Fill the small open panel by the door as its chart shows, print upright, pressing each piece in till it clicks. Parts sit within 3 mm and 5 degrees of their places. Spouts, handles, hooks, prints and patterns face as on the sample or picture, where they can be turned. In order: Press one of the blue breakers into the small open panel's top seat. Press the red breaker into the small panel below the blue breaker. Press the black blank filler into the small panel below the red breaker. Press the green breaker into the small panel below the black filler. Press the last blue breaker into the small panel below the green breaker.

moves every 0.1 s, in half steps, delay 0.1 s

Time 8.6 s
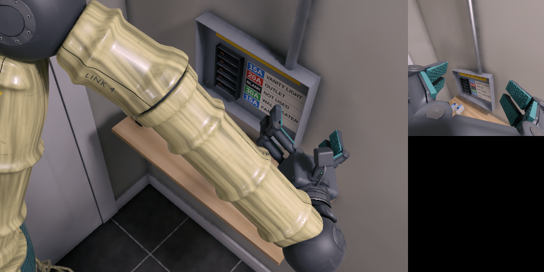C553 R546662376507507600590543491112e457576347

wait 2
R500498502502500502500
R500496506504500504500
R501494510504502504500
R503492514506502506500
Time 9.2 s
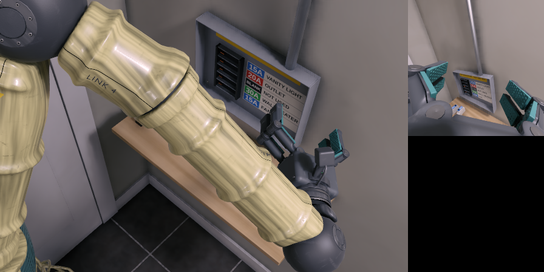C553 R546661376507505600589545491112e458576347

R501488520511500509500e504500498
R503486522515502513500e506502498
R505486524515502515500e506500494
R504482528517502515500e508500492
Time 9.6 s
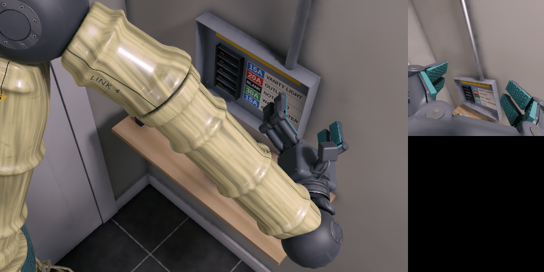C553 R547659381508497600585553494112e458576346

R504478530521502517500e508500492
R502478532523500521500e507500490
R504476532524500525500e507500488
R504472532526500527500e507500488
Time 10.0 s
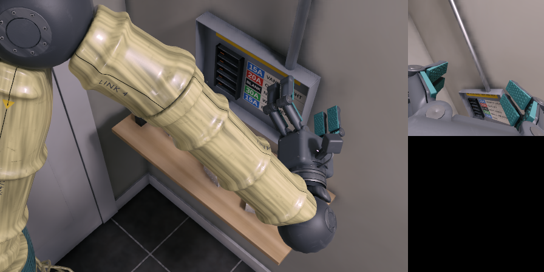C553 R548654387510483598576565503112e460576344

R504468534530498526500e509500487
R504466534532498528500e511500487
R504464534534496532500e511500485
R500462530536494534500e511500485
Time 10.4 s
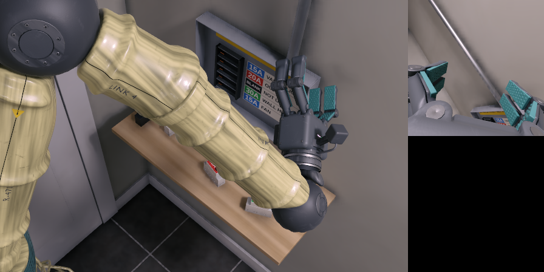C553 R549647395515464592561577520112e461576342

R500460528538494534500e511500485
R502460528540492536500e511500483
R501460524542490538500e513502481
R499458520544488537500e511500481
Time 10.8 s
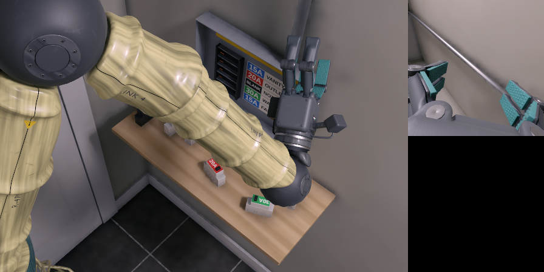C553 R550638401522443579537580547112e464576338

R499458514546486539500e511500479
R500462508548484539500e513502479
R502466502550482539500e513502479
R506470494553480541500e513502477
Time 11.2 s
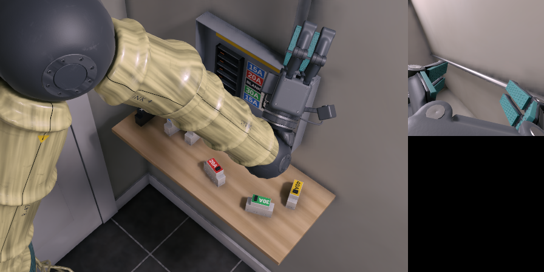C553 R550630404534427559508564576112e466576334

R507474486555480541500e515502475
R507482480554480539500e514502473
R510490473554480537500e514502473
R512498467556480535500e514504473
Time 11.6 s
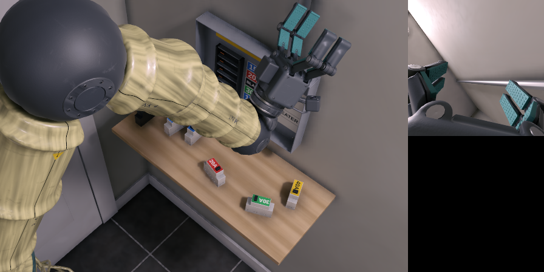C553 R552625400551420533480526594112e469577328

R510502463558480533500e514504473
R510508461560480532500e516504471
R508514461560482528500e516504471
R506520460562484526500e516504471
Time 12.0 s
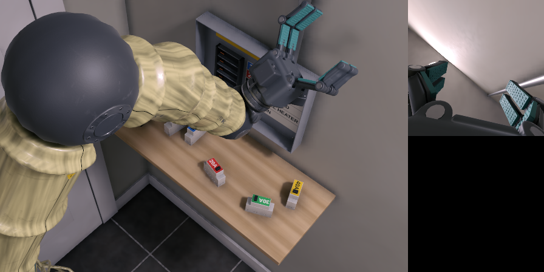C553 R554626392568427506465476590112e473577322

R502522460562484524500e514504471
R498524458563486522500e514504469
R494528458565490520500e514508471
R490532463567492516500e516510471
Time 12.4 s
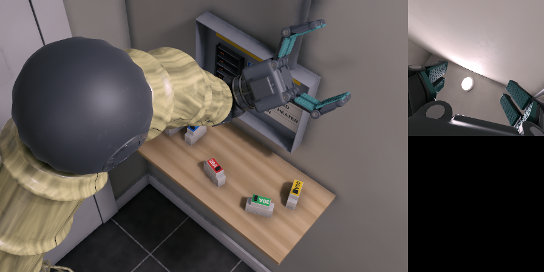C553 R554631383580443483465431563112e476578315

R486536465567494514500e518510471
R484538465567498514500e520510467
R482540467569502516500e524514465
R482546473571504516500e530520462
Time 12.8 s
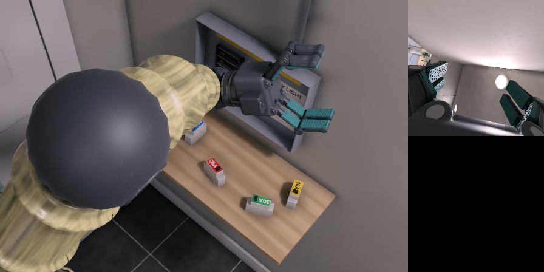C553 R551640375586467462473406519112e480581308

R485548479571508516500e538526458
R485550483573512518500e545534453
R485548487573518522500e549540449
R488546493570520524500
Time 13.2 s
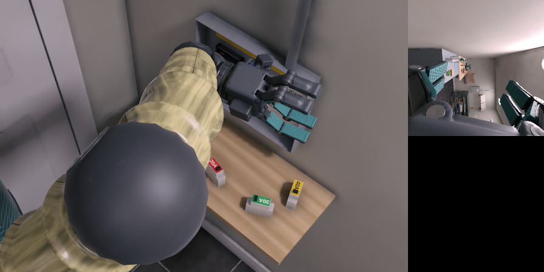C553 R547650370585504447485407467112e488586298

R488540497566522524500
R488534499559522523500e549552447
R488528501555524523500e549556449
R488520501554524525500e543554449
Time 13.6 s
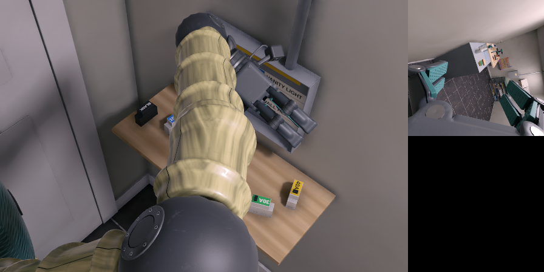C553 R544659369572545446490430429112e499597287

R486514503552526525500e539552450
R482508501548526525500e533552452
R482504499544526525500e531554452
R484498497542526526500e527554452
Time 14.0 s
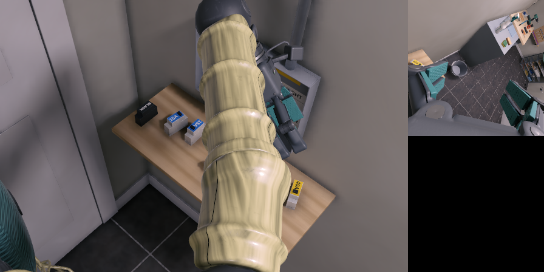C553 R541662370550575457484459410112e507608276

R484494497540528528500e523552455
R482488495538528528500e521550457
R484484493534526526500e518548459
R485480491531524524500e514546459
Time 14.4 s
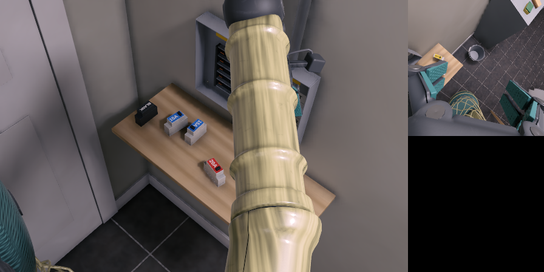C553 R537660369526593474471482406112e512619266

R485478489528524524500e512544463
R487474489526524525500e512542465
R487474487524520525500e508540465
R489474485521518523500e506538468
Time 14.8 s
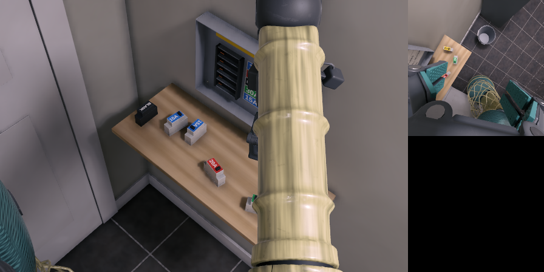C553 R534654366505600492456495410112e515629258

R489472485519518521500e504536472
R491472485517518519500e502532474
R491474485515516519500e502530474
R493476484513512517500e503526478
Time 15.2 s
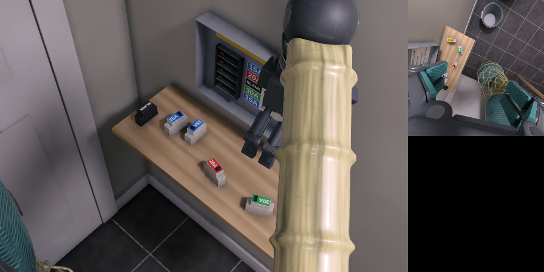C553 R532649362490599507444500417112e516637251

R495478484513510515500e501524480
R495480488511510513500e499522482
R493482488509510512500e499518486
R495484490507508510500e499514488
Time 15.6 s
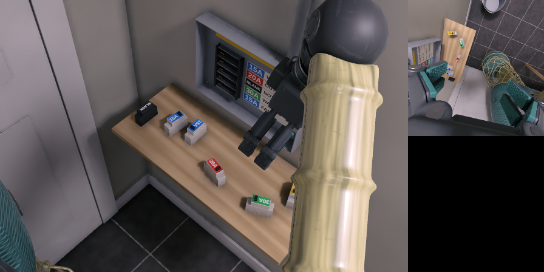C553 R531644359480596517438501422112e516642246

R498488492504504508500e499510490
R498492494504502506500e500508492
R498494498502502504500e500506494
R498496500
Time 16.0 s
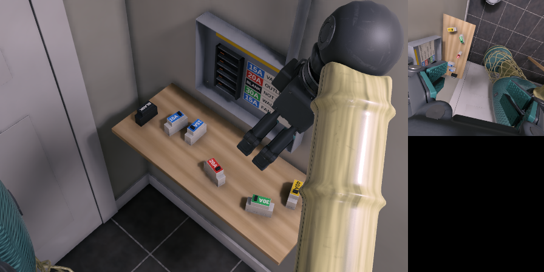C553 R530642357475594521435500424112e516645244

hold
R498500502500500500500
hold
hold
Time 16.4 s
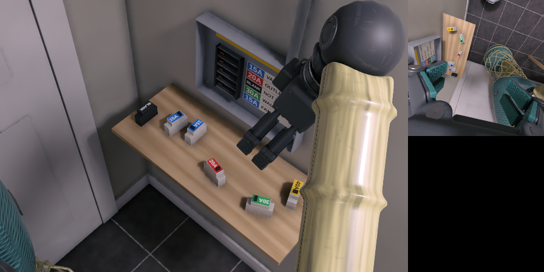C553 R530641357475594522435500424112e516645244

R495512512500500500460
R490526529500500500460
R485548551500500500460
R482568569500500500471
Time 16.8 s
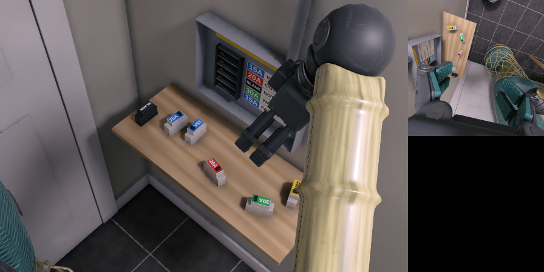C553 R529645361475594522435500424086e517645245

R477582580
R475586586e524504541
R475590588e527506546
R475590588e525502551
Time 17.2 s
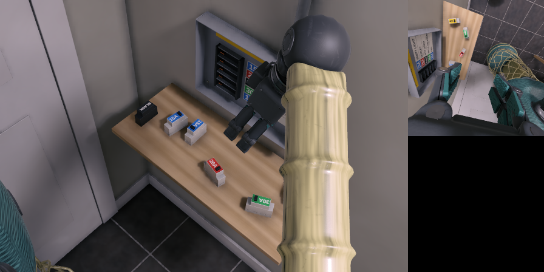C553 R524664379475594521435500424070e521645252

R475590588e525500557
R475588590e526500563
R475590590e526502567
R475590590e526506571
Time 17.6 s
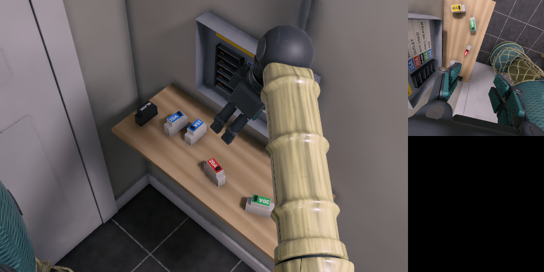C553 R519683398475594521435499424070e526645265

R475588588
R475590588
R475590588
R475590588
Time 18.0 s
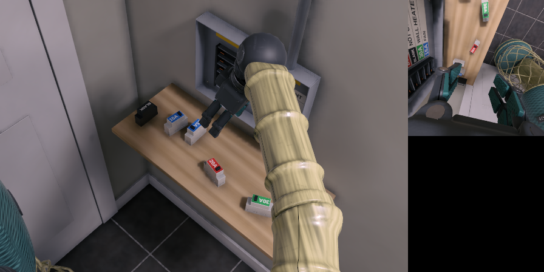C553 R514703417474594521435499424070e532645283

R475592588e519522591
R475590588e517528591
R475592586
R475592584
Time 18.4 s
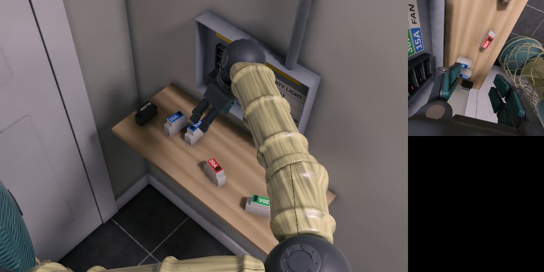C553 R509723435474594521435499424070e536649303

R473592582
R476586576
R479574559
R483562545e503534548
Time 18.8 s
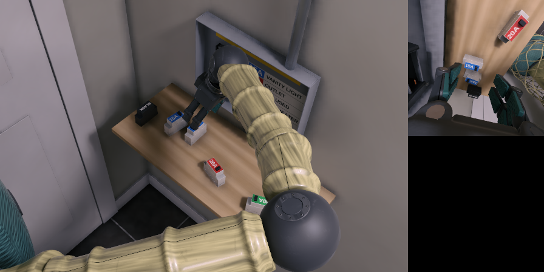C553 R503742452474594521435499424070e537655324

R488544529e502528532
R493530516e501516518
R496514506e500506506
R498502502502500500500
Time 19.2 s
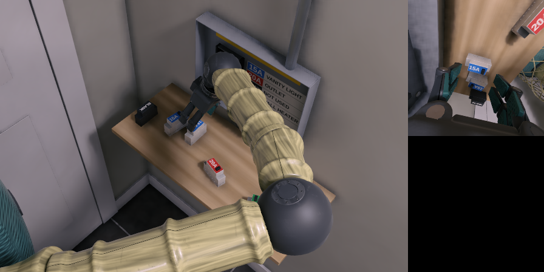C553 R501751458475594521435499424070e537661332

hold
hold
R498506502
R494514504
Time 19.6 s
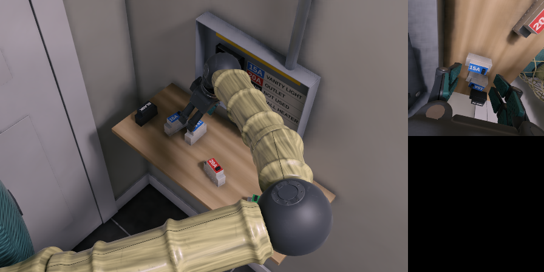C553 R501751458475594522435500424070e537661332

R490526507500498500500
R488534509
R488536509
R490532507
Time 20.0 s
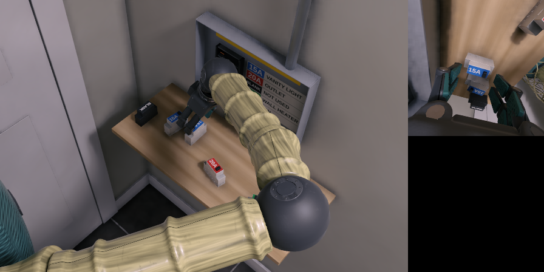C553 R499757459474594522436500424070e537664335

R494522504
R496514502500500500464
R496504502
R498498502
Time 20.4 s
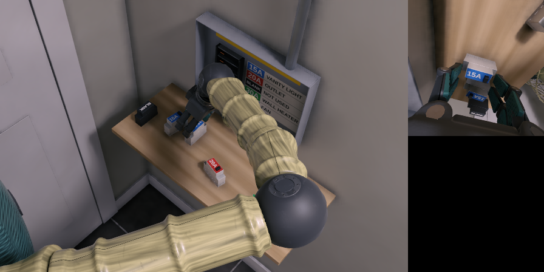C553 R498762460474594522436500424060e537666338

hold
hold
hold
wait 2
R500482496
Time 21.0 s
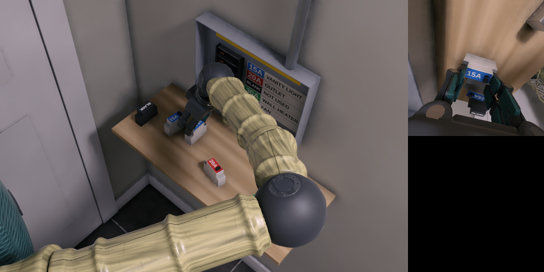C553 R498762460474594522436500424047e537666338

R499464490502498498500
R495448482511488485500
R490442475521476475500
R490444475526468464500
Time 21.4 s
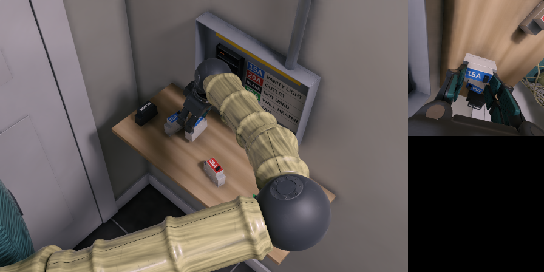C553 R497753458480594526441509420047e537661334

R495450480526464458500e492448458
R499454484523464455500
R499458486523464453500
R499460488521466451500
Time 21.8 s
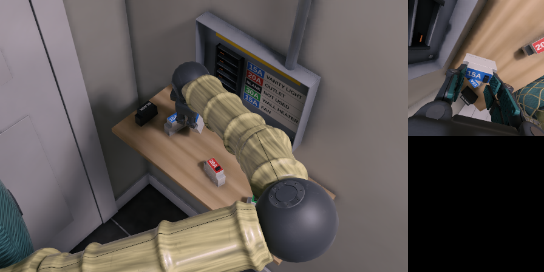C553 R496743453501591541472540413047e535649325

R499460488517468449500
R501462490515468447500
R504462492513470445500
R503462490509472443500
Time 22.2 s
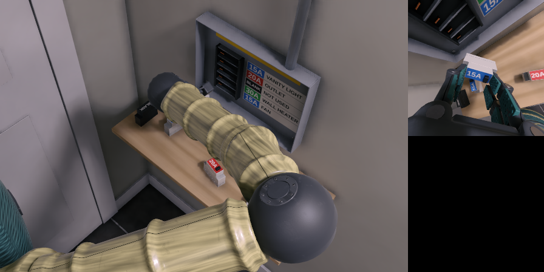C553 R497734451522580556513554417047e531639320

R501460490507474442500
R502458492504476440500
R504458492500480438500
R506456494498482438500
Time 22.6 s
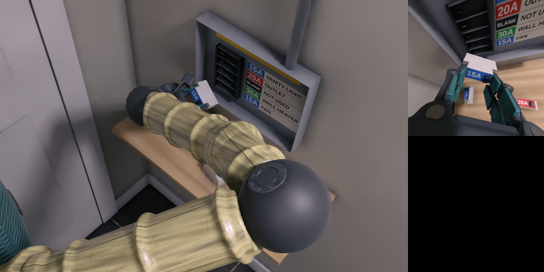C553 R497726448542562566551543426047e528632321

R508454496496486438500
R514454501495490444500
R519456509495492450500
R525470519496494462500
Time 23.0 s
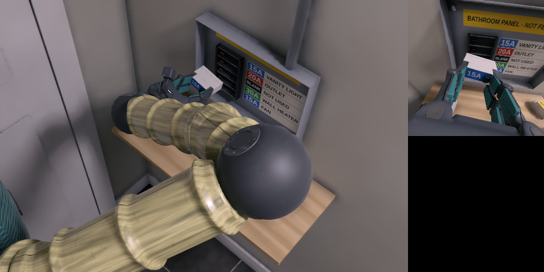C553 R500716448558542569572513432047e521622327

R530484526496498474500
R526494527499500486500
R517498519500500496500
R508498508
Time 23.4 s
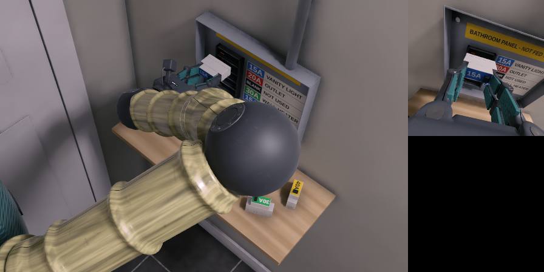C553 R505713453563533570574500433047e517618332

hold
R498500500
hold
hold
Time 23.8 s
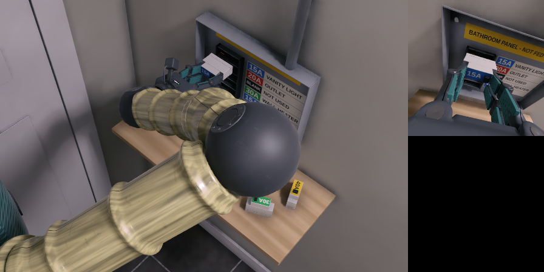C553 R506713454563534570574500433047e517618333

hold
R504498506500500498500
R509498512
R511500515
R511500513
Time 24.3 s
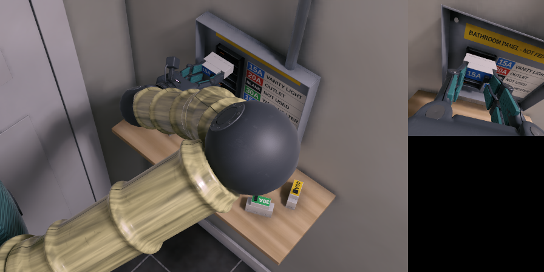C553 R507713455564533570574499433047e517618333

R509500512
R509498512
R511498511
R511498513
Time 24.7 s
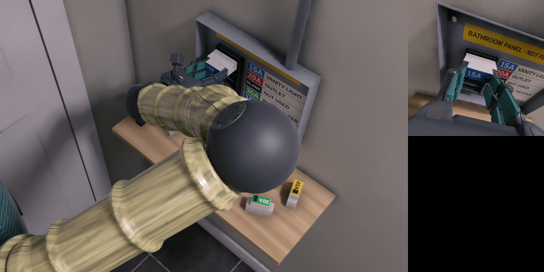C553 R509713458564533570574499433047e517619334

R515500517
R515500519e497500510
R515498519
R520500525
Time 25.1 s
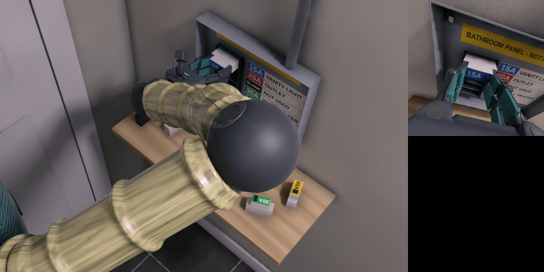C553 R512713460564533570574499433047e517620335

R522500525
R519500523
R515500517
R507500510
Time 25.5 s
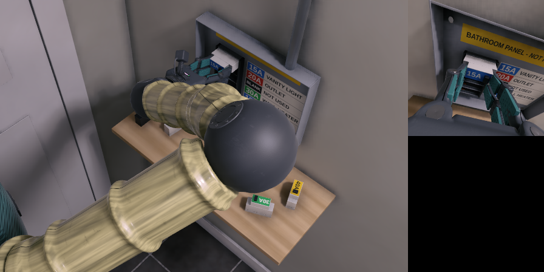C553 R512713460564533570574499433047e517620336

R500500502
R494500496
hold
R494500496
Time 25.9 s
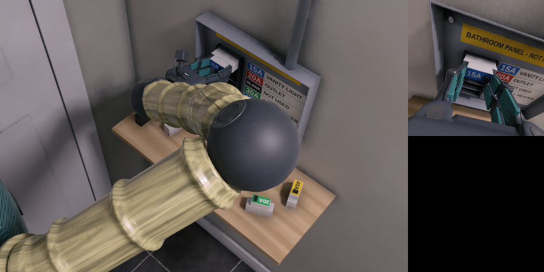C553 R512713460564533570574499433047e518620335

hold
hold
R494500498500500500523
R496500500
hold
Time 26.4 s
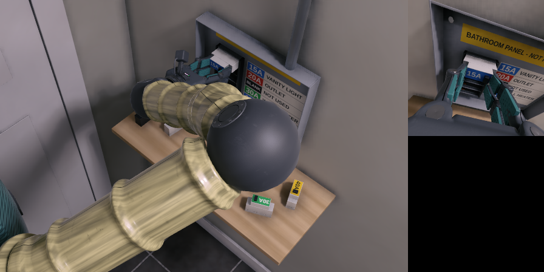C553 R512713460563533570574499433051e518620335

hold
hold
hold
hold
R489500489
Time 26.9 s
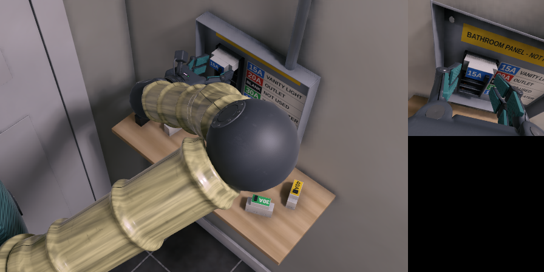C553 R511713460564533570574499433070e518620335

R478502473
R465510452494502508500e495484478
R460522434487504517500
R470540426478506527500
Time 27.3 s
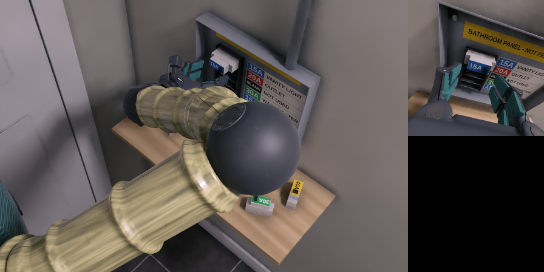C553 R507714454563536569574500432070e517618333

R485558425470510536500
R498566430466512540500
R502564436464512542500
R504564440464514542500
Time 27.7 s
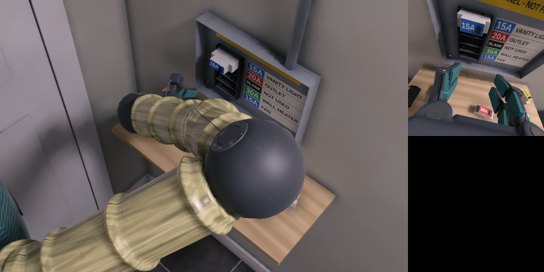C553 R503725438555562555569503427070e517615323

R504566440464516540500
R507570446466514538500
R509570451470512534500
R510566463475510526500
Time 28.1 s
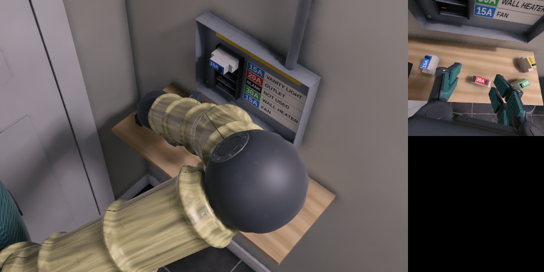C553 R504739425538587532560503420070e517615319

R511560475481508517500
R507544490490504509500
R504528496496502504500
R502512500
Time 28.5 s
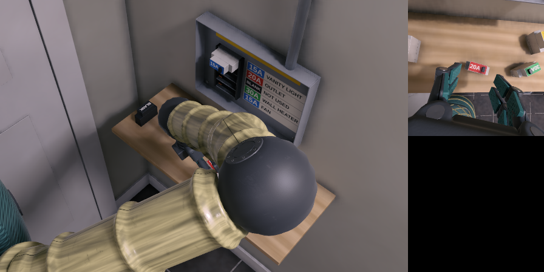C553 R506752420526595517555500416070e521621321

hold
hold
hold
hold
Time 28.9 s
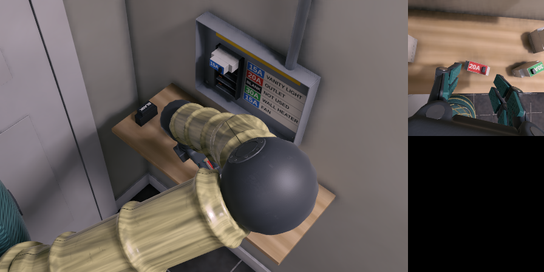C553 R506754419526595517555500416070e522622322

R500500500
R500502500
R502508502
R504520504
R506532506498498500500
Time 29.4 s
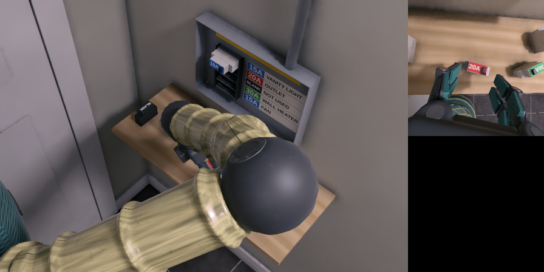C553 R507755420526595517555500416070e522623322

R508536506
R508532506
R506526504
R504518504
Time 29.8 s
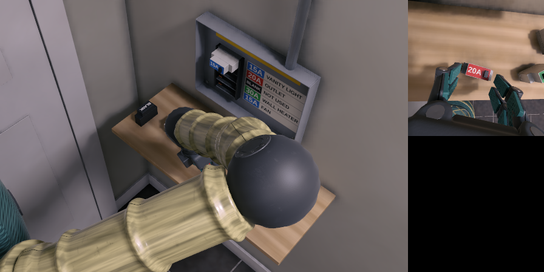C553 R508762421525595516555499417070e524627327

R502508502500500500464
hold
R500496500
hold
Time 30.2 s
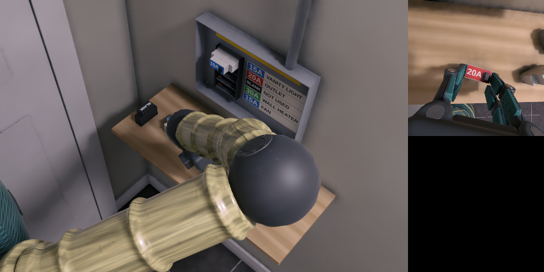C553 R509764421525595516555499417047e525628328

hold
hold
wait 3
R496482498
R494460498502498498500
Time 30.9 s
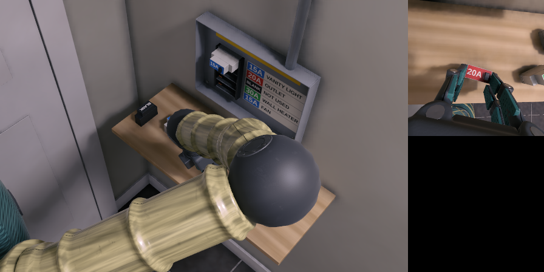C553 R509763421525595516555499417047e525628328

R490440505513496485500
R487430513526494472500
R483434519536492462500
R481442525540490458500
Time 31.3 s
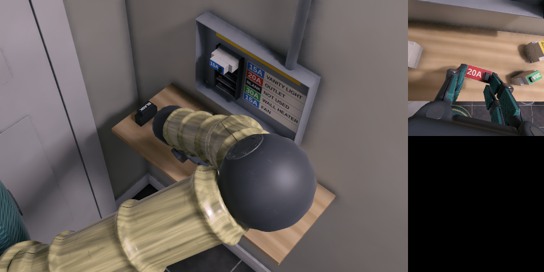C553 R507750423538588530558502419047e521621323

R484450531541490455500
R484454533543490451500
R482456535543490451500
R480458535545492449500
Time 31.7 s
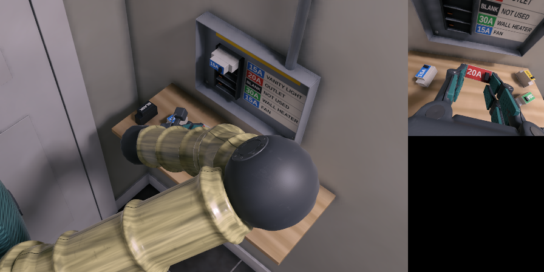C553 R503739429560557556566505425047e523625325

R480458537545492449500
R482458539545494449500
R487458543543496449500e490546609
R489458547543496449500e479538611
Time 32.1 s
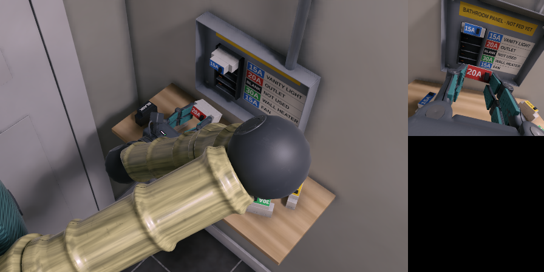C553 R500730437569512571571504430047e525635341

R501462554537496454500e474532598
R518472559532498462500e479528577
R531484556521500477500
R539496550
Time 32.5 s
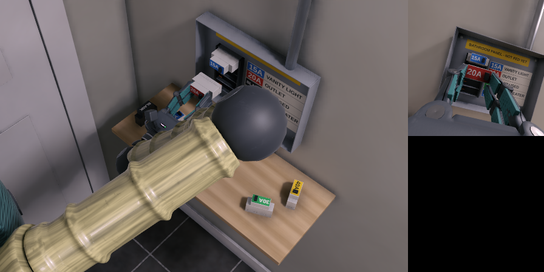C553 R502722449565472571574500432047e520641361

R534498536500500498500
R523500523
R513500513
hold
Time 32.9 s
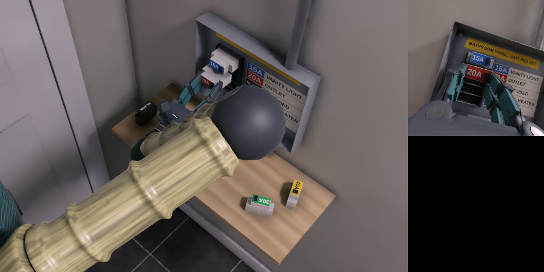C553 R508722456564470570574499432047e520643363

hold
hold
R506496506500502500500e496494502
R513492511e494492502
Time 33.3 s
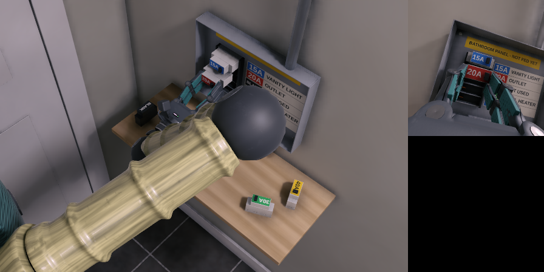C553 R508722457564470570574499432047e520643363

R513492513500502500500
R511496511
R511498511
R513498513
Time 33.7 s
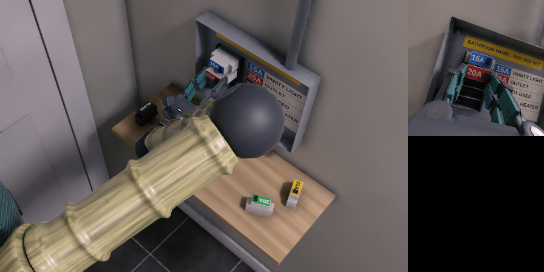C553 R511721459565470570573499431047e520642363

R515500517
R517500519
R517500517
R521500521
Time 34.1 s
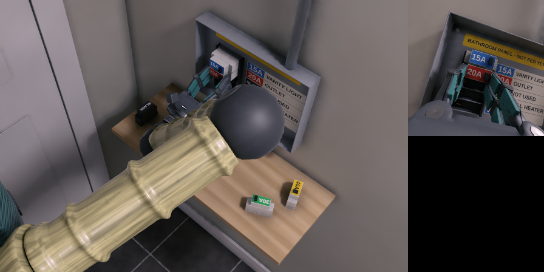C553 R513721462565470570573499432047e520643363

R521500523
R519500521
R515500513
R506500506e496490498
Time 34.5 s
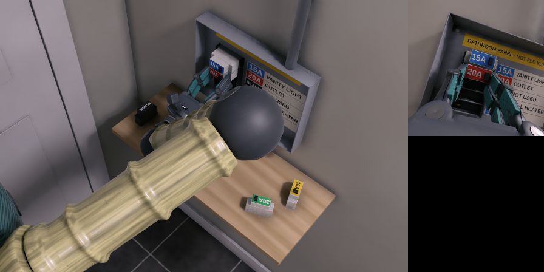C553 R514721462565468569573499432047e520644364

R500500500
R494500494
R494500492
hold
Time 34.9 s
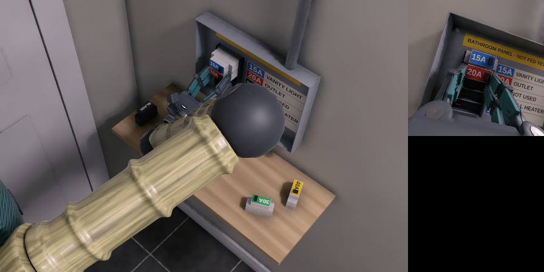C553 R513721462565469570573499432047e520642364

hold
R496502494500500500523
R496502496
hold
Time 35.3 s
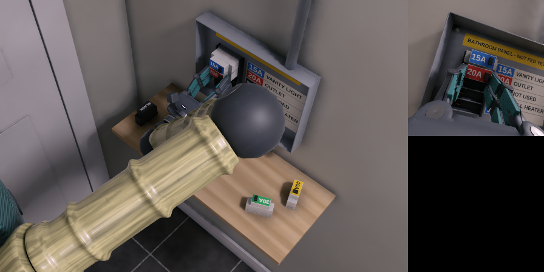C553 R513721461565470570573499432054e520642363

R500500500
hold
hold
hold
hold
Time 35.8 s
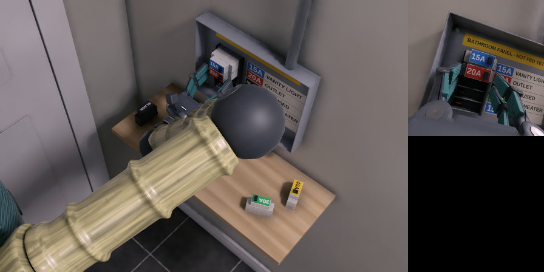C553 R513721461565470570573499432070e520643363

R487498489
R472500476500500502500
R458504468499492518500e509494477
R448510473498484536500e517494457
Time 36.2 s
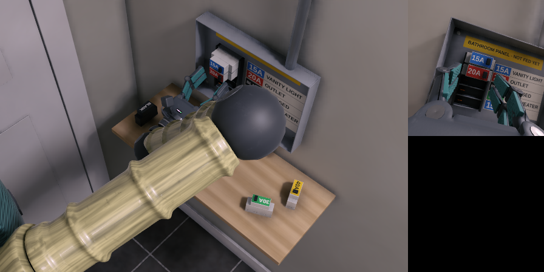C553 R509721458565472570573501432070e520642363

R447514487497482548500e525502446
R452520503497482556500e529510442
R457522513496482560500e530520438
R461522516496484562500e546548423
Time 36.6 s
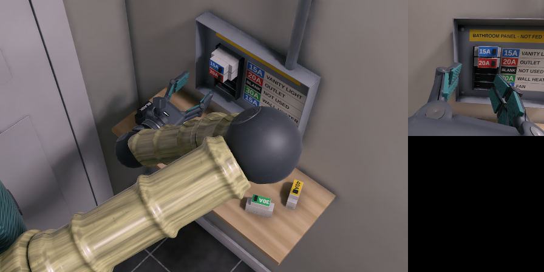C553 R498725456562497579576529442070e525643352

R465520516494488564500e546560423
R469520516492492565500e544570427
R467518518492496565500e531558446
R469518520490500565500e527556454
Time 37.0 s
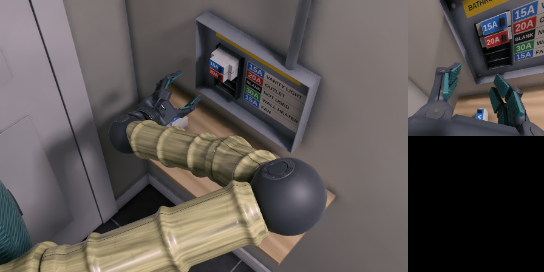C553 R491729459550528582558559444070e534655338

R469518520488502563500e522556467
R473518518486506563500
R471518518484510563500
R469518518482512561500
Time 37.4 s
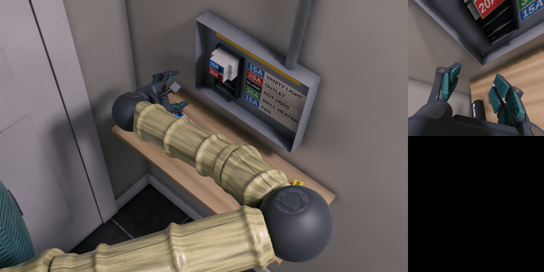C553 R484733463534556576523573436070e538665332

R469518518479514559500
R471518518475518558500
R471520518473520554500
R467520518471522552500
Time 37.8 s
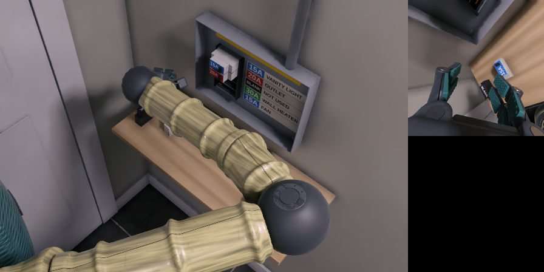C553 R478737467513578562483563424070e538665335

R469524516469526550500
R469524518467526548500e491510545
R467528518467526544500e487510551
R465530520466526538500e485522557
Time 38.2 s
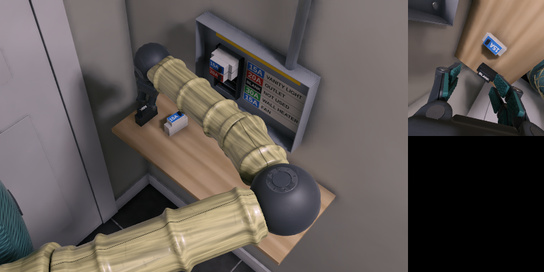C553 R471742471491591541449531420070e536668344

R469532518470522530500e487532553
R475530516475516522500
R483528509485510513500
R488522507492506506500
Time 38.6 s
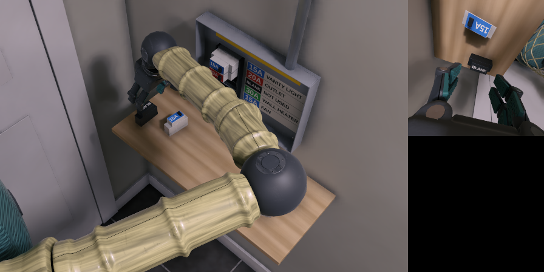C553 R465749475477594524434503425070e533673355

R494512502
hold
R500500500500500500500
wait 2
R498506502
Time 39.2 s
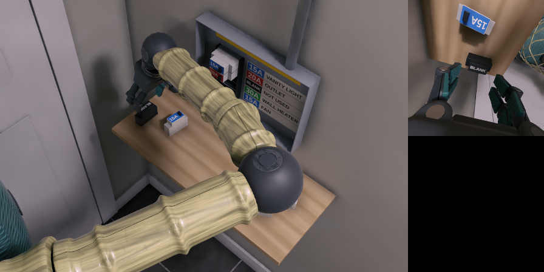C553 R464751475475594522432500426070e532675358

R496512502
R494524504
R490534507500498500500
R488536507
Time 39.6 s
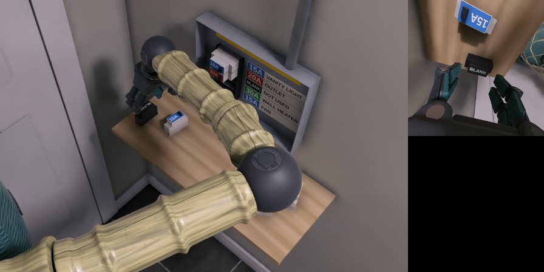C553 R463755476475594522433500426070e532677359

R490532507
R494522506
R496512504502500500464
hold
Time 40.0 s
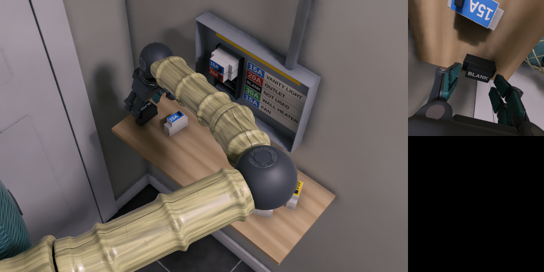C553 R461761477475594522433499426070e531680362

R500498500
hold
R500498500
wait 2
R502482498
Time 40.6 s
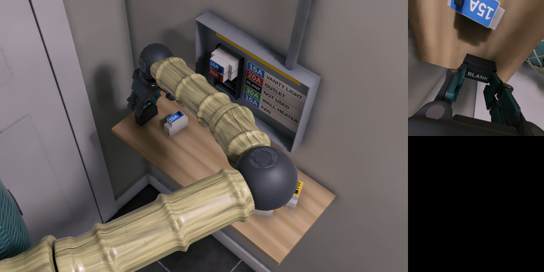C553 R461761477475594523433500426047e531680361

R506464496500498498500e503486490
R513448485509490489500
R523444475519480477500
R528446468522470467500
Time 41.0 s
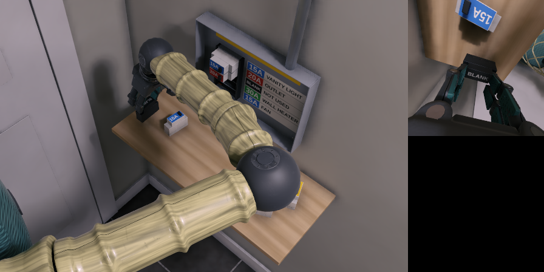C553 R463755476477594525436504424047e532676358

R530456466524466461500
R530466468524466459500
R530470468523464455500e503456456
R530476468519466451500e502460462
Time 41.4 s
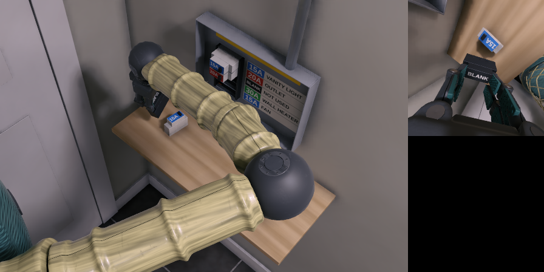C553 R469745469496592539461534415047e534664348

R528478470517466451500
R528478470513468449500
R526478470511470447500
R526480470509472445500
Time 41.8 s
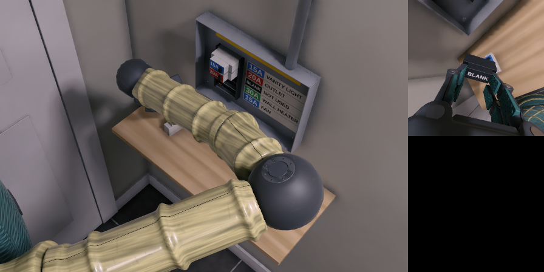C553 R476740462517583553501553415047e534655340

R528482468507474444500
R530482468503476442500
R530480470501478442500
R532478470498480440500
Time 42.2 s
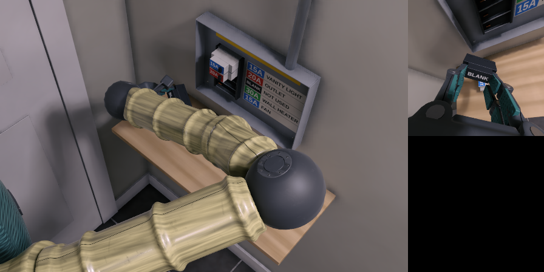C553 R482735455538568563541549423047e532646336

R536478468496484440500
R542476469495488442500
R549476475493490442500
R554480493493492450500
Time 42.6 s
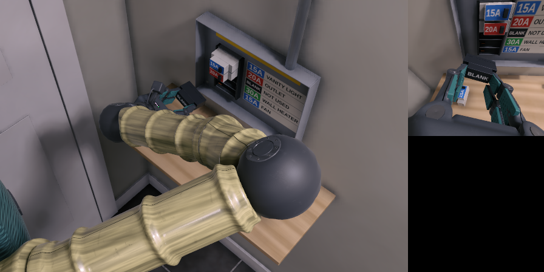C553 R490730448555548568567522429047e528637336

R559484513494496462500
R556492529497498480500e487486513
R542498538e495496510
R528500532
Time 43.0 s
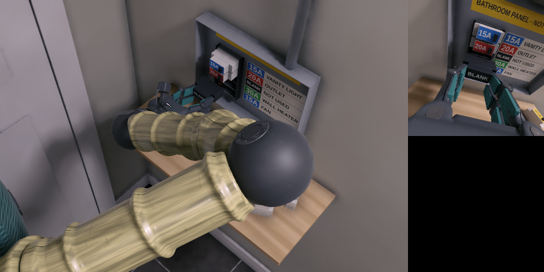C553 R502727450564534569574500432047e525632337

R519500521
hold
R502498502
hold
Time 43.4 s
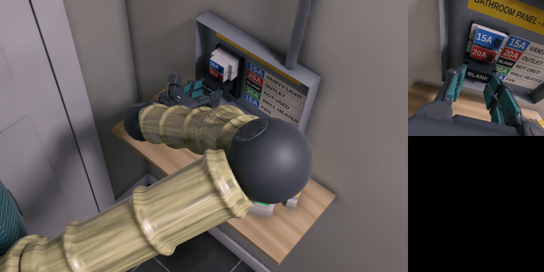C553 R507727455564534569574500432047e525632338

hold
R504498508498500498500
R509494515
R511494517
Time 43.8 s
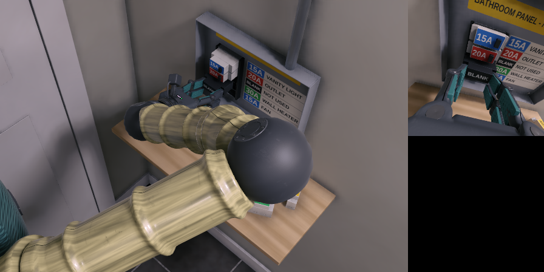C553 R508727455564534569574499432047e524632338

R511498513
R511500511
R511500513
R513500517
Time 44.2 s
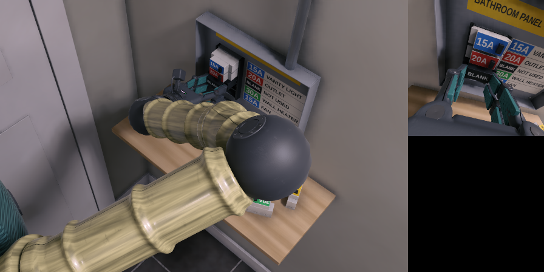C553 R510726458564535569574498432047e524632339

R515498519
R517498521
R522498525
R522498527
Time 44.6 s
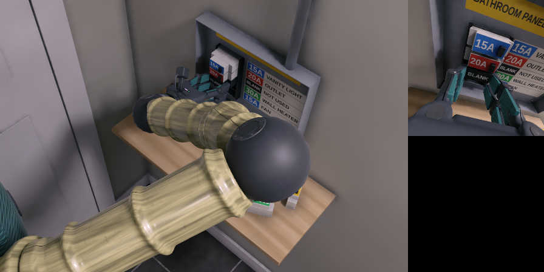C553 R512726460564535569574499433047e524633340

R522498525
R515498519
R509498512
R502498504
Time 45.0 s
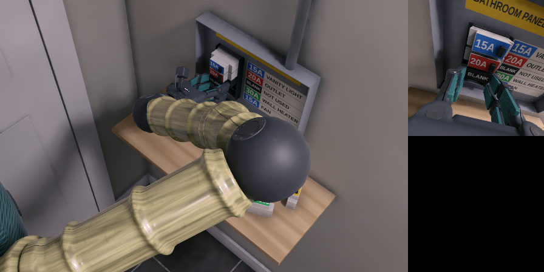C553 R512726460564535569574499432047e525633340

R496498498
R494498498e494494504
hold
hold
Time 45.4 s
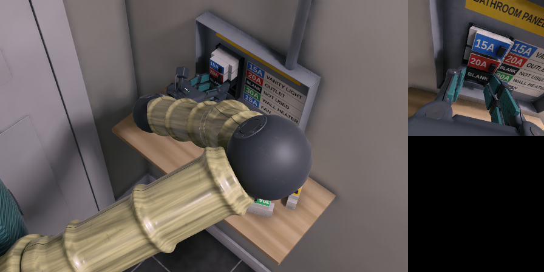C553 R512726460564535569574499432047e524632340

hold
R496498500500500500523
R498500502
hold
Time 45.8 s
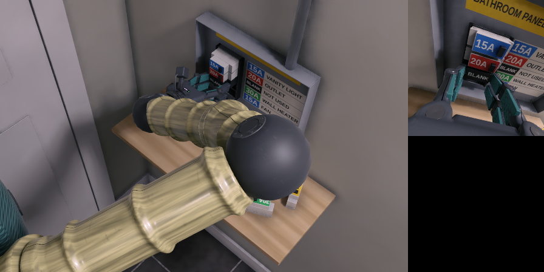C553 R511726460564535569574499433061e524632339

hold
hold
hold
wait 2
R487498487
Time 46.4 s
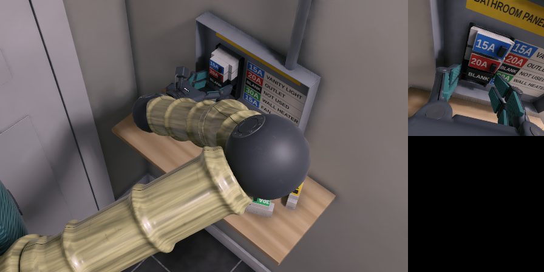C553 R511726460564535569574499432070e524632340

R476498471498500498500
R475502455485494491500
R481508445473486484500
R495508442463480476500e466434474
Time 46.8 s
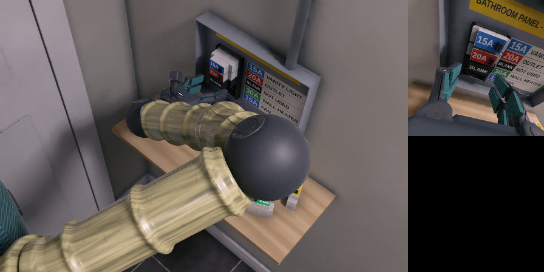C553 R508727454563536568575493434070e523630338

R511510445454476473500e457424477
R517510453452474473500e451424479
R520510459452472473500e445426485
R520510463454470473500e442428493
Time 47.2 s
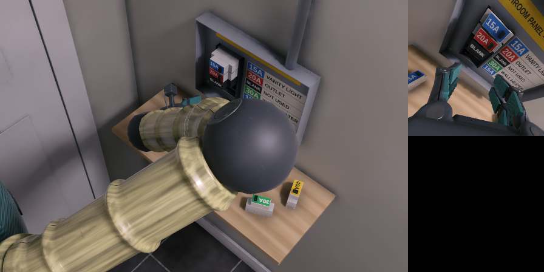C553 R509729443559545567580460456070e515615332

R520508465454468473500e436428500
R520508467454466473500e432432506
R520508469456464475500e431438512
R520508471456464475500e431442518
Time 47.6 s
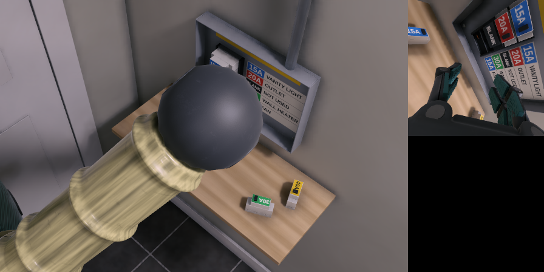C553 R513731435553555564575434494070e502600332

R518508471456462475500e431448524
R518508471459460476500e433456526
R518508471461460476500
R518508473463458476500
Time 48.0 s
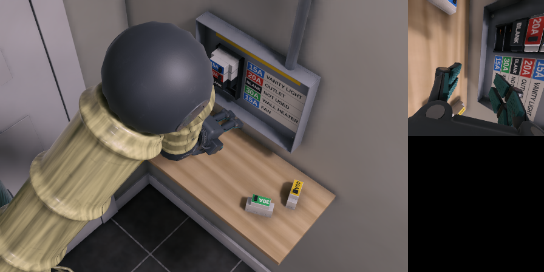C553 R517733428546565560557426537070e488590336

R518508473463456476500
R520506473463456478500
R518508473465454480500
R518508473467452480500
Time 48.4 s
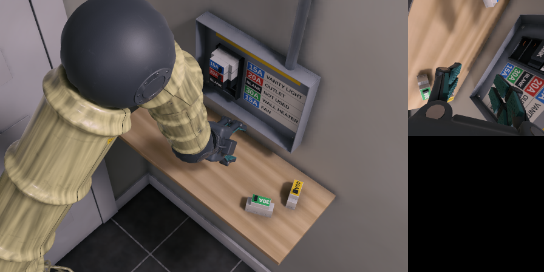C553 R522735422539574555525434571070e479585340

R520508473467452480500
R520508473469450482500
R518510473469450484500
R522512471471448484500
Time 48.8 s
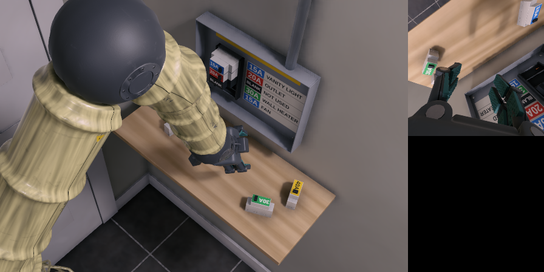C553 R526737416531582549486453587070e478584338

R522512471473448484500
R522512471473448486500
R522512469475446487500
R524514467477444487500
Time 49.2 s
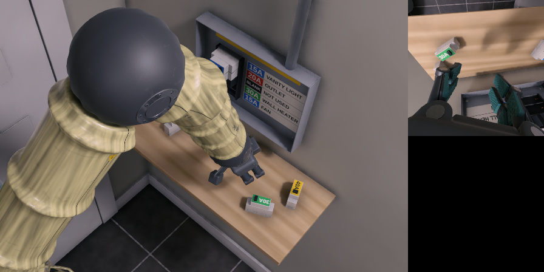C553 R531739409523588542447475581070e484586332

R528518464477444489500
R528522466479448491500
R528524468481452491500
R526528472486458493500e555546445
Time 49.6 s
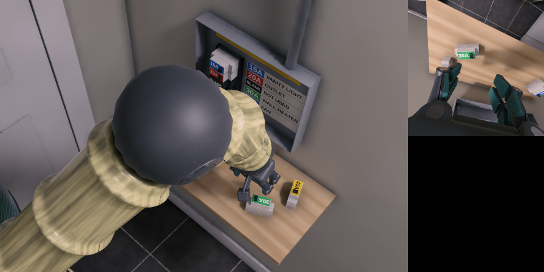C553 R537743401514593535416492554070e496592319

R523530479490468497500e551546455
R515528489494480498500e533532480
R506522498496488498500
R500510504
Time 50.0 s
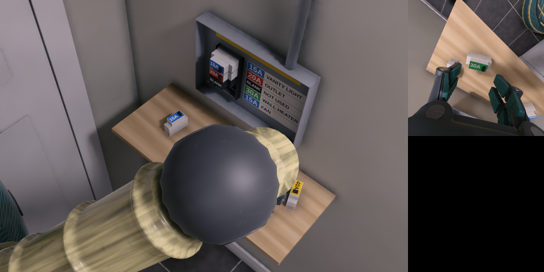C553 R542750396509595530405499531070e506601310

R498502502
hold
R500500500
hold
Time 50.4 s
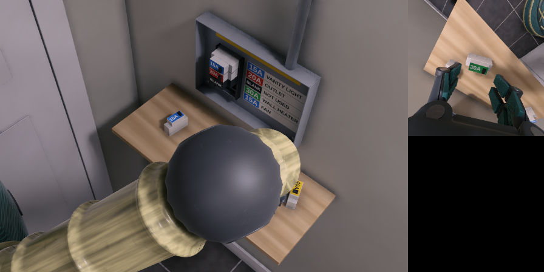C553 R542751397509595529404500529070e507602311

hold
hold
R498498502
hold
hold
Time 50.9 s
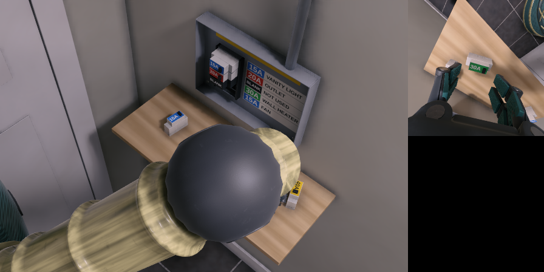C553 R542751397509595529404500529070e507602311

hold
R500506502
R498514504
R498526508500498500500
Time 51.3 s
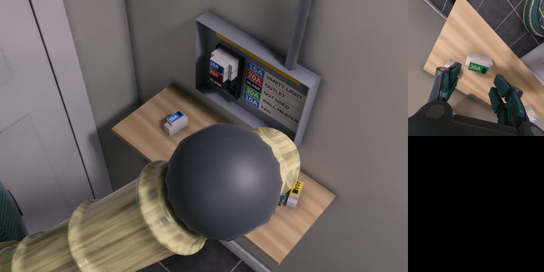C553 R542752397509595529404500529070e507602311

R499534510
R501536512502498500500
R503532510
R502522508
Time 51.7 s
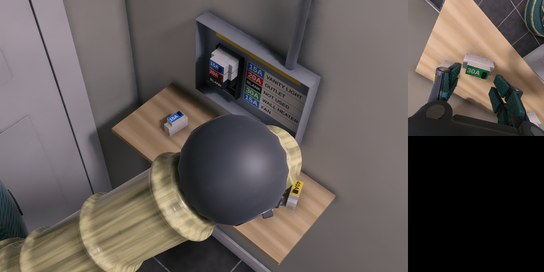C553 R542759399508595530404499528070e510606317

R500514504500500500464
hold
R498498500
hold
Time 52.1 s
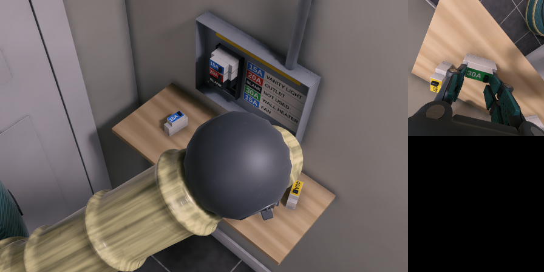C553 R542762400508595530404499528047e511608320

hold
hold
R498478498
R496460496500504500500
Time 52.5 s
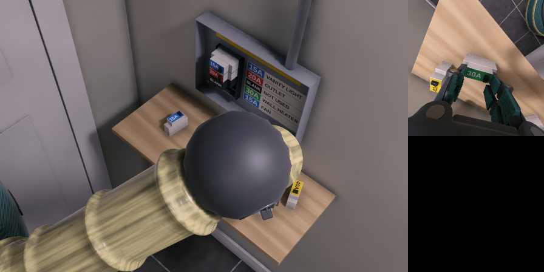C553 R542761400508595530404499528047e511608320

R484448503506522502500
R473446516512540505500
R465454526514552507500
R464468530519558509500
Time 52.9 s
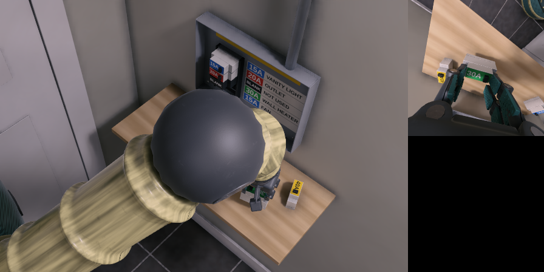C553 R538750402512593534412495547047e503599320

R466478528523560511500
R468482528525558513500
R469484526525558515500
R469486526527558516500
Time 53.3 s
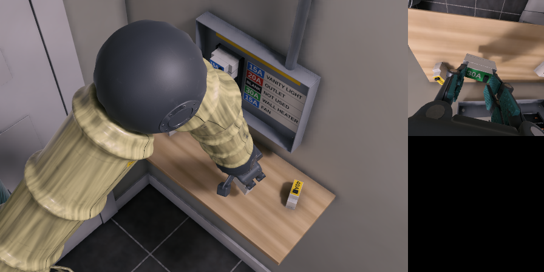C553 R531746408522588541443477579047e488590334

R471488524529556516500
R473490524529554516500e479492525
R473490524531554518500e489496517
R473490526533552520500e500502504
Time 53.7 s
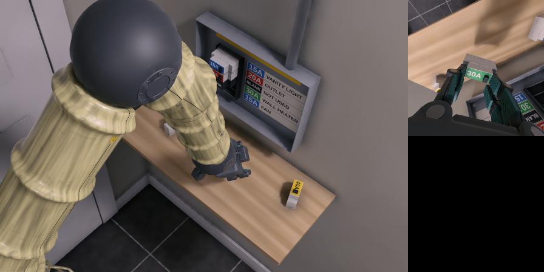C553 R525743414531582548484454588047e482587341

R475492522533552520500e514506493
R475492522535550522500e525512484
R475492522537548522500
R473492524539548524500
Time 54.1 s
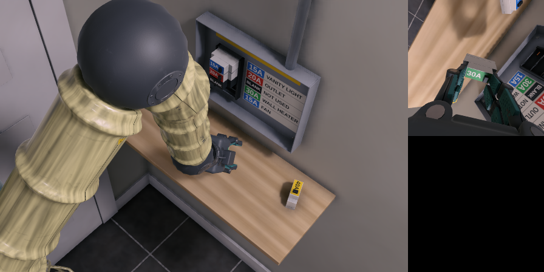C553 R519742419539574555525434571047e483588341

R473492524539546524500
R475492524542544526500
R473494524544542525500
R475492524544542525500e574560468
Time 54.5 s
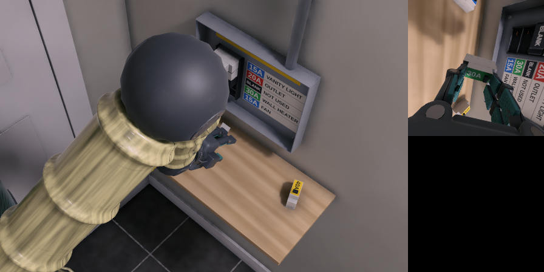C553 R514740424547565560558426534047e494594335

R475492526544540527500e573566474
R474492528546536527500e575574478
R472492528548534527500e573580486
R474492528548534529500e566586494
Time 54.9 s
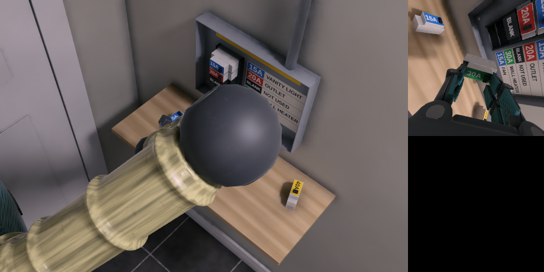C553 R508738429554554565576436490047e510608330

R472492532550532529500e562588502
R470490536550530529500
R470490542550528529500
R475490548550526529500
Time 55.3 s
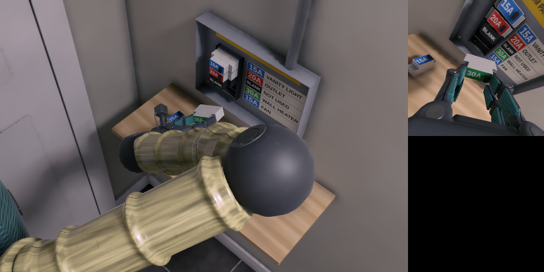C553 R502736436560543568580466451047e523626330

R485492555546522525500
R499492558539516522500
R519494557523508513500e509540521
R533498548e499512514
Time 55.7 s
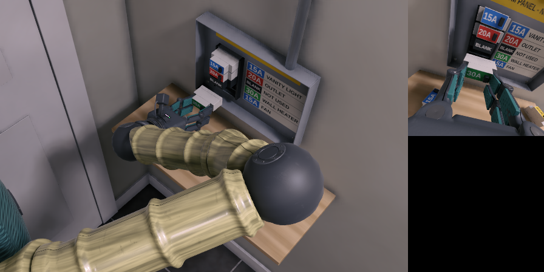C553 R501735448564533569574499433047e531644336

R528498536e496502508
R519500523500498498500e498500504
R511498511
hold
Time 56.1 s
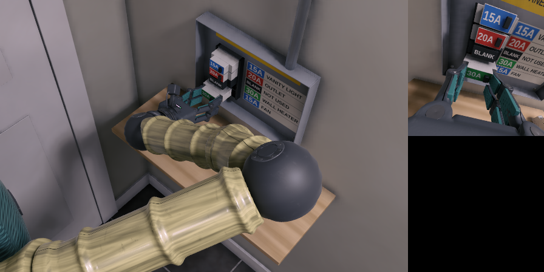C553 R507734455564532570574500433047e531646338

hold
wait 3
R498500500
R500502500
hold
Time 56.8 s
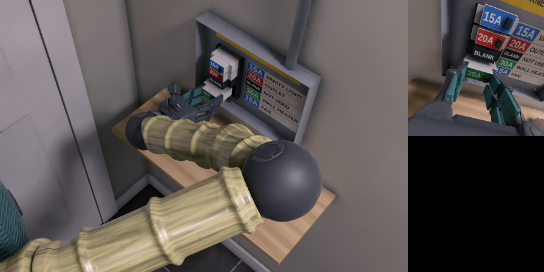C553 R507734455564532570574499433047e531645338

hold
hold
R502496504502502500500
R508494508
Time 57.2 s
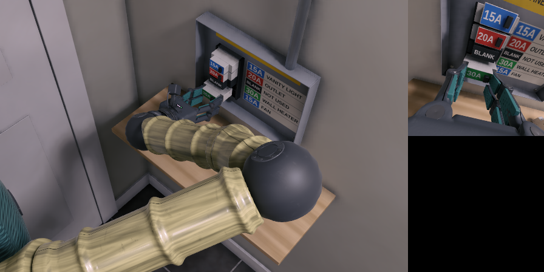C553 R507735455564532570574499433047e531646338

R511496511
R511496511
R511498511
R511498513
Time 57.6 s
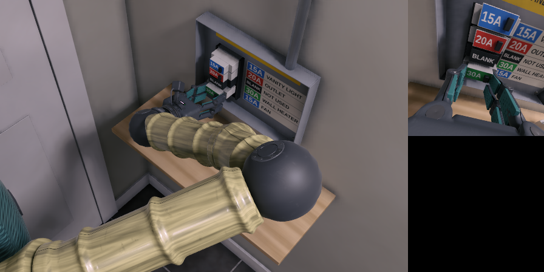C553 R510734458564532570573500432047e531646339

R515500517
R517500519
R517500517
R521500521
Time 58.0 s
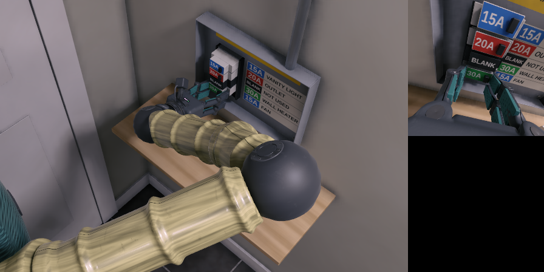C553 R512734460564532570574500433047e531646339

R521500523
hold
R515500513
R506500508
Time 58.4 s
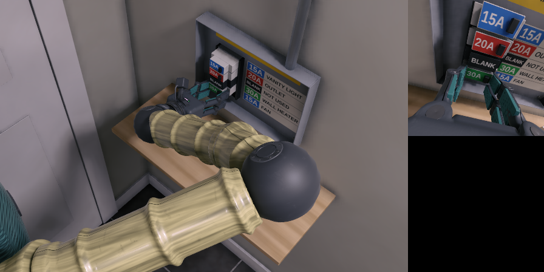C553 R512734460564531570574500433047e531646339

R500500500
R494500494
R494500494
hold
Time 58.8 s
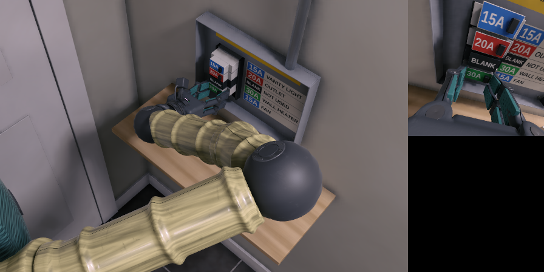C553 R512734460564531570574500433047e531646339

hold
R496502496500502500523
hold
R498500498
hold
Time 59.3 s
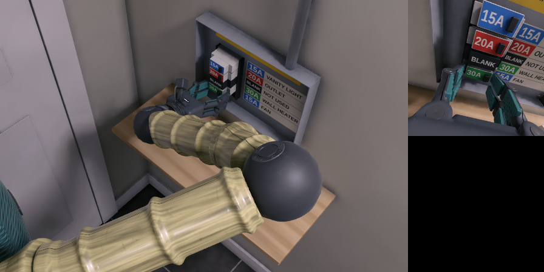C553 R511734459565531570573500432067e531647339

hold
hold
hold
hold
R498500500e490480509
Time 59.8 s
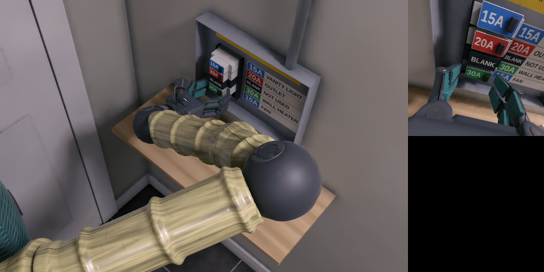C553 R512734460565531569573500432070e531647339

Re477458521
Re470446528
Re464444530
Re462446530
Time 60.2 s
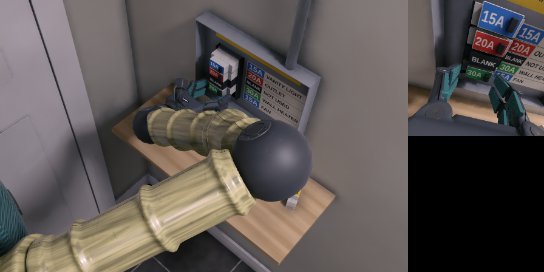C553 R511734460565531570573500432070e527639343

R500500500e460446532
R498500498e462450530
R489498489e475468516
R479500477496498500500e488480499
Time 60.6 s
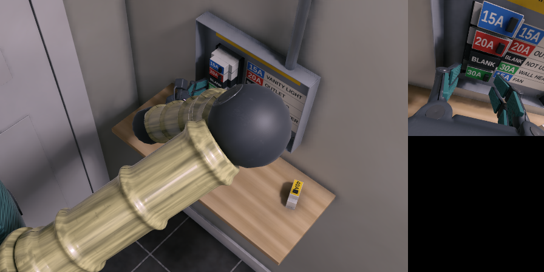C553 R511734459565531570573500432070e518628350

R470502470484490501500e483466487
R464506468468482502500
R465510478456474501500
R467516488450468501500
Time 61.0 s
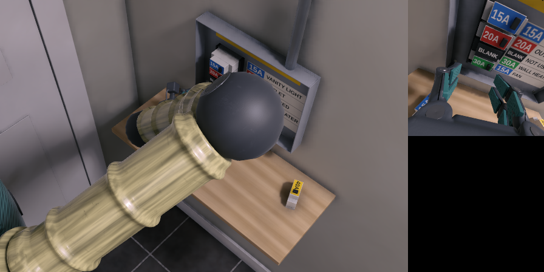C553 R504735453557543570580490441070e514620348

R474518498450462503500
R478520503452460505500e423424513
R483522509454458505500e410428533
R483520513456454507500e399434552
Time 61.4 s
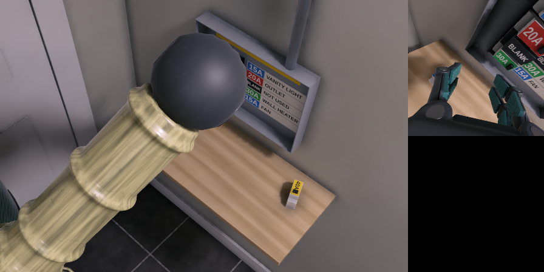C553 R499739452537568563593475473070e501605348

R485520513460452508500e394446564
R487520513462450508500
R487522513465448510500
R485522515469448512500
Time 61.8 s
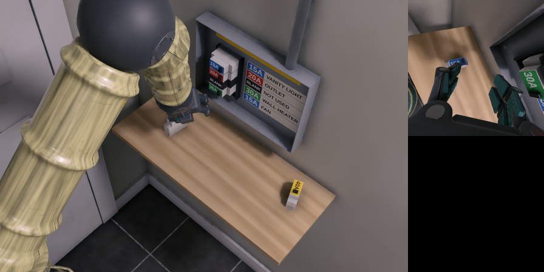C553 R496744455511586550596478516070e479594361

R485524513473450514500e479520553
R487526511477452513500
R488528509483458513500
R488526509487468511500
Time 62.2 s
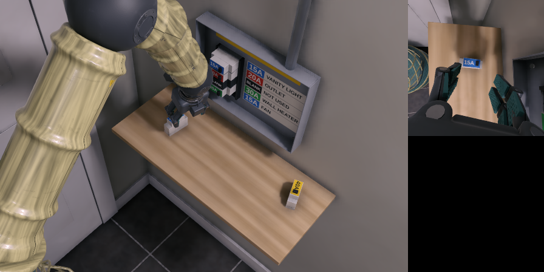C553 R493749458487594532584493553070e473597373

R490522509492480506500
R492516506496490504500
R496510502
hold
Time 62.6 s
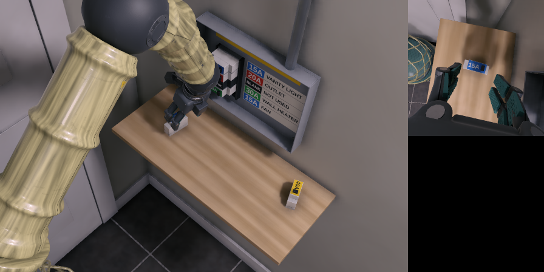C553 R491754460479594525576500565070e476603378

hold
R498498500
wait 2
R498506502
R494514502
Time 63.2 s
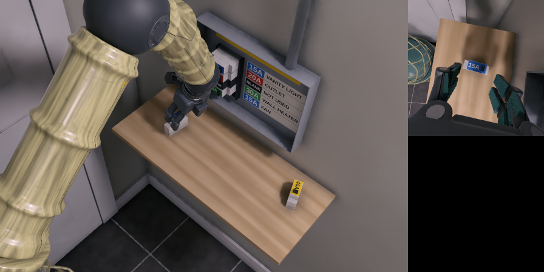C553 R491754460479594525577500564070e477603378

R490524505502498500500
R488532507
R488534509
R490530509
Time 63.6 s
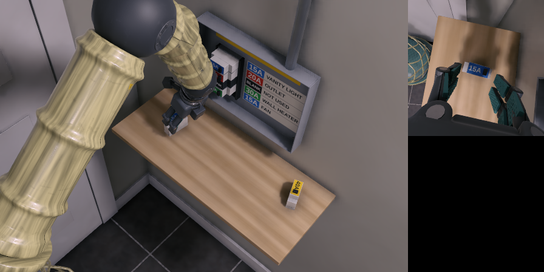C553 R489760461478594526576500565070e478606380

R494522506
R498512504500500500464
hold
R498498500
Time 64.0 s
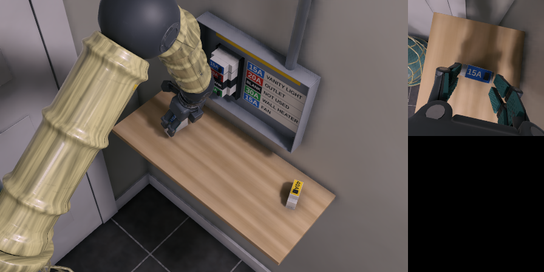C553 R488764462478594526576500565064e480610383

hold
hold
hold
hold
hold
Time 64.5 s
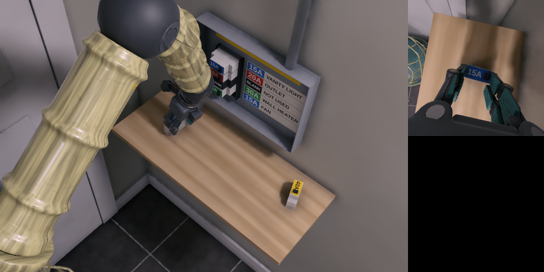C553 R488764462478594525576500565047e480610383

hold
R502482498
R504464496502502500500
R506454492514516493500
R507458490525530486500
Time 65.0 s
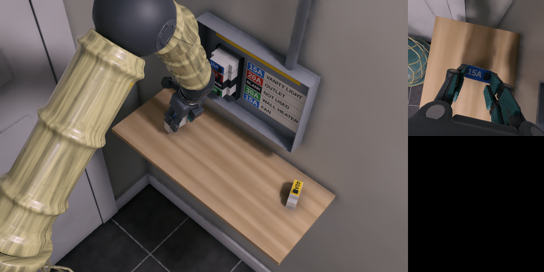C553 R489759462480594528577498563047e478607381

R509464487535540484500
R507470484541544484500
R509476481545542485500e616534393
R509480483545540487500e628566402
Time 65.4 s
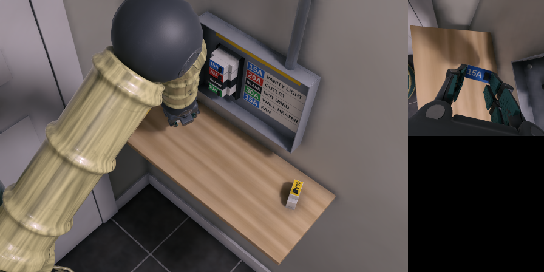C553 R490752459504584554591474533047e488602364

R507484484547538489500e629594416
R507488482550538491500e620612435
R507488482554536493500
R507490482556534493500
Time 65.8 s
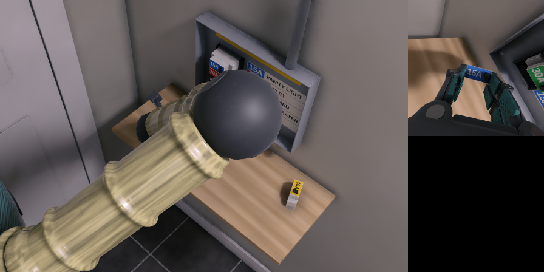C553 R492748455529559575592462494047e513619347

R507492482558530493500
R505494480560528492500
R507494478562526492500e545636519
R509494477564524492500e532630528
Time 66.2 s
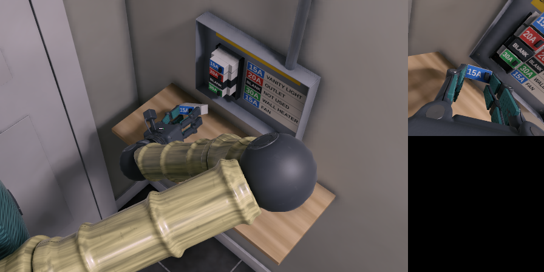C553 R494746450550523583585468458047e530647343

R515492483564520492500
R521492489564516492500
R528496502558512493500
R531500520548508491500e503590520
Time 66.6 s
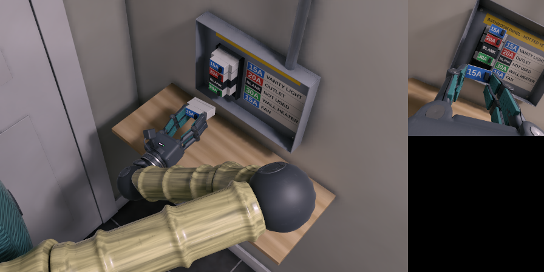C553 R499743447562482576576489436047e536673347

R534500536530504494500e508584494
R537502542512502497500e511556479
R532500534e505528486
R520500525e502502496
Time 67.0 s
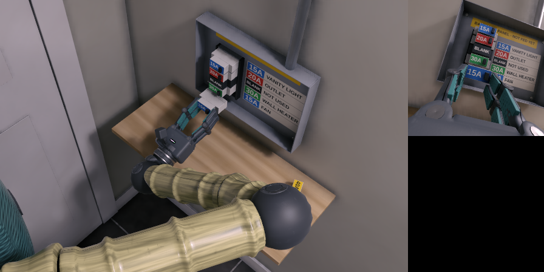C553 R507743454564466569573499431047e537689347

R509502515
hold
hold
hold
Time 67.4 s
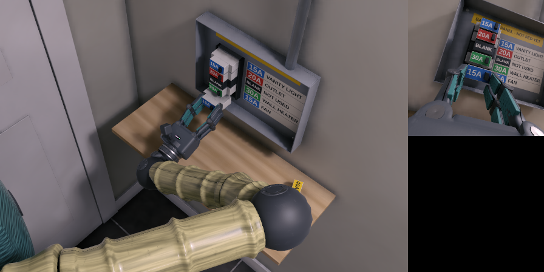C553 R509743456564467569573499432047e537689347

R505494510
R509490515500500502500
R509492515
R509496513
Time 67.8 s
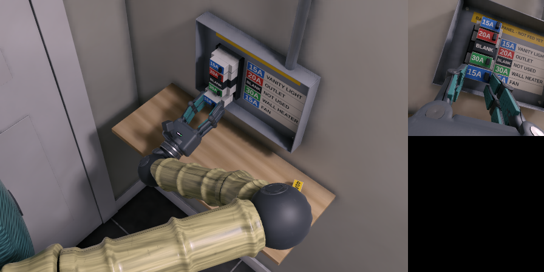C553 R510742458564467569573499432047e537689347

R511498513
R513498513
R517498519
R517500521
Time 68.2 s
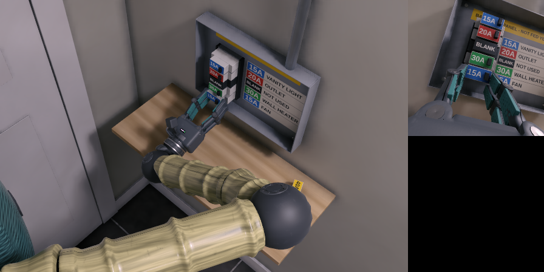C553 R513742461564467569573499432047e537688347

R517500519
R520500525
R522500525
R519500521
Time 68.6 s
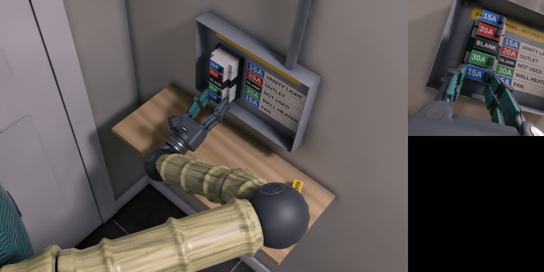C553 R514742462564465569573499432048e537689348

R513500515
R506500508
R498500500
R494500494
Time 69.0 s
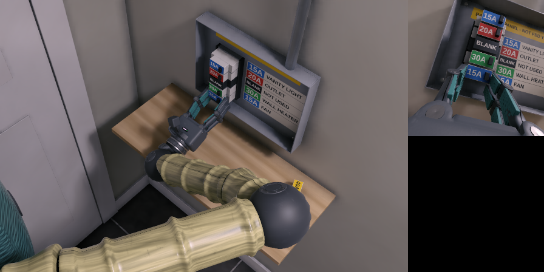C553 R514742462564465569573500432047e537689348

R492500494
hold
hold
R494500496500500500523
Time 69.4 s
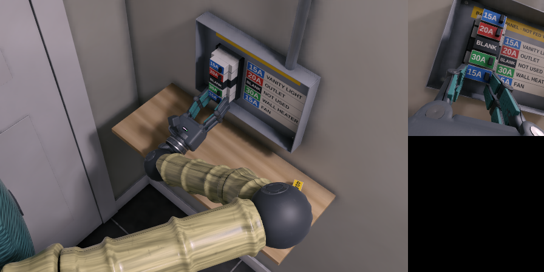C553 R514742462564467569573499432047e537689347

R496502498
hold
hold
hold
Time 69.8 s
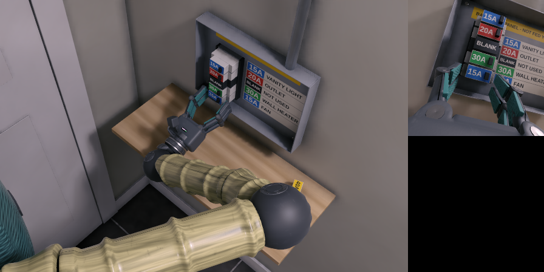C553 R513742462564467569573500432070e537689347

hold
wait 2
R492498492
R479498479
R464496462
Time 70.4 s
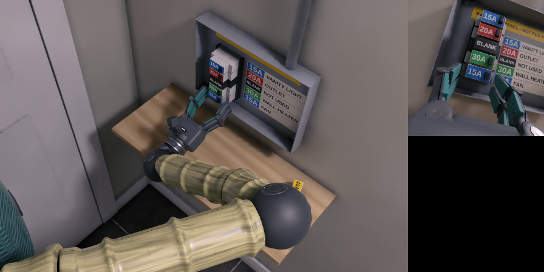C553 R512742461564467569573500432070e537689347

R451490447e502492494
R447470445e502482492
R451450451e508490471
R462448460500502500500e512510459
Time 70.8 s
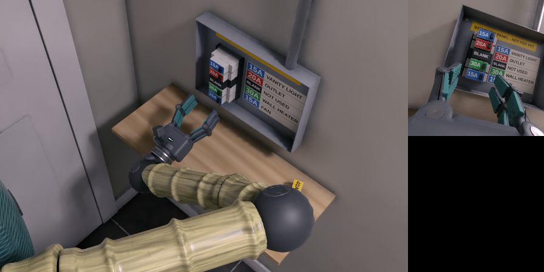C553 R503739451564467570574499432070e538687345

R474456469e510508465
R485468481e507504476
R489478491e505508482
R494490496e503508490
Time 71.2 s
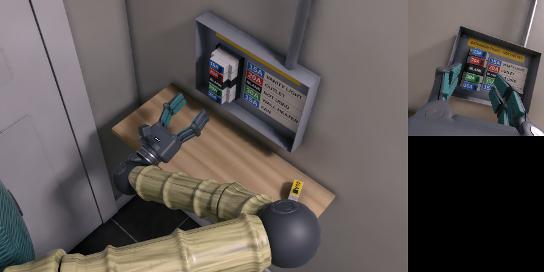C553 R497730444565468569573499432070e540688338

hold
hold
hold
hold
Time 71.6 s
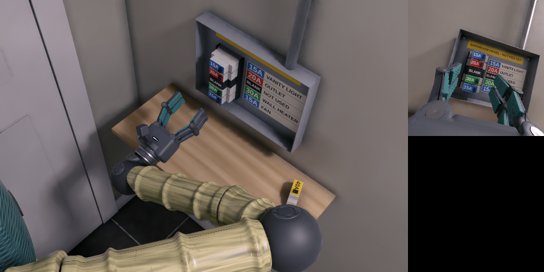C553 R496728443564467569573499432070e540689337

hold
hold
hold
hold
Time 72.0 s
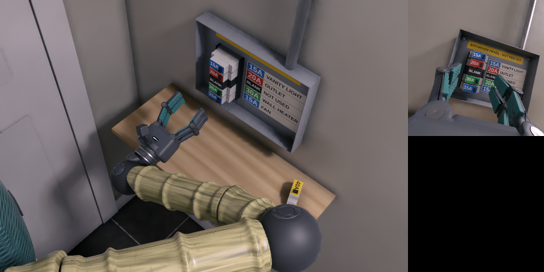C553 R496728443564467569573499432070e540689337

hold
hold
hold
hold
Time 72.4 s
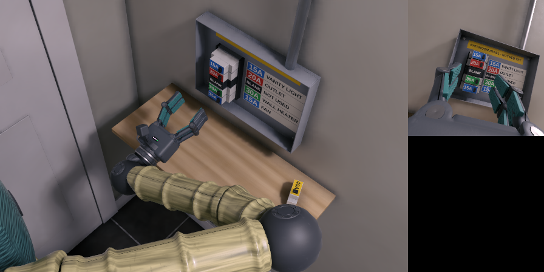C553 R496728443564467569573499432070e540689337

done
